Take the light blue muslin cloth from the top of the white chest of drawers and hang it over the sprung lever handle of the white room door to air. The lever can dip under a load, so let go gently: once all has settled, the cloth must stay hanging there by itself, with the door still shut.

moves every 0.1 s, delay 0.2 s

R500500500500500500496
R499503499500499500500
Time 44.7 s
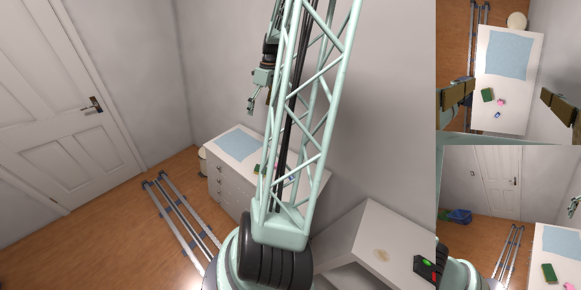C542 R561609456500600500572500570176e545462357

R496507497500497500488
R492515494500494500500
R489522491500491500486
R486529488500487500500
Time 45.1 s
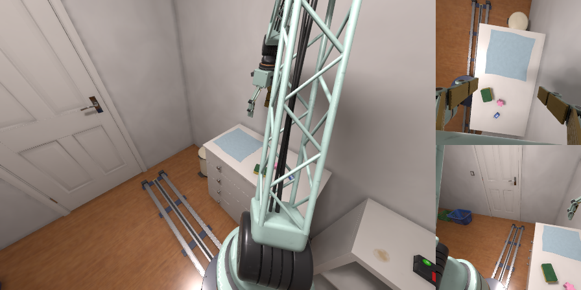C542 R560612455500600500569500573164e544462357

R482535485500484500482
R479540483500483500500
R478543482500483500482
R478543481500482501500
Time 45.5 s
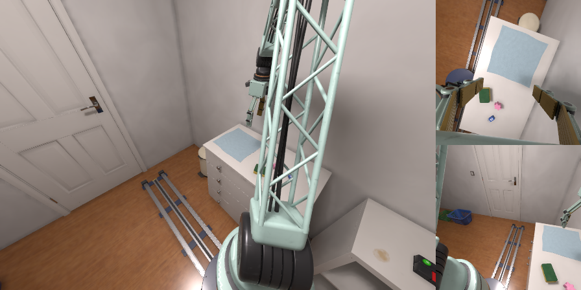C542 R553626449500600500552500586137e542464360

R478542481500482501483
R479541482500482501500
R479541483500482500488
R481537484500484500500
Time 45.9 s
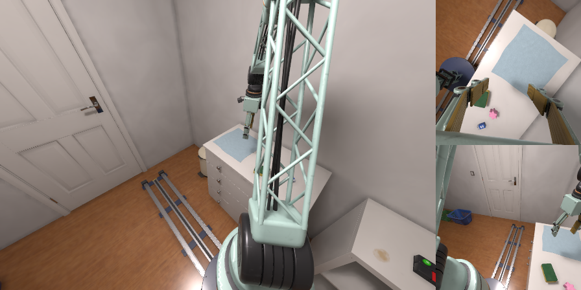C542 R544644441500600500528500596112e538468367

R484531486500487501497
R488523490500490501500
R492516493500493501500
R495509496500496501500
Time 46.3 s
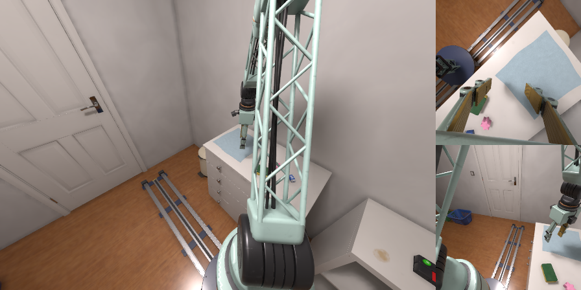C542 R537657435501600500508500600100e535472373

hold
hold
hold
R500501500500500500494
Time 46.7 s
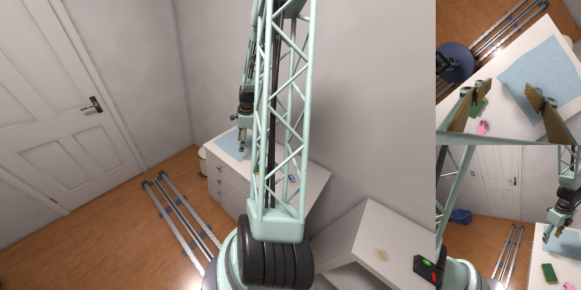C542 R536659434500600500504500600100e534473374

R500506500
R501514500500500500479
R501524500
R501532500500501500473
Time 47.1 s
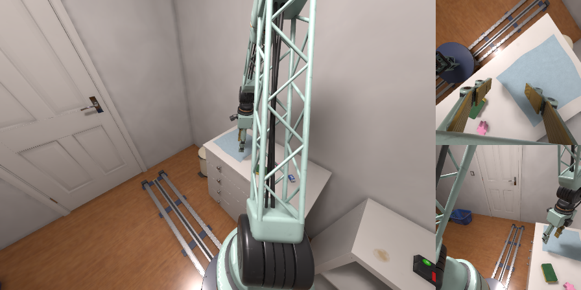C542 R536662434500600500504500600092e535475376

R501537500
R502537501500500500490
R502530500
R501523500501500500500
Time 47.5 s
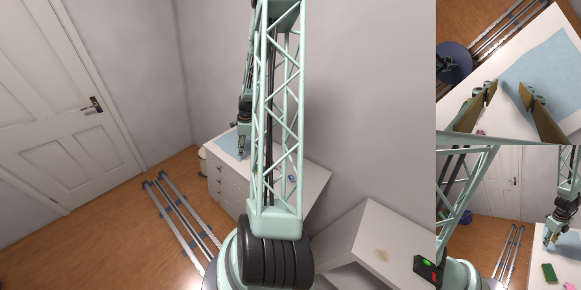C542 R537676434500600499505501600060e535484387

R500518500
R500517500
R500515500
R500513499
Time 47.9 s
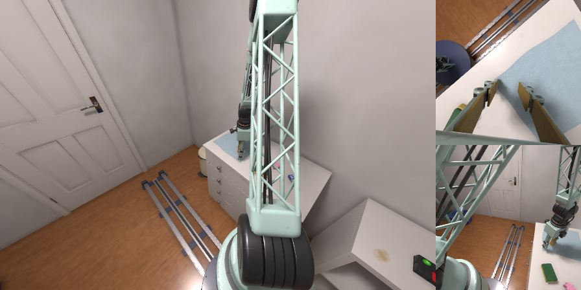C542 R537685434500600500505500600060e536490393

R500512500
hold
hold
R500507500500500500490
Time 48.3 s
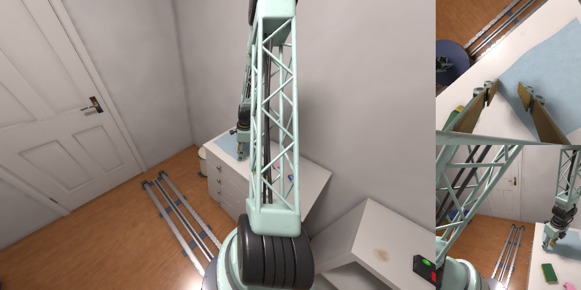C542 R537686435500600500505500600061e536491394

R500504500500500500490
R500504501500500500490
R500504501500500500490
R500504502500500500490
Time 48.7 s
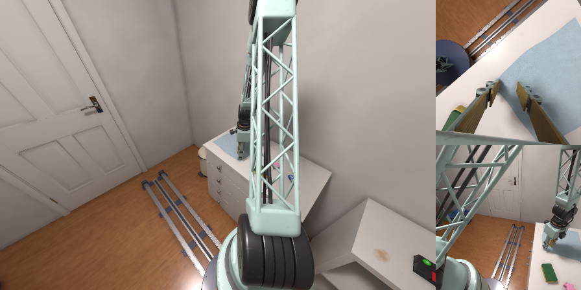C542 R537685435500600500505500600052e536490393

R500504502500500500490
R500504502500500500490
R500504502500500500490
R500504501500500500490
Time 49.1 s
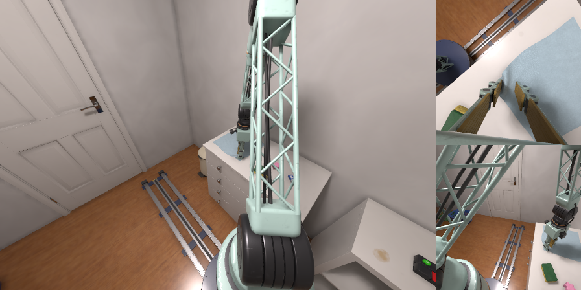C542 R537686435500600500505500600033e536491394

R500504501501500500490
R500503501501500500490
R500503501500500500490
R500502502500500500493
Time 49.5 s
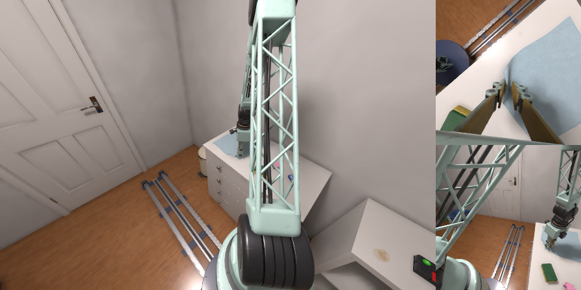C542 R537686436500600500505500600013e536491394

R500502501500500500495
hold
hold
hold
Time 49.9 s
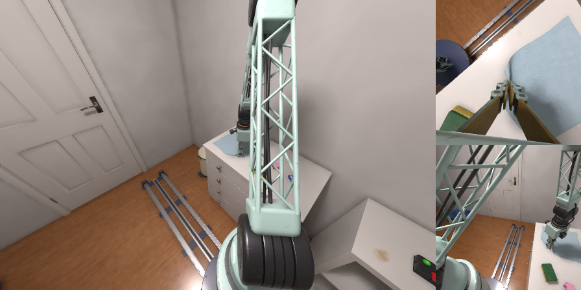C542 R537686436500600500505500600002e536491394

R500495501
R501487502500501500500
R501476503
R500467504501502501500
R500456505501502501500
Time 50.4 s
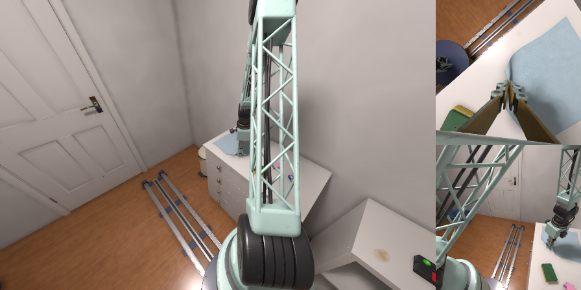C542 R537683437500600500506500600003e536488391

R500449506501502502500
R498446506500503502500
R494446506500503502500
R489446505500503502500
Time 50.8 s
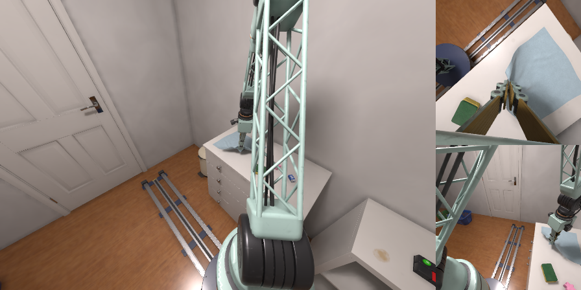C542 R537664439498600502509498600003e536476377

R483447502500503502500
R476449499500503502500
R469451497500503502500
R463455495500503503500
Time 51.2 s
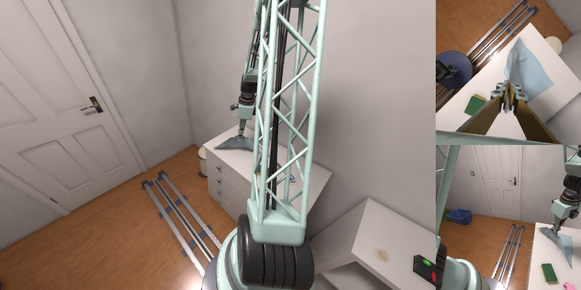C542 R532642440496600503513498599002e533464362

R459458493500504503500
R456461492500504503500
R453463491501504503500
R451468491501503504500
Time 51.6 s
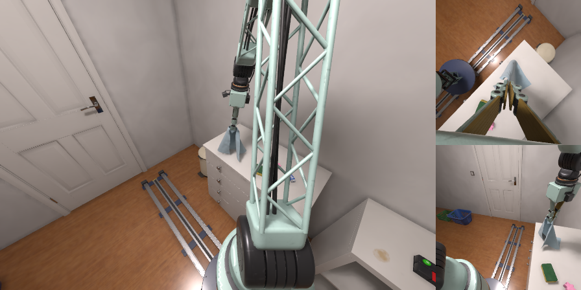C542 R517624437494600504519497598003e526456347

R448472490500503504500
R446478490500504504500
R443483490500504505500
R442489488501504505500
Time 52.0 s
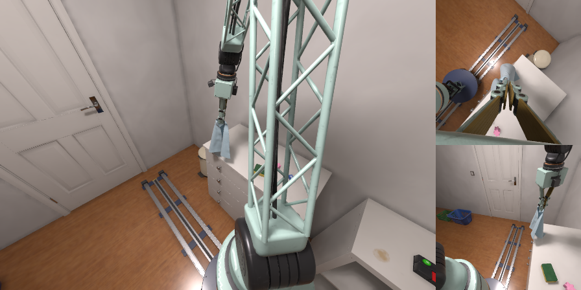C542 R497611433491599507524496597002e519452336

R442493488501504505500
R440496488501505505500
R441498489500505505500
R440500488500504505500
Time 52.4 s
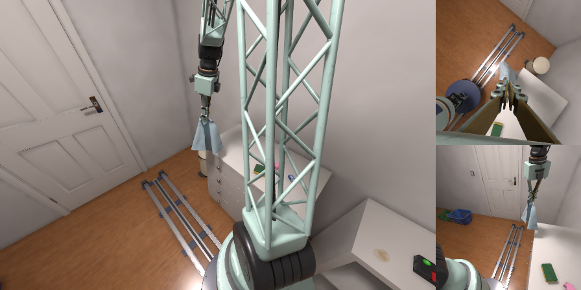C542 R474606428488599509530495595002e512450331

R440500488501504505500
R441500488501504505500
R441500488501504505500
R440500488501504505500
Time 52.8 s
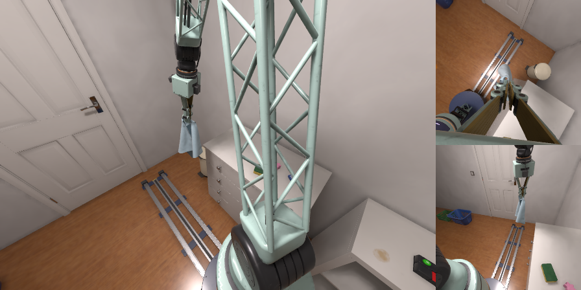C542 R450606422485598512537494593002e503451328

R440499488501504505500
R440499488501504505500
R441500488501504505500
R440500488501504506500
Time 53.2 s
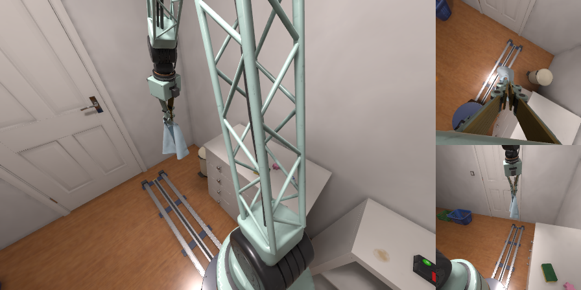C542 R427605417482597514543494590002e494452327

R440499488501504506500
R440499488501504505500
R440500488501504505500
R440500488501504505500
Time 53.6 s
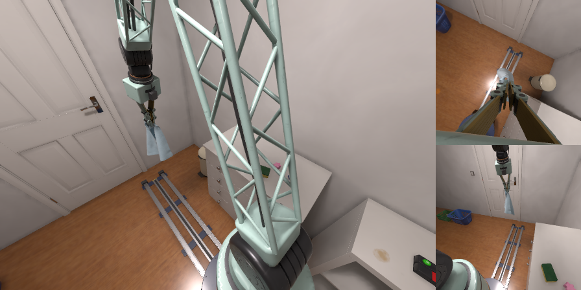C542 R403605412479596517549495587002e484455326

R440499488502504505500
R439499488502504505500
R440500488501504505500
R441500488501504505500
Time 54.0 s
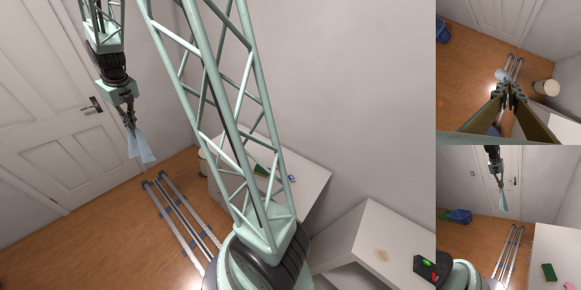C542 R379604406477595521554495584002e472459325

R440500488502504505500
R440500487502504505500
R439500488502504505500
R440500488502504505500
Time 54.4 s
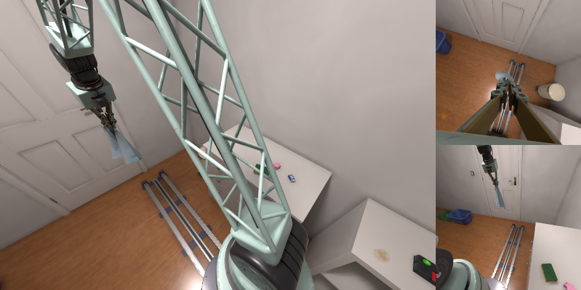C542 R355604401474594524560496580002e459465323

R440500488502504505500
R440500488502504505500
R440500488502504504500
R441500488502504504500
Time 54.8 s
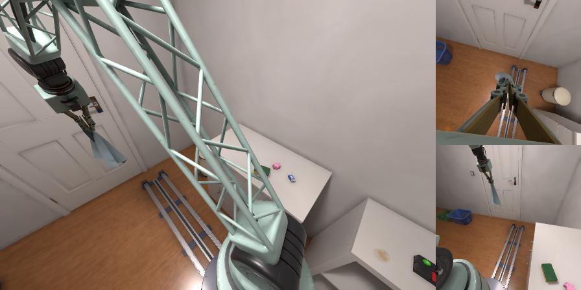C542 R332603396472592527565497576002e445472322

R443499489502504505500
R451501490501503505500
R459501492502502504500
R470500494502502504500
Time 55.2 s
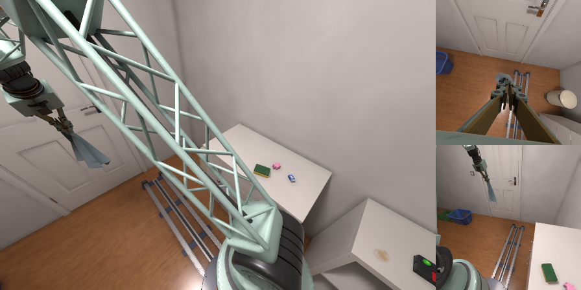C542 R309603391471591530570498572002e431482320

R480500496
R491500498
R496501499
hold
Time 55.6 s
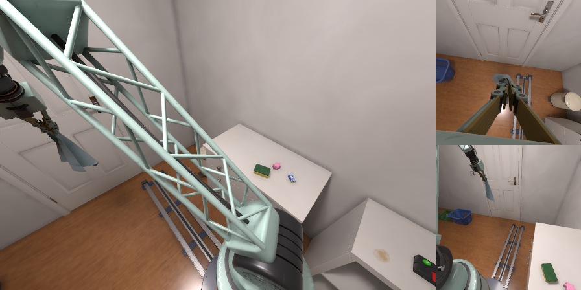C542 R298603388469590532572499570002e426486318

hold
hold
B502500500
B508500500
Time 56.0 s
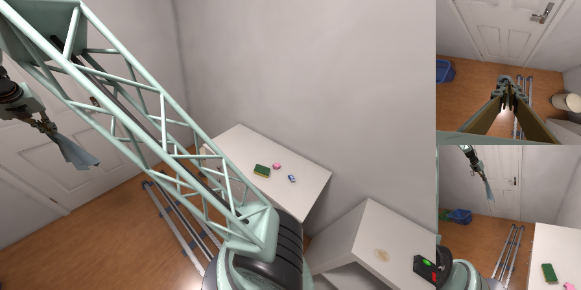C542 R297603388468589533571500570002e426486318

B517500500
B526500500
B535500500
B542500500
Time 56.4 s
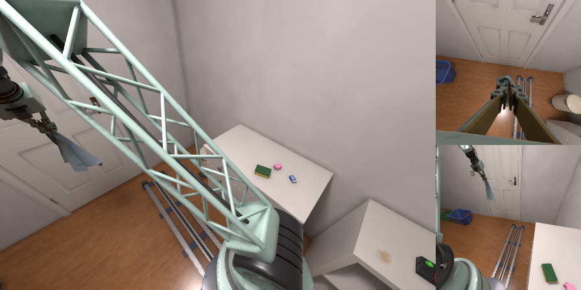C542 R297603388468589533571500570002e425486319

B550500501
B556500501
B561500501
B565500500
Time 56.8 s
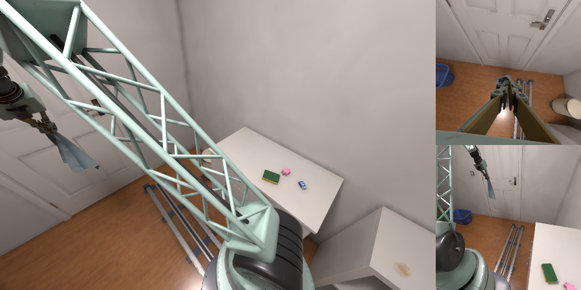C542 R297603388468589533571500570002e424486321

B568500500
B569500500
B569500501
B568500501
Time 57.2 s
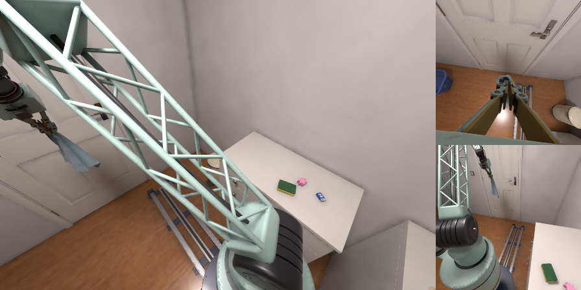C542 R297603388468589533571500570002e424486321

B567500500
B564500500
B559500500
B553500501
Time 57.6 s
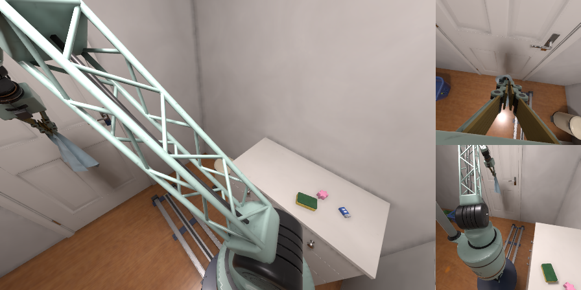C542 R297603388468589532571500570002e424486321

B546500501
B539500500
B531500500
B523500500
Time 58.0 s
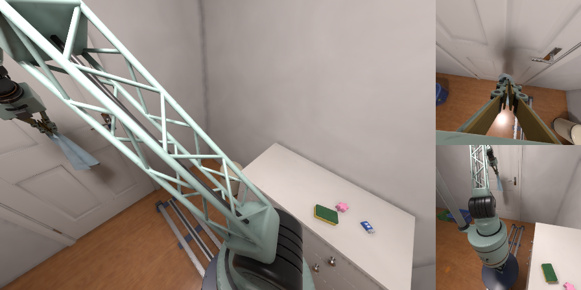C542 R297603388468589532571500570002e425486320

B514500500
hold
hold
hold
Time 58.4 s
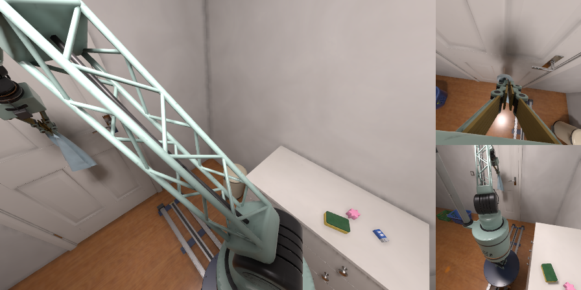C542 R297603388469589532571500570002e426486318

hold
hold
hold
hold
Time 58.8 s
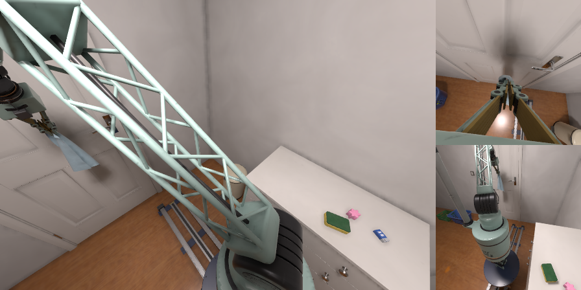C542 R297603388468589532571500570002e426486318

hold
hold
hold
hold
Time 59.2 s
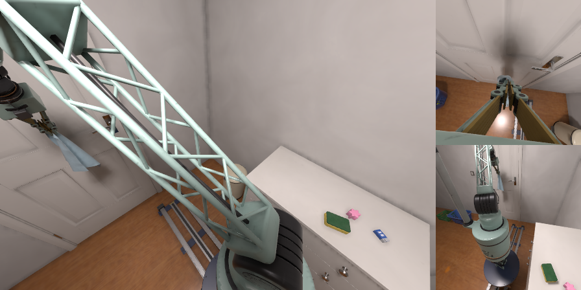C542 R297603388468589532571500570002e426486318

hold
hold
hold
hold
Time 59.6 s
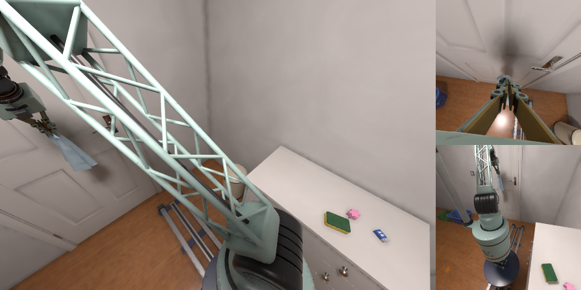C542 R297603388468589532571500570002e426486318

hold
hold
hold
hold
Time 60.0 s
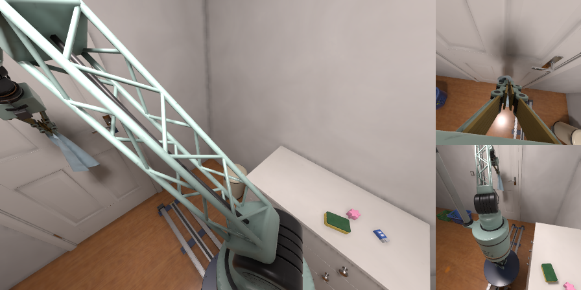C542 R297603388468589532571500570002e426486318

hold
hold
hold
hold
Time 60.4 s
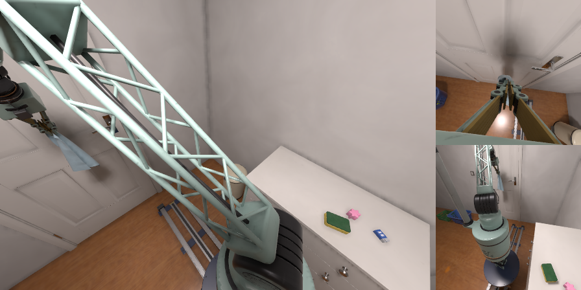C542 R297603388468589532571500570002e426486318

hold
hold
hold
hold
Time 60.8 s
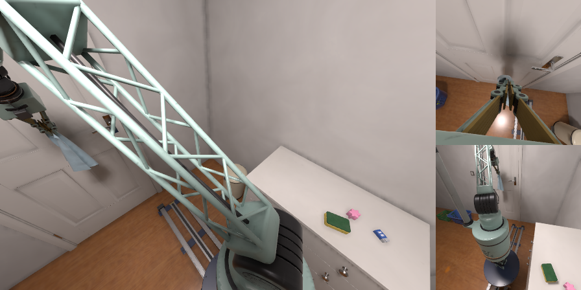C542 R297603388468589532571500570002e426486318

hold
hold
hold
hold
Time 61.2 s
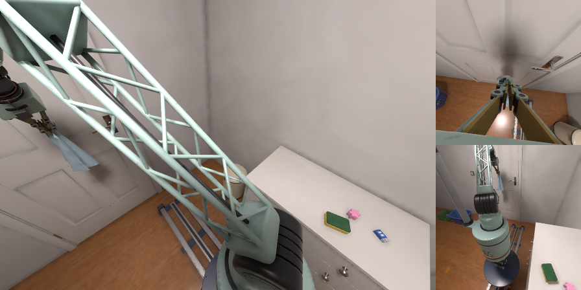C542 R297603388468589532571500570002e426486318

hold
hold
hold
hold
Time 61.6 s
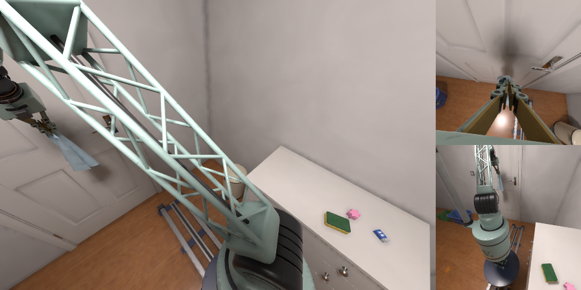C542 R297603388468589532571500570002e426486318

hold
hold
hold
hold
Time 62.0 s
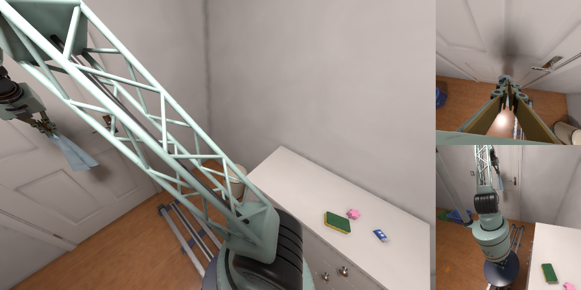C542 R297603388468589532571500570002e426486318

hold
hold
hold
hold
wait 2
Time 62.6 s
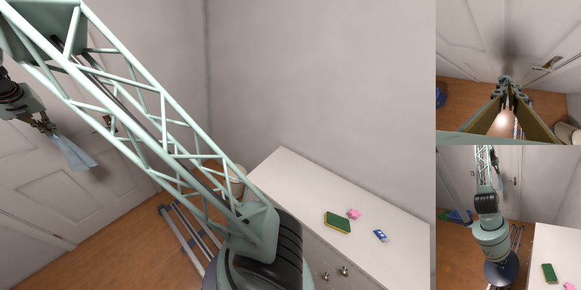C542 R297603388468589532571500570002e426486318

hold
R498503505
R495506511
R492512520
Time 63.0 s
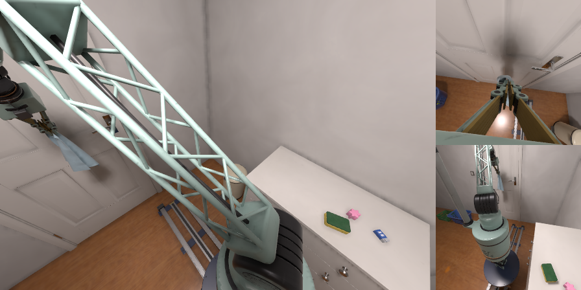C542 R297603389468589533571500570002e426486319

R489515527
R486519535
R483523541
R482525544
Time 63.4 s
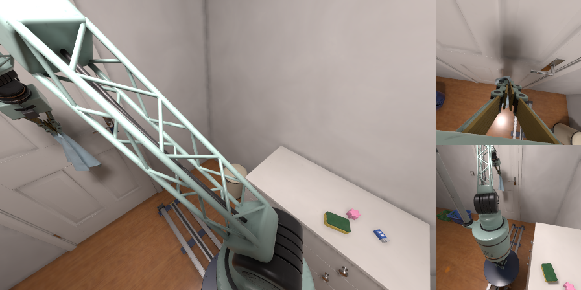C542 R292609399469589532571500570002e420495326

R481525545
R482526545
R483525545
R491521544
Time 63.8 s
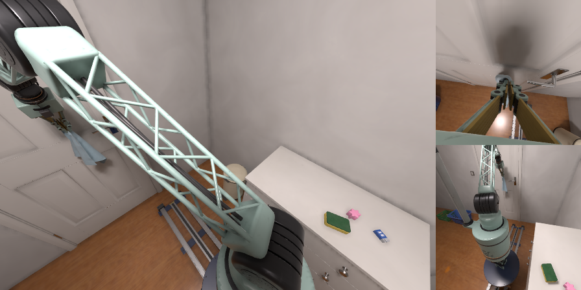C542 R285620417470590531571500570002e411512338

R500516541
R513508536
R523503532
R529499528501501502500
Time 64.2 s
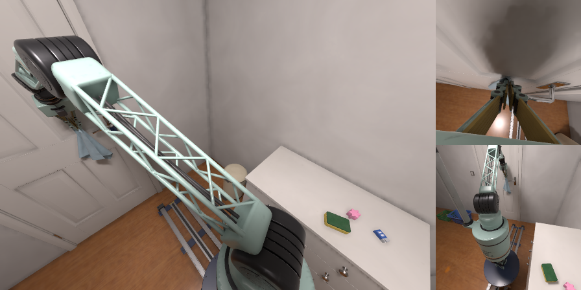C542 R284627433469590532571500570002e409524348

R530498527
R530500527
R530499527
R531498525
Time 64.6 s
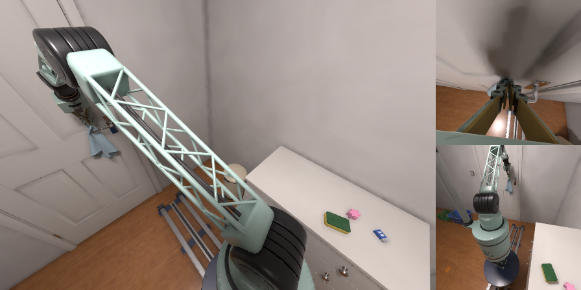C542 R295627445468589532572501570003e416518353

R532497520
R533492508
R533489494500500499500
R531493483
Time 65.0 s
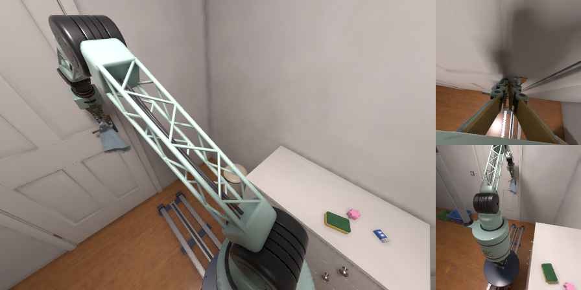C542 R308625453467589532572501570003e424512357

R531500480
R530508479
R528514480
R524522483
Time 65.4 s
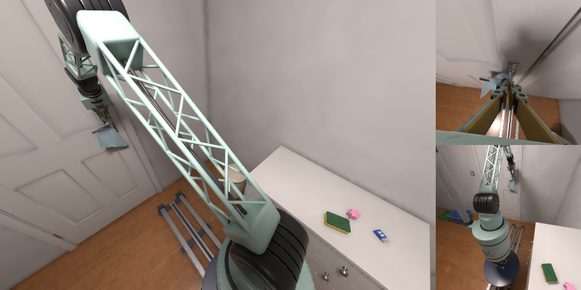C542 R321625446467588533572501570003e433498352

R520528487
R515532492
R511534495
R505533498
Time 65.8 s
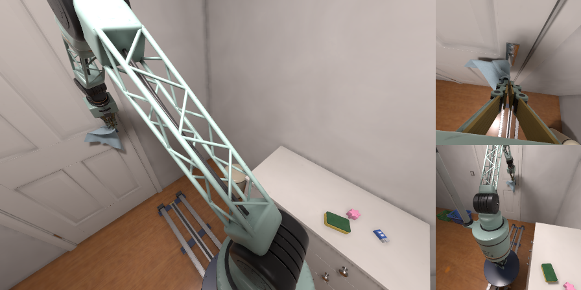C542 R330635441467589533572500570003e435496351

R500530501
R495528504
R492527506
R491526507
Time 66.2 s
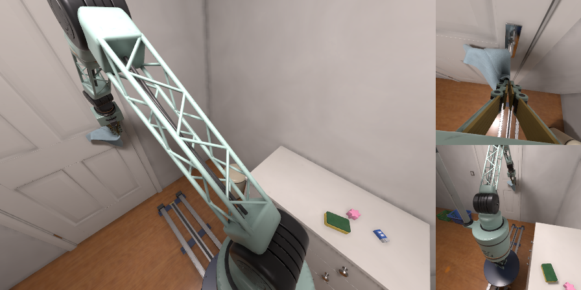C542 R330648441468589533572500570002e431502355

R491525507
R492525507
R491525507
R493521506
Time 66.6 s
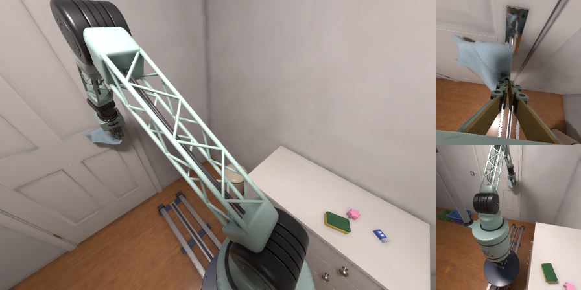C542 R327659444469589532572500570002e426510359

R494516505
R497508503
hold
hold
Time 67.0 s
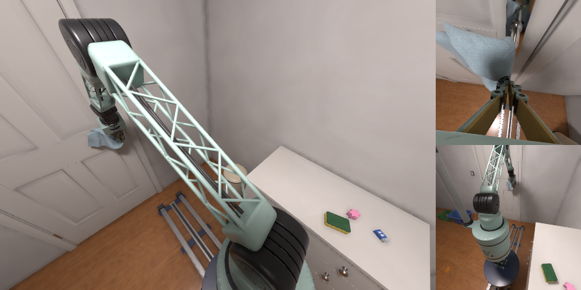C542 R324666446469589532572500570002e423516361

hold
hold
hold
hold
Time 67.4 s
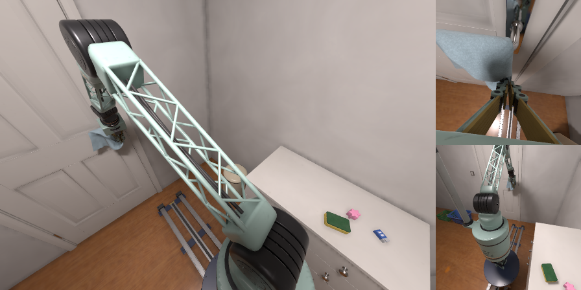C542 R324666446468589532572500570002e423516361

hold
hold
hold
R500500499500500500510
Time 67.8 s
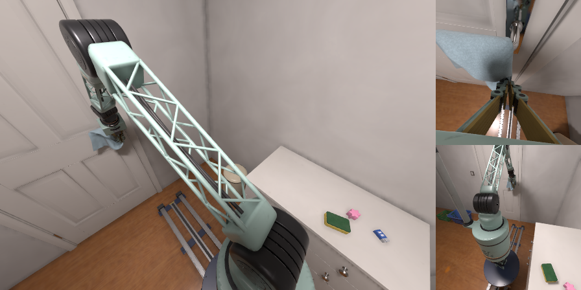C542 R324666446468589532572500570002e423516361

R500501499500500500521
R501501499
R501501500500500500524
R501501500
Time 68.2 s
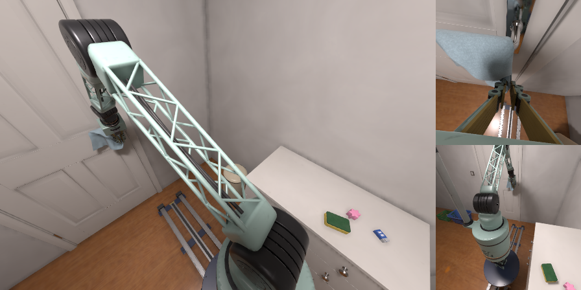C542 R324666445468589532572500570024e423516361

R500501499500500500512
R501501499
R501501499500500500506
hold
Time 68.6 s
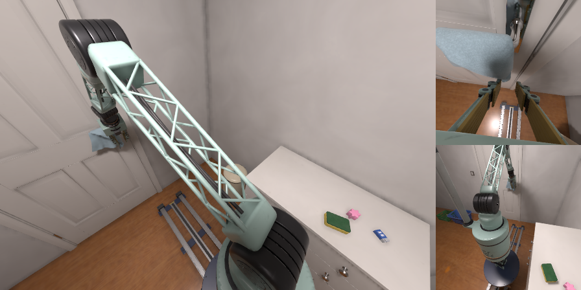C542 R325666445468589532572500570045e423516361

R501501498
R504498495
R508495490500500500505
R514492484
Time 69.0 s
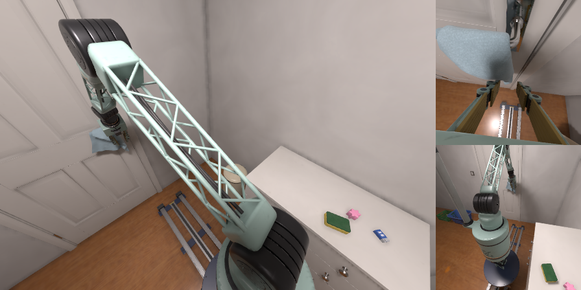C542 R326666444468589533572500570050e424515360

R518489478500500500506
R520485476
R521480475499500499521
R521474475
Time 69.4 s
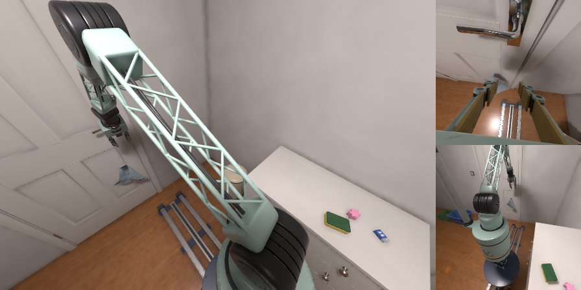C542 R332662436467588533572500570061e428506356

R520466474499500499537
R518458474
R518454475499500498540
R517453475
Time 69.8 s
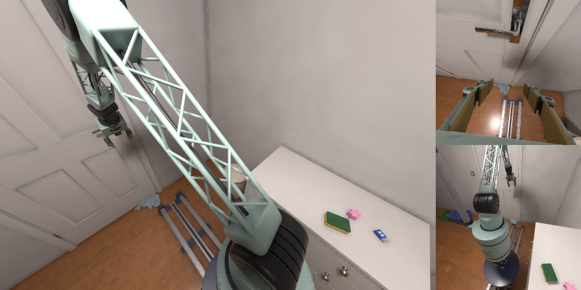C542 R341649426467588533572501570106e436491347

R517452475499500498534
R517453475
R517454476499501499529
R515460479
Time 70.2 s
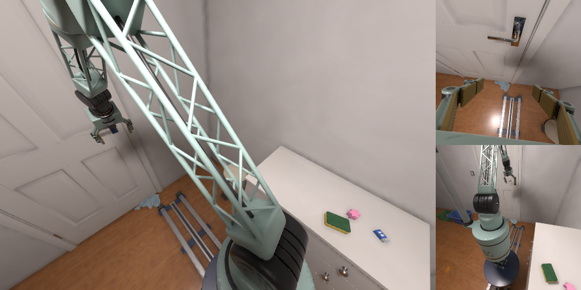C542 R348629416467588534571500570154e448476335

R511467483498500499512
R508477488
R505484492
R502492496
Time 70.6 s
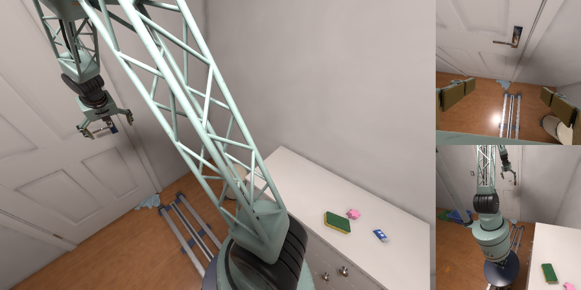C542 R354615409467589533572500570176e457467327

hold
hold
R500500500
hold
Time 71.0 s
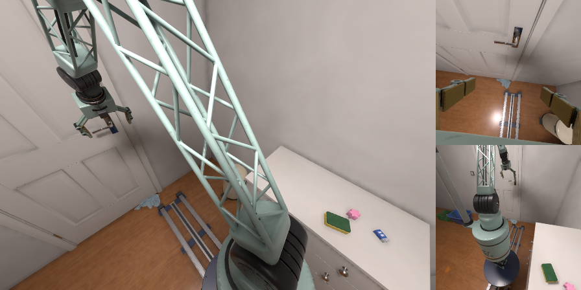C542 R354613408468589532572500570176e458466326

hold
R500502500
R500506500e500507500
R500514500e500514499
R500521500e500521500
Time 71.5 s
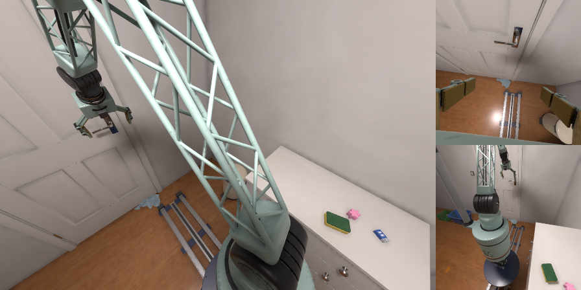C542 R354613408468589532572500570176e458467326

R500526500e498523501
R500527500e497524501
R500525500e499523500
R500522500e500522499
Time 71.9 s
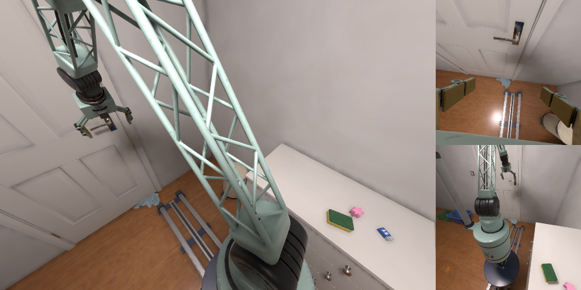C542 R354615408468589532572500570176e457468327

R500520500e500521499
R500520500e500521500
R500522500e500522500
R500522500e500523500
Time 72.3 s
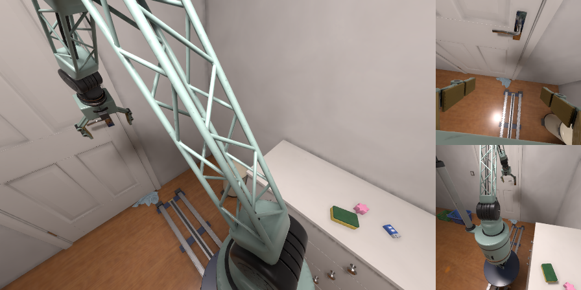C542 R354615408468589532572500570176e457468327

R500523500e500523500
R500522500e500522500
R500520500e500521499
R500514500e502519498
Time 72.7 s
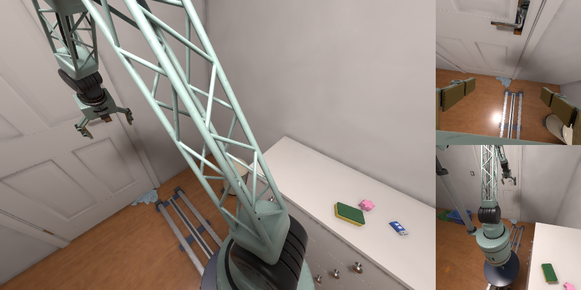C542 R354615408468589532572500570176e457468327

R500506500
hold
hold
R500501500
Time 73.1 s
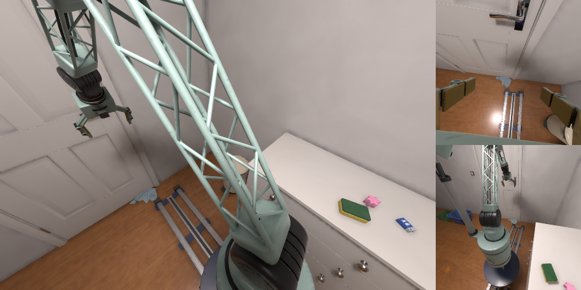C542 R354613408468589532572500570176e458466326

hold
R500501500500500500497
R500506499500499499500
R500512499500497499489
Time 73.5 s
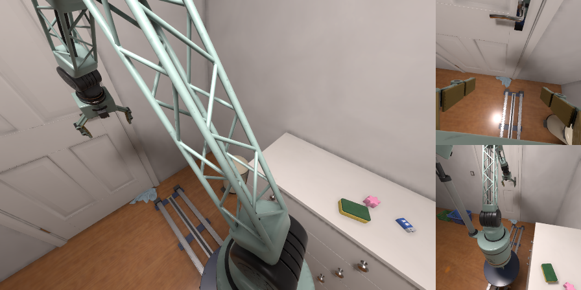C542 R354613408468589532572500570176e458466326

R500522498500495498500
R501530497499493497489
R501541496499491496500
R502548495498489495485
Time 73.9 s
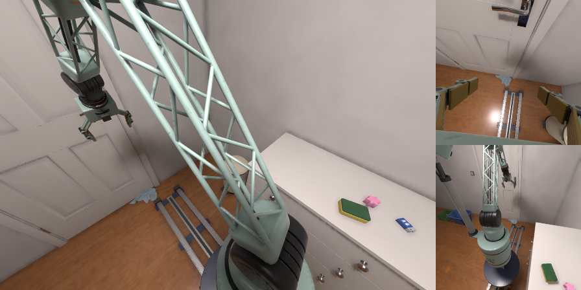C542 R354621407469590530567499574156e455469329

R502554494498488495500
R502556494498487494485
R502557494498487494500
R501556495498487494485
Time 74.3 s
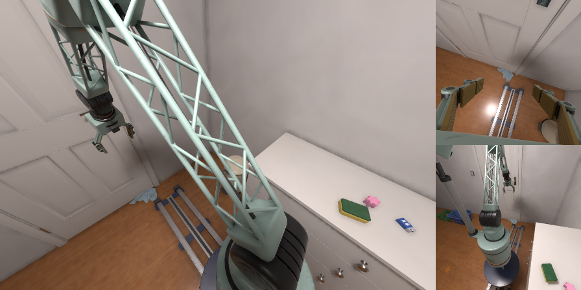C542 R355642405472593523553495585133e445479337

R502555494498488495500
R502556494499488495484
R502556494499488495500
R501556494498488495484
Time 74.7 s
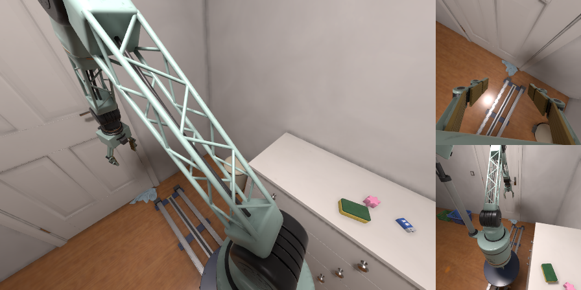C542 R356666402476596516537493593109e435492346

R502556494498488495500
R502556494499489495492
R502556494499490496500
R502555494499491497497
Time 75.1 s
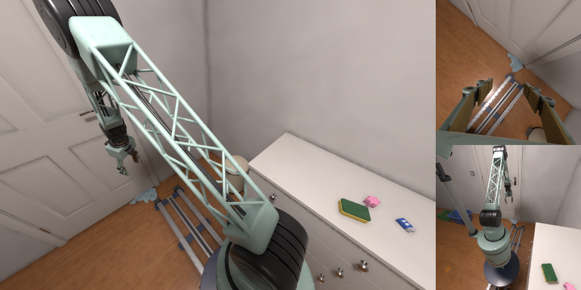C542 R356689400482598510520493598088e424508353

R504556494499492497500
R503556494500493497497
R503556494500494498500
R503556493500495498497
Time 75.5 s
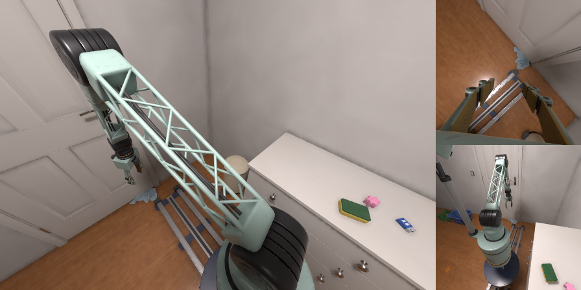C542 R357712398486599507507494600082e415525359

R503555494500495498500
R503555494500495498497
R503556494500495499500
R503556493500495499500
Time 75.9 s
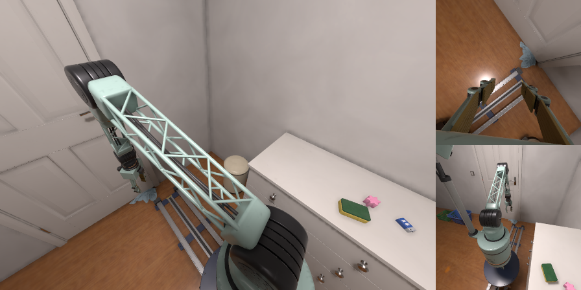C542 R359735395490599505499495600076e407544363

R503556493500495499500
R503555494500495499495
R503555494500495498500
R503556494500495498497
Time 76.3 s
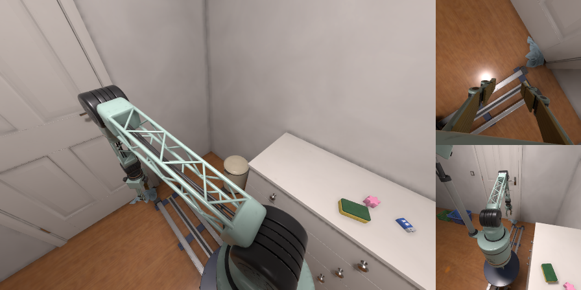C542 R360759393492600503492496600071e402564366

R503556494500495499500
R503556494500495499497
R503555494500495499500
R503555494500495499500
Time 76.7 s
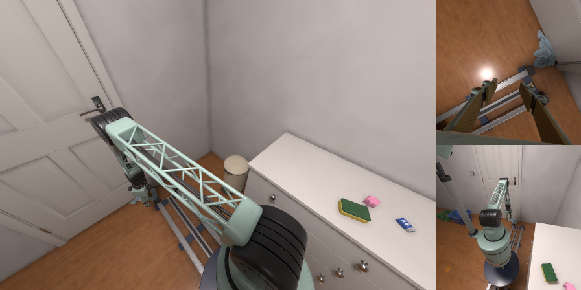C542 R361782390496600501484498599065e398586366

R504554494501495499500
R503552494501495499496
R502546495501496500500
R502538496500497500500
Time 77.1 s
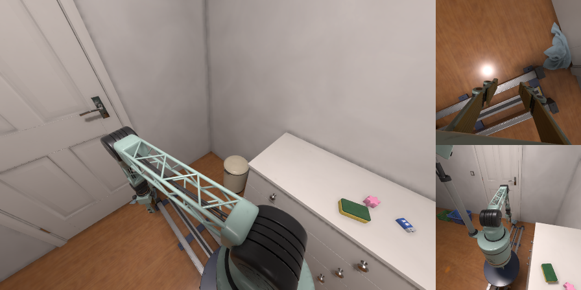C542 R363804388500600500477500597061e396609365

R502527497500497500500
R501518498
R500508500
R500503500
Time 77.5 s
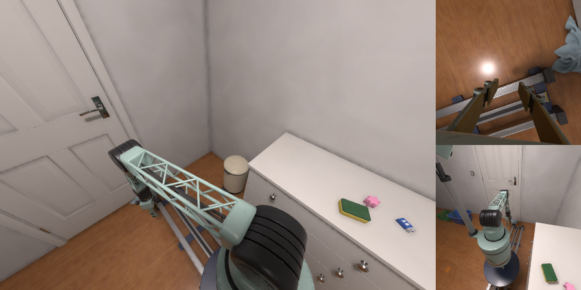C542 R364817386501600500473501596061e397621364

hold
hold
hold
B505500500
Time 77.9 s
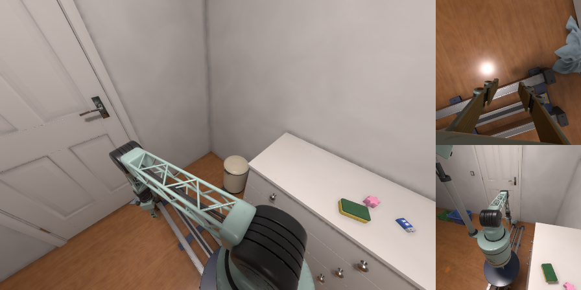C542 R364818386500600500473500596061e397622364

B515500500
B529500500
B541500499
B551500499
B558500499
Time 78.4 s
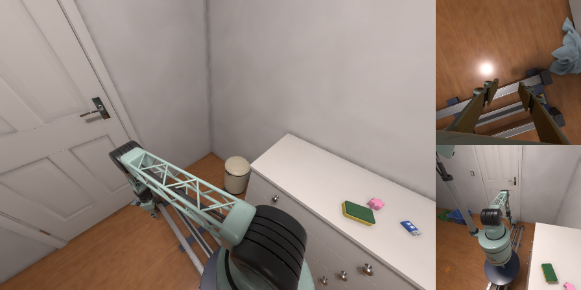C542 R363817386500600501473499596061e395622366

B562500499
B564500499
B563500500
B559500500
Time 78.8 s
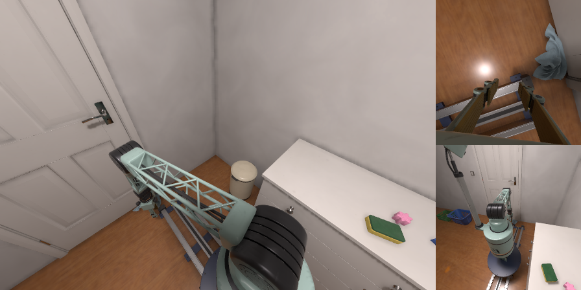C542 R363818386500600500473500596061e394622367

B553500499
B545500499
B534500499
B521500500
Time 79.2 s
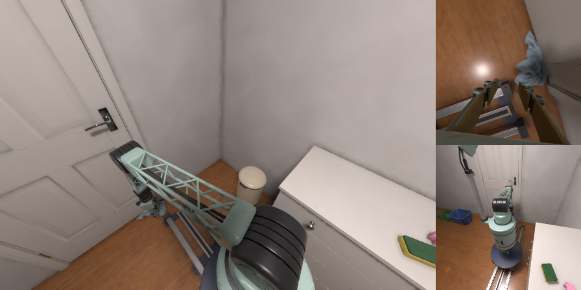C542 R364818386500600500473500596061e395622366

B509500500
hold
hold
hold
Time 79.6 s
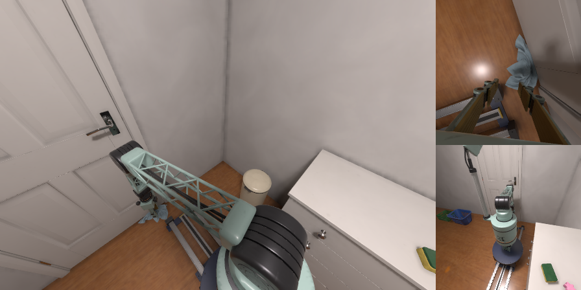C542 R364818386501600500473500596061e397622364

hold
hold
R498505501
R497511502501500501497
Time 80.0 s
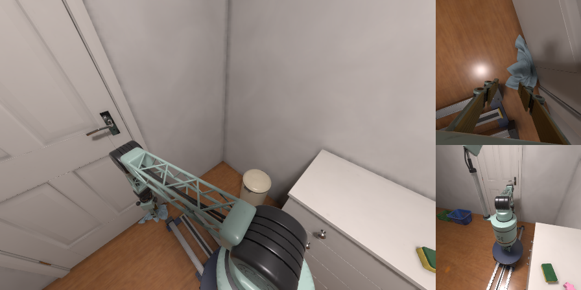C542 R364818386500600500473500596061e397622364

R495520503
R491526505502500502495
R489534506502501502500
R488538508503501503500
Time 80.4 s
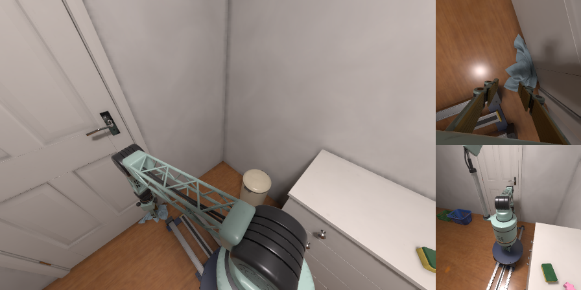C542 R361825387500600501473499596056e398630363

R488541508504501504500
R488541508504500505496
R489537506504500504500
R492531506
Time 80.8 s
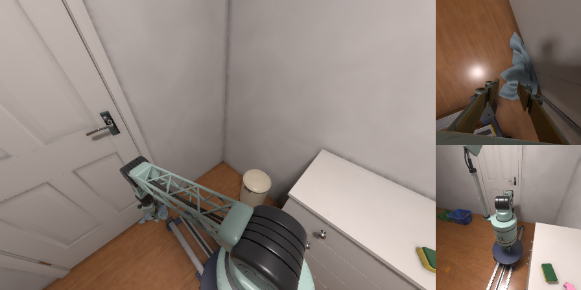C542 R356841390497600503474496597052e401649360

R494524504503500503500
R496519503
R497516502
R498515502
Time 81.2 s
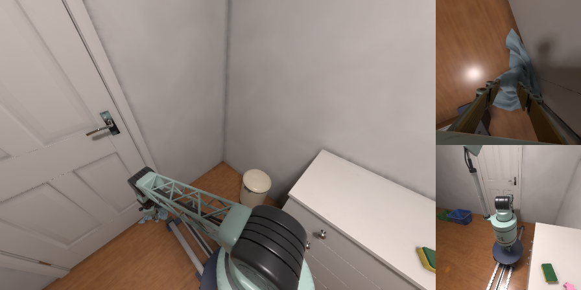C542 R354851392495600505474494596052e405663357

R499514501
R500512501
R499507501
hold
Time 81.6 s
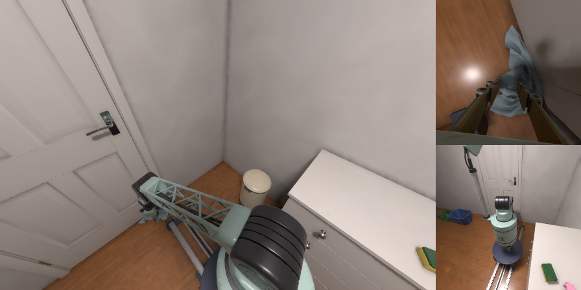C542 R353857392495600506474493596052e407671355

hold
hold
hold
R500503501501500501490
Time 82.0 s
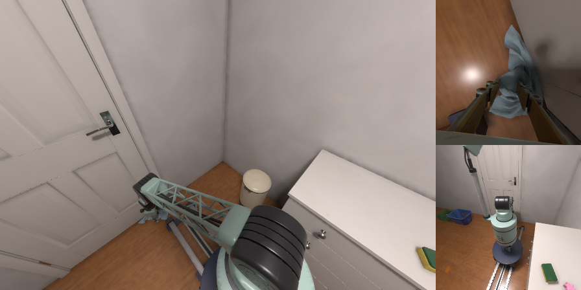C542 R353857393495600506474493596052e408671355

R500503501501500501490
R500503502501500501490
R500503502501500501490
R500503502501500500490
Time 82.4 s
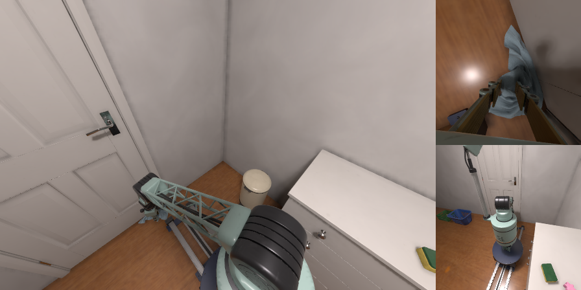C542 R353857393494600506474493596041e408671355

R500502502500500500490
R500502502500500500490
R500501502501500501490
R499501501501500501490
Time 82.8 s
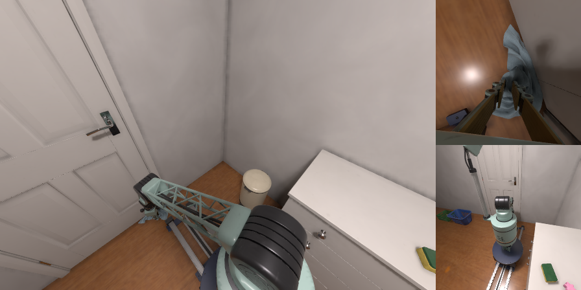C542 R353857394494600506475493596021e408672355

R499501501501500500494
R499500501500500500495
R500500501
hold
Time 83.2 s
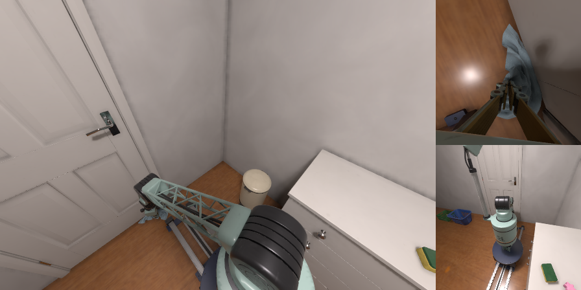C542 R353858394494600507475492596003e408672355

hold
hold
R500494500
R501486498499500499500
R503475497
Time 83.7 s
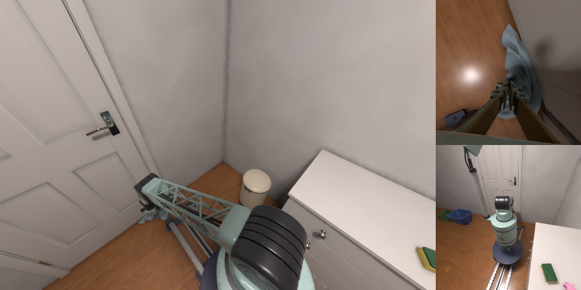C542 R353858394493600506475492596003e408671356

R505468495498500498500
R505459495498500497500
R506455494497500496500
R506452493496501496500
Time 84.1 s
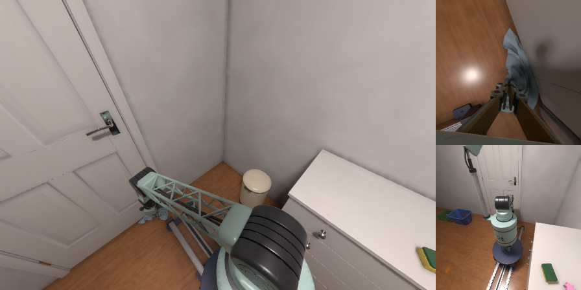C542 R354847393494600506475493596003e402654359

R505452492
R504452491497502496500
R504453489497503496500
R502450488497504497500
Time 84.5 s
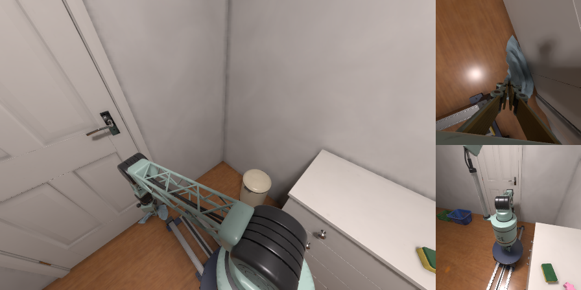C542 R356827390496600504475495597003e397631362

R502447487497506497500
R500444486497507497500
R500444485497508497500
R499443483498508498500
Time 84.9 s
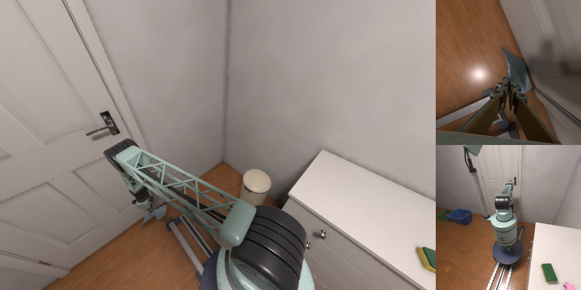C542 R357806385498600502482498598003e393608361

R498444482498509498500
R498443482498509498500
R498444483498510498500
R498443483499510498500
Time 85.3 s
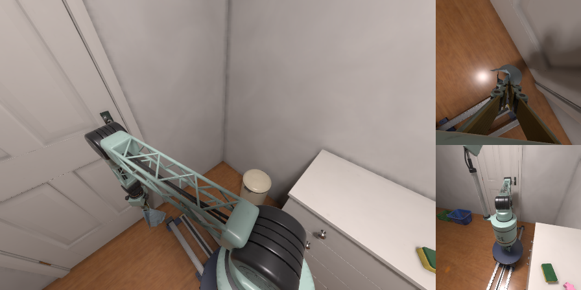C542 R357783378498600501494498600003e392584357

R497444482499509498500
R497443483498509498500
R498444484498509498500
R498443485499508499500
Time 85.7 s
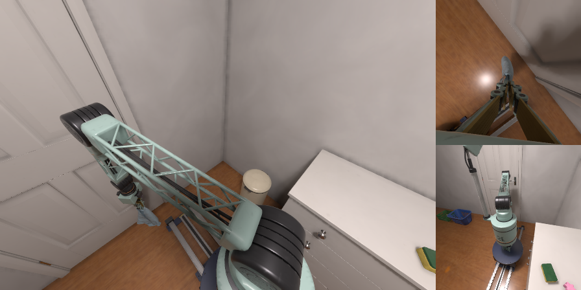C542 R356760371498600502507498600003e393561350

R497443486499508499500
R496442488499508499500
R496442489499507500500
R496442489500506500500
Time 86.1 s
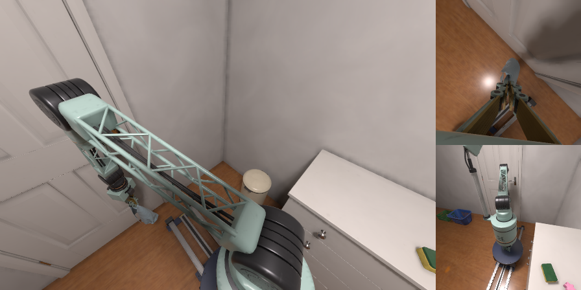C542 R355737365498600502519499598003e397540342

R496442490500506500500
R495442490500507500500
R496441490500507500500
R496442490500506500500
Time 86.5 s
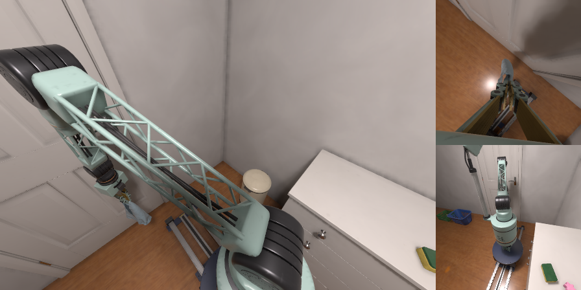C542 R354713360496600503528498596003e405519335

R496442491500506500500
R496442490500506500500
R495441490500506500500
R495442491501507501500
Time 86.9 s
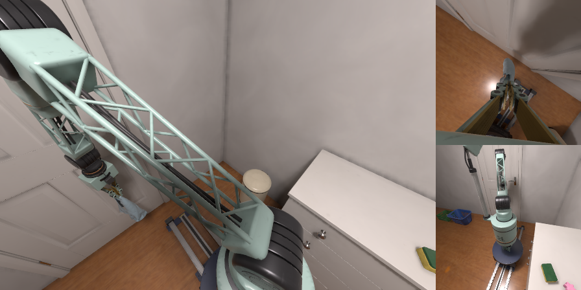C542 R353689356494600505537498593003e414501326

R496441492501507501500
R495442491501506502500
R495442492501506502500
R495442493502506503500
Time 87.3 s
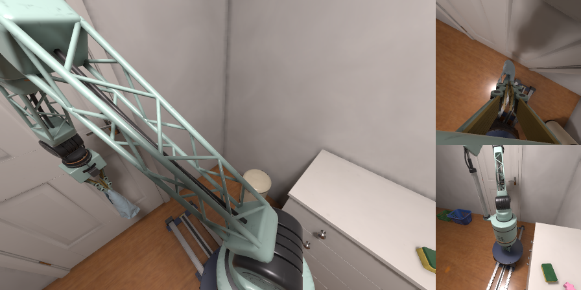C542 R351665352492599507545497589003e426486318

R494442495502506503500
R494443495503505504500
R493443496503505505500
R493442496504506506500
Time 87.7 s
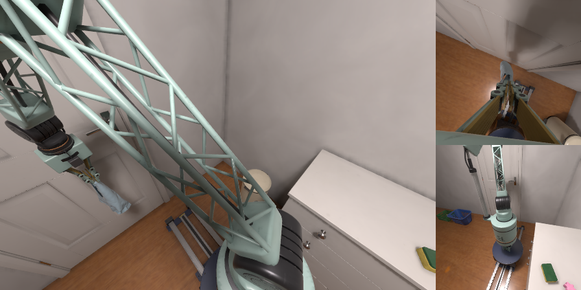C542 R349641349488599511553497585003e439473309

R493442497504506506500
R494443496504506505500
R494443497504505506500
R493443497505505506500
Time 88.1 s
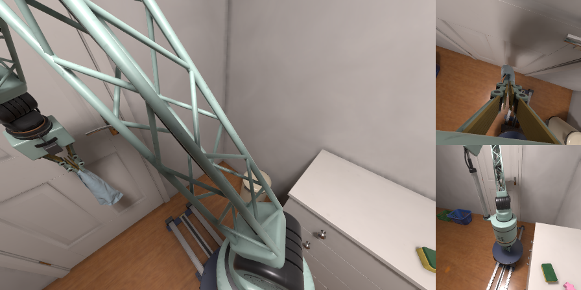C542 R347617348481597518560497580003e453462302

R493443497505506506500
R493444497504506506500
R494446497504505506500
R494452498504504505500
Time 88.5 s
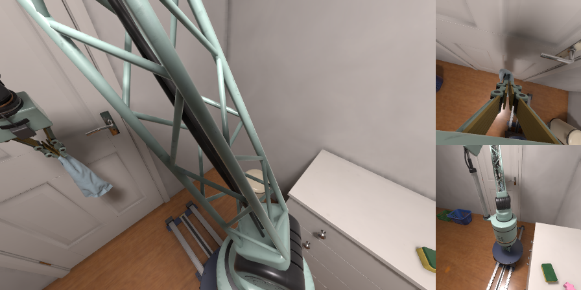C542 R344594346474593525566498575003e465455295

R495461498504504504500
R496472499503503503500
R498481498502502502500
R498491500
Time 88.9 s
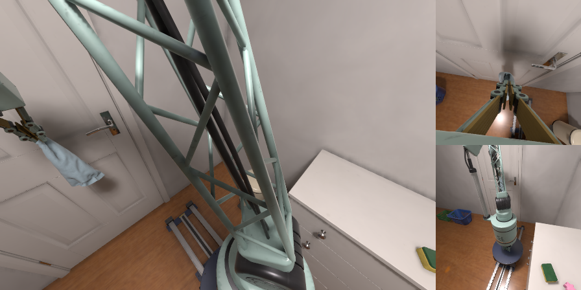C542 R342575345469590531571500571003e473451290

hold
hold
hold
R501500500500500501500
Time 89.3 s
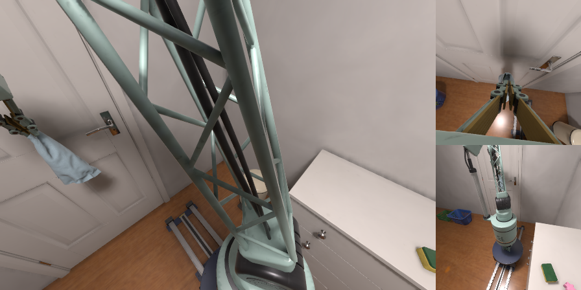C542 R342571345469589533571499570003e474451290

hold
hold
hold
hold
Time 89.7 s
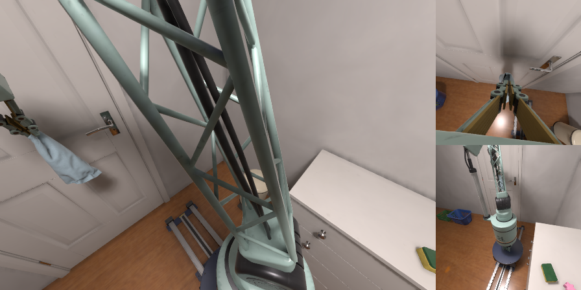C542 R342571345468589533571500570003e474450290

hold
hold
hold
hold
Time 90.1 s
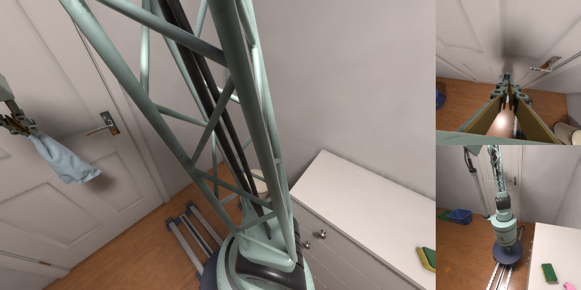C542 R342571345468589533571500570003e474450290

R497503504500501500500
R494507510499503501500
R489512518499505503500
R487515524499507505500
R483520530498509506500
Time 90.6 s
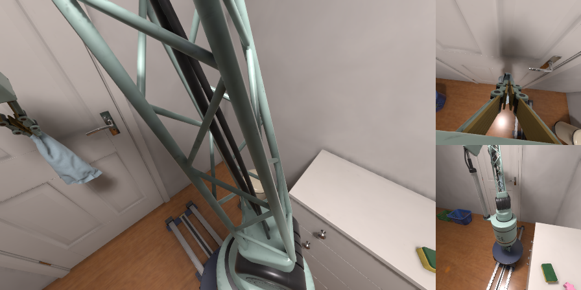C542 R339574349468589533574502567003e471452292

R480524536498511507500
R478525539498512508500
R478526539499512508500
R479525539499511508500
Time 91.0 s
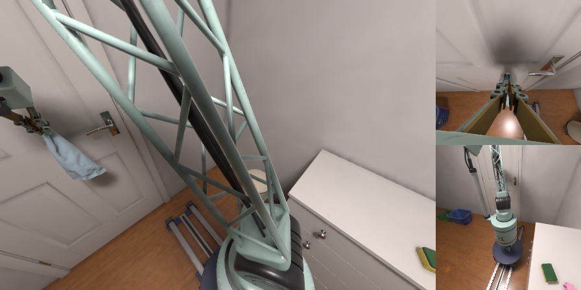C542 R331583362466587534583511555003e461457299

R480525538499511508500
R488520537500509507500
R497515534501507506500
R510507530
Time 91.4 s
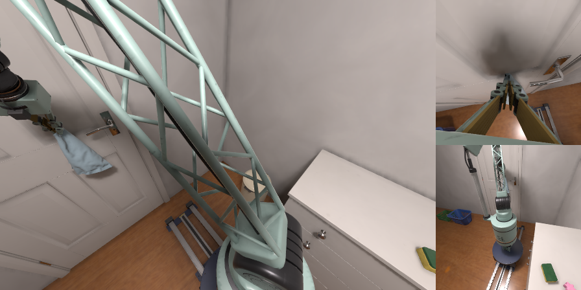C542 R323593378464586537589520542003e451465307

R518502526
R523499524501499500500
R524499523502497499500
R525499522502496498500
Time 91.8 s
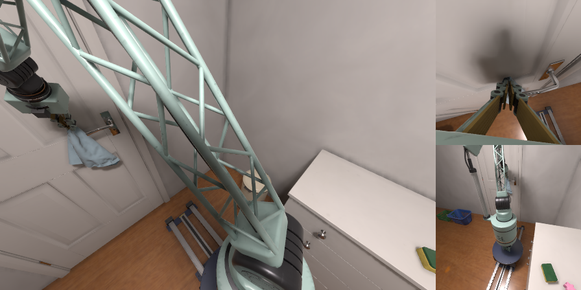C542 R329595389462584538589522540003e453465312

R524499522502496497500
R524499522502496497500
R524500522502496497500
R524499522502496497500
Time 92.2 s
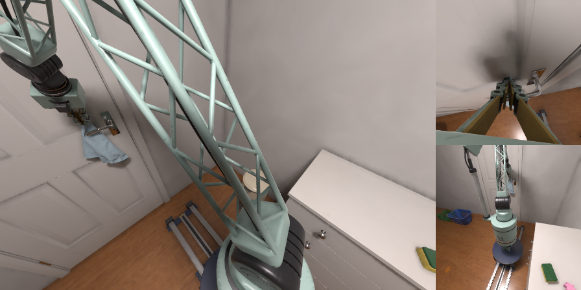C542 R339595399462584538587519546003e459462316

R522499521502496497500
R518499517501497497500
R513499512
R506500506
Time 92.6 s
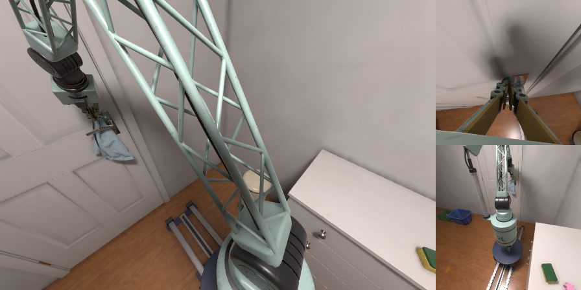C542 R348595407462585538585515551003e463461320

R502500502501500499500
hold
hold
hold
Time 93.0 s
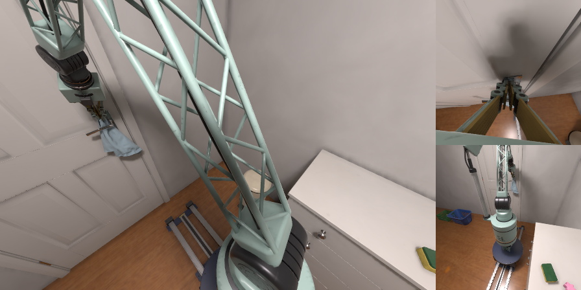C542 R349595409463585538584514552003e464461320

hold
hold
hold
hold
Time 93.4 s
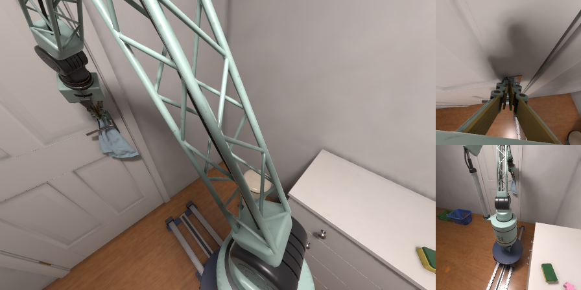C542 R349595409463585538585513552003e464461320

hold
hold
hold
hold
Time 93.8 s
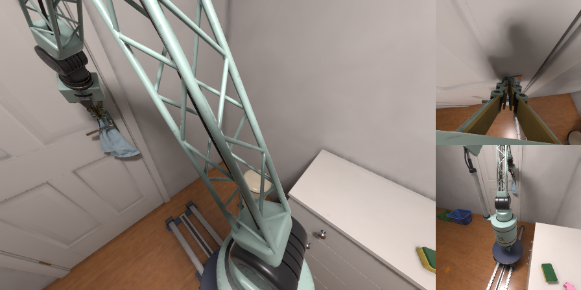C542 R349595409463585538585513552003e464461320

hold
hold
hold
hold
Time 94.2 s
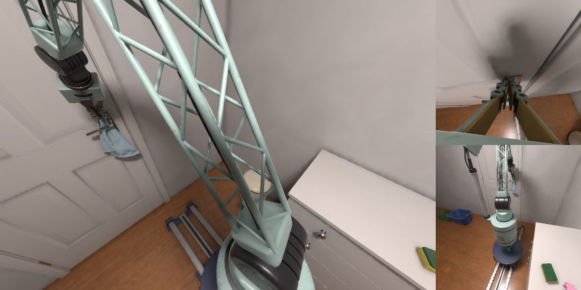C542 R349595409463585538585513552003e464461320

hold
hold
hold
hold
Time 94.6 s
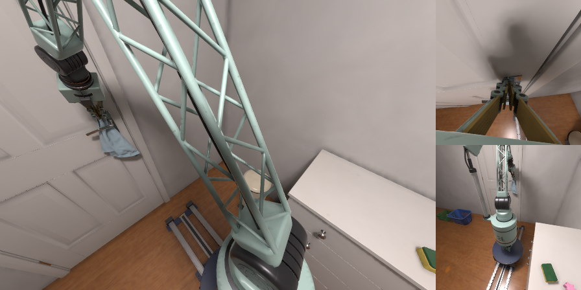C542 R349595409463585538585513552003e464461320

hold
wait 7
R504497498500498499500
R510494495500495497500
R518490490501492495500
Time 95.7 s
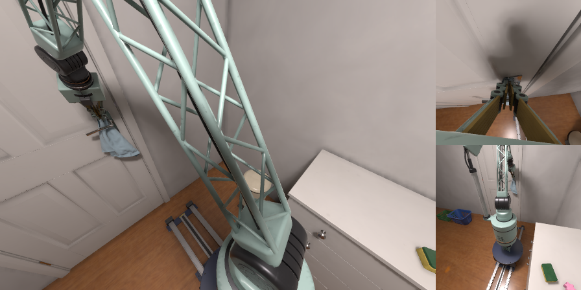C542 R349595409463585538584513552003e464461320

R523490486501491494500
R527493483501491493500
R529500481500491493500
R528508481500492494500
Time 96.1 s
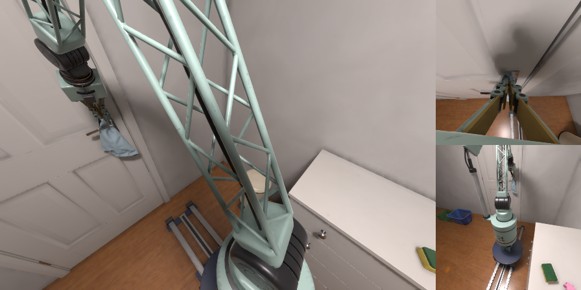C542 R357591404465586536579507561003e471457316

R527515482500494495500
R522522485
R518527488499498497500
R514530492
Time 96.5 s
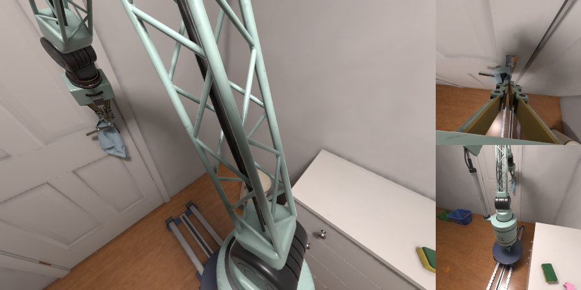C542 R368595397467588534572501569003e476454313

R510531495
R504529499
R500526501
R497522503
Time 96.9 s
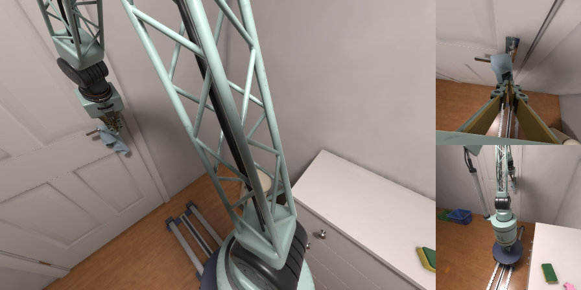C542 R374607394468589533571500570003e473456316

R495521505
R493521506
R492520506
R492520506
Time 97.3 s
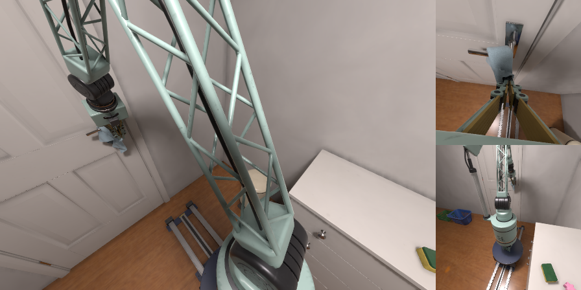C542 R372616396468589533572500570003e467459320

R492519506
R493518506
R495514505
R498507502
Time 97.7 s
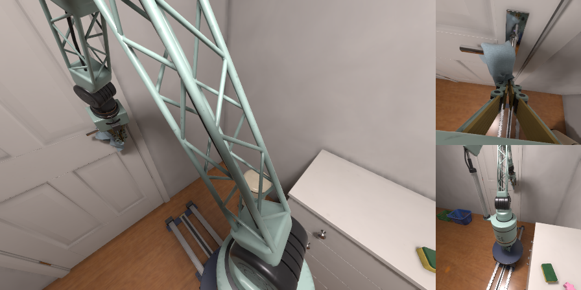C542 R369625398469589532572500570003e461464324

R499502500
hold
hold
hold
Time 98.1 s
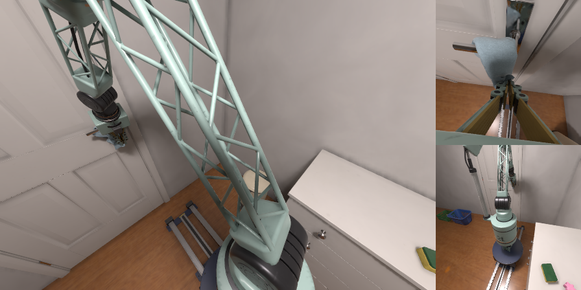C542 R368628399468589533572500570003e459465326

R500500500500500500510
R501500501
R502500501500500500521
R502501501
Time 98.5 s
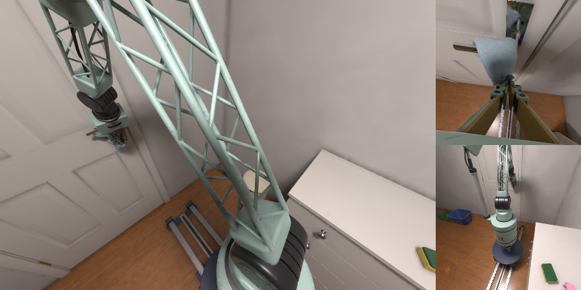C542 R368628399468589533571500570003e460465326

R502501500500500500523
hold
R502500501500500500512
R502501501
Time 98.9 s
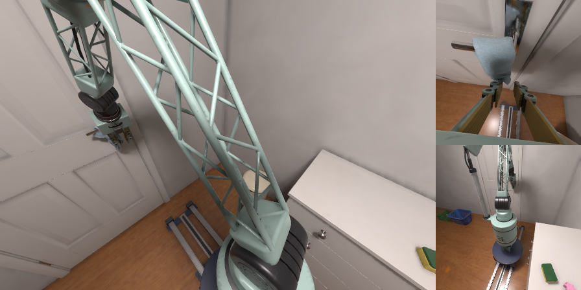C542 R369628399468589533571500570035e460465326

R502501501500500500506
R502501500
hold
R502500500
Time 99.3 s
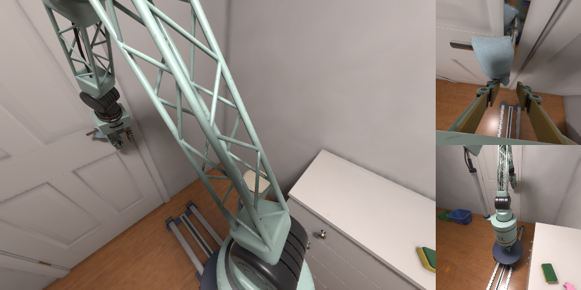C542 R369628400468589533571500570050e460465326

R501500500
hold
hold
hold
R504498496500500500503
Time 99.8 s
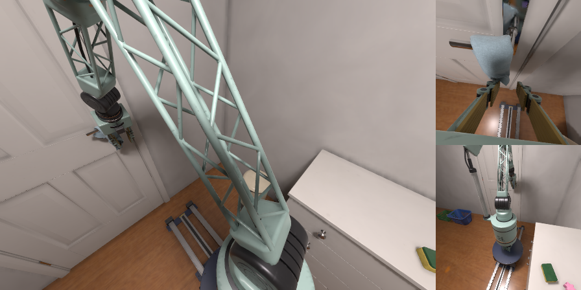C542 R370628400468589533571500570050e460465326

R508495492499500500511
R513491485
R517489480499500499519
R519485477499500498500
R520481477498500498523
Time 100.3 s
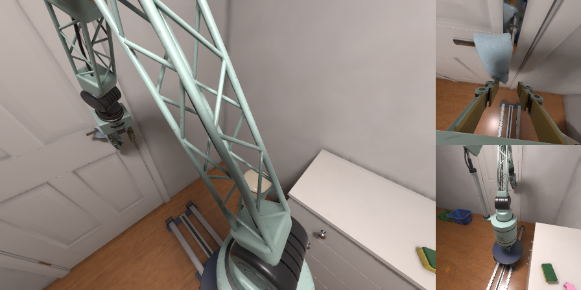C542 R374626395468589532572501570065e465461322

R519476477498500498500
R518469477498500498540
R517461477497500497531
R517457479497500497540
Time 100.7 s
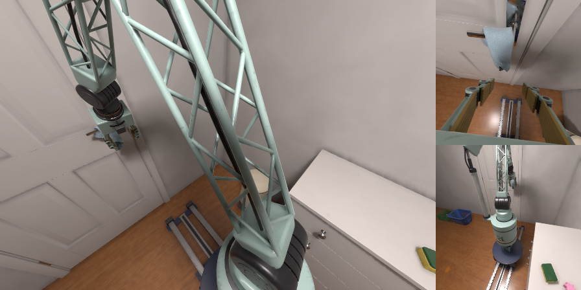C542 R382617386470590531571500570098e476454313

R517455480497500498532
R516456481498500498535
R513462483498500498500
R510469485498500498515
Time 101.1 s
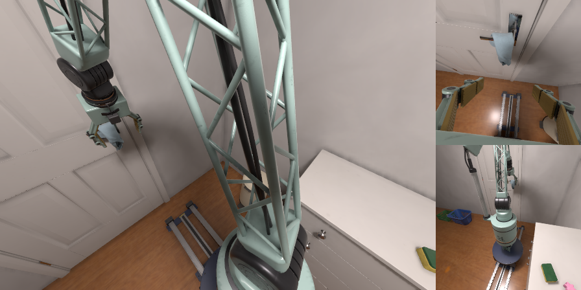C542 R389599378471591529572500570154e491447301

R507478490
R505484494
R502492497499500499500
hold
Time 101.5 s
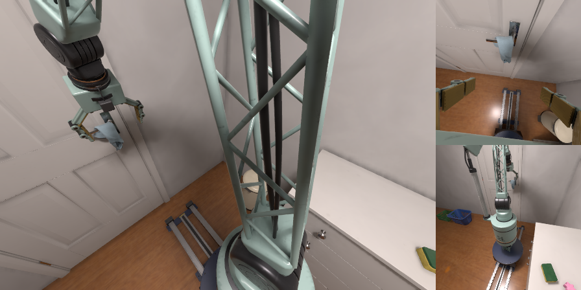C542 R394587373473592528572500570176e499444296

hold
hold
hold
hold
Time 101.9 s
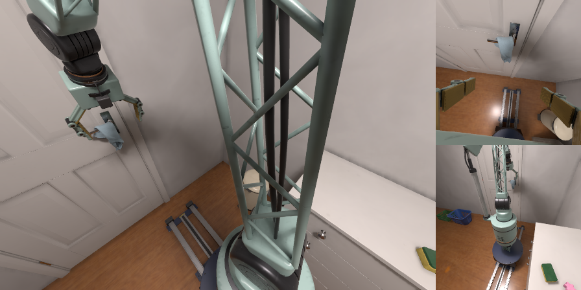C542 R394586372474592527572500570176e500444295

hold
hold
hold
hold
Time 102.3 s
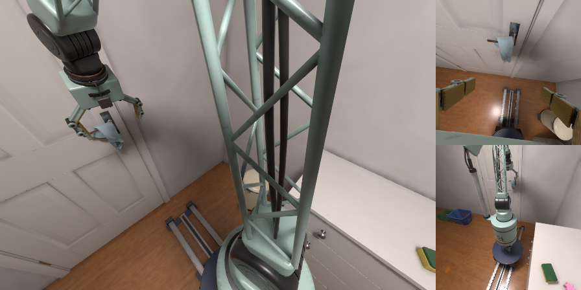C542 R394586372474593527572500570176e500444295

hold
hold
hold
hold
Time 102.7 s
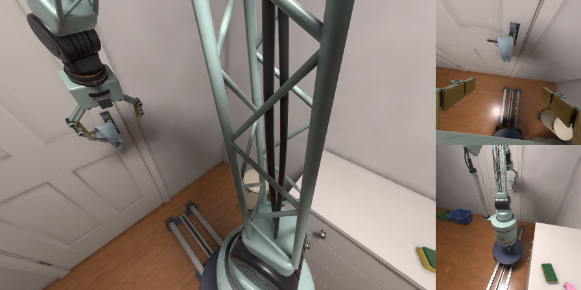C542 R394586372474593527572500570176e500444295

done
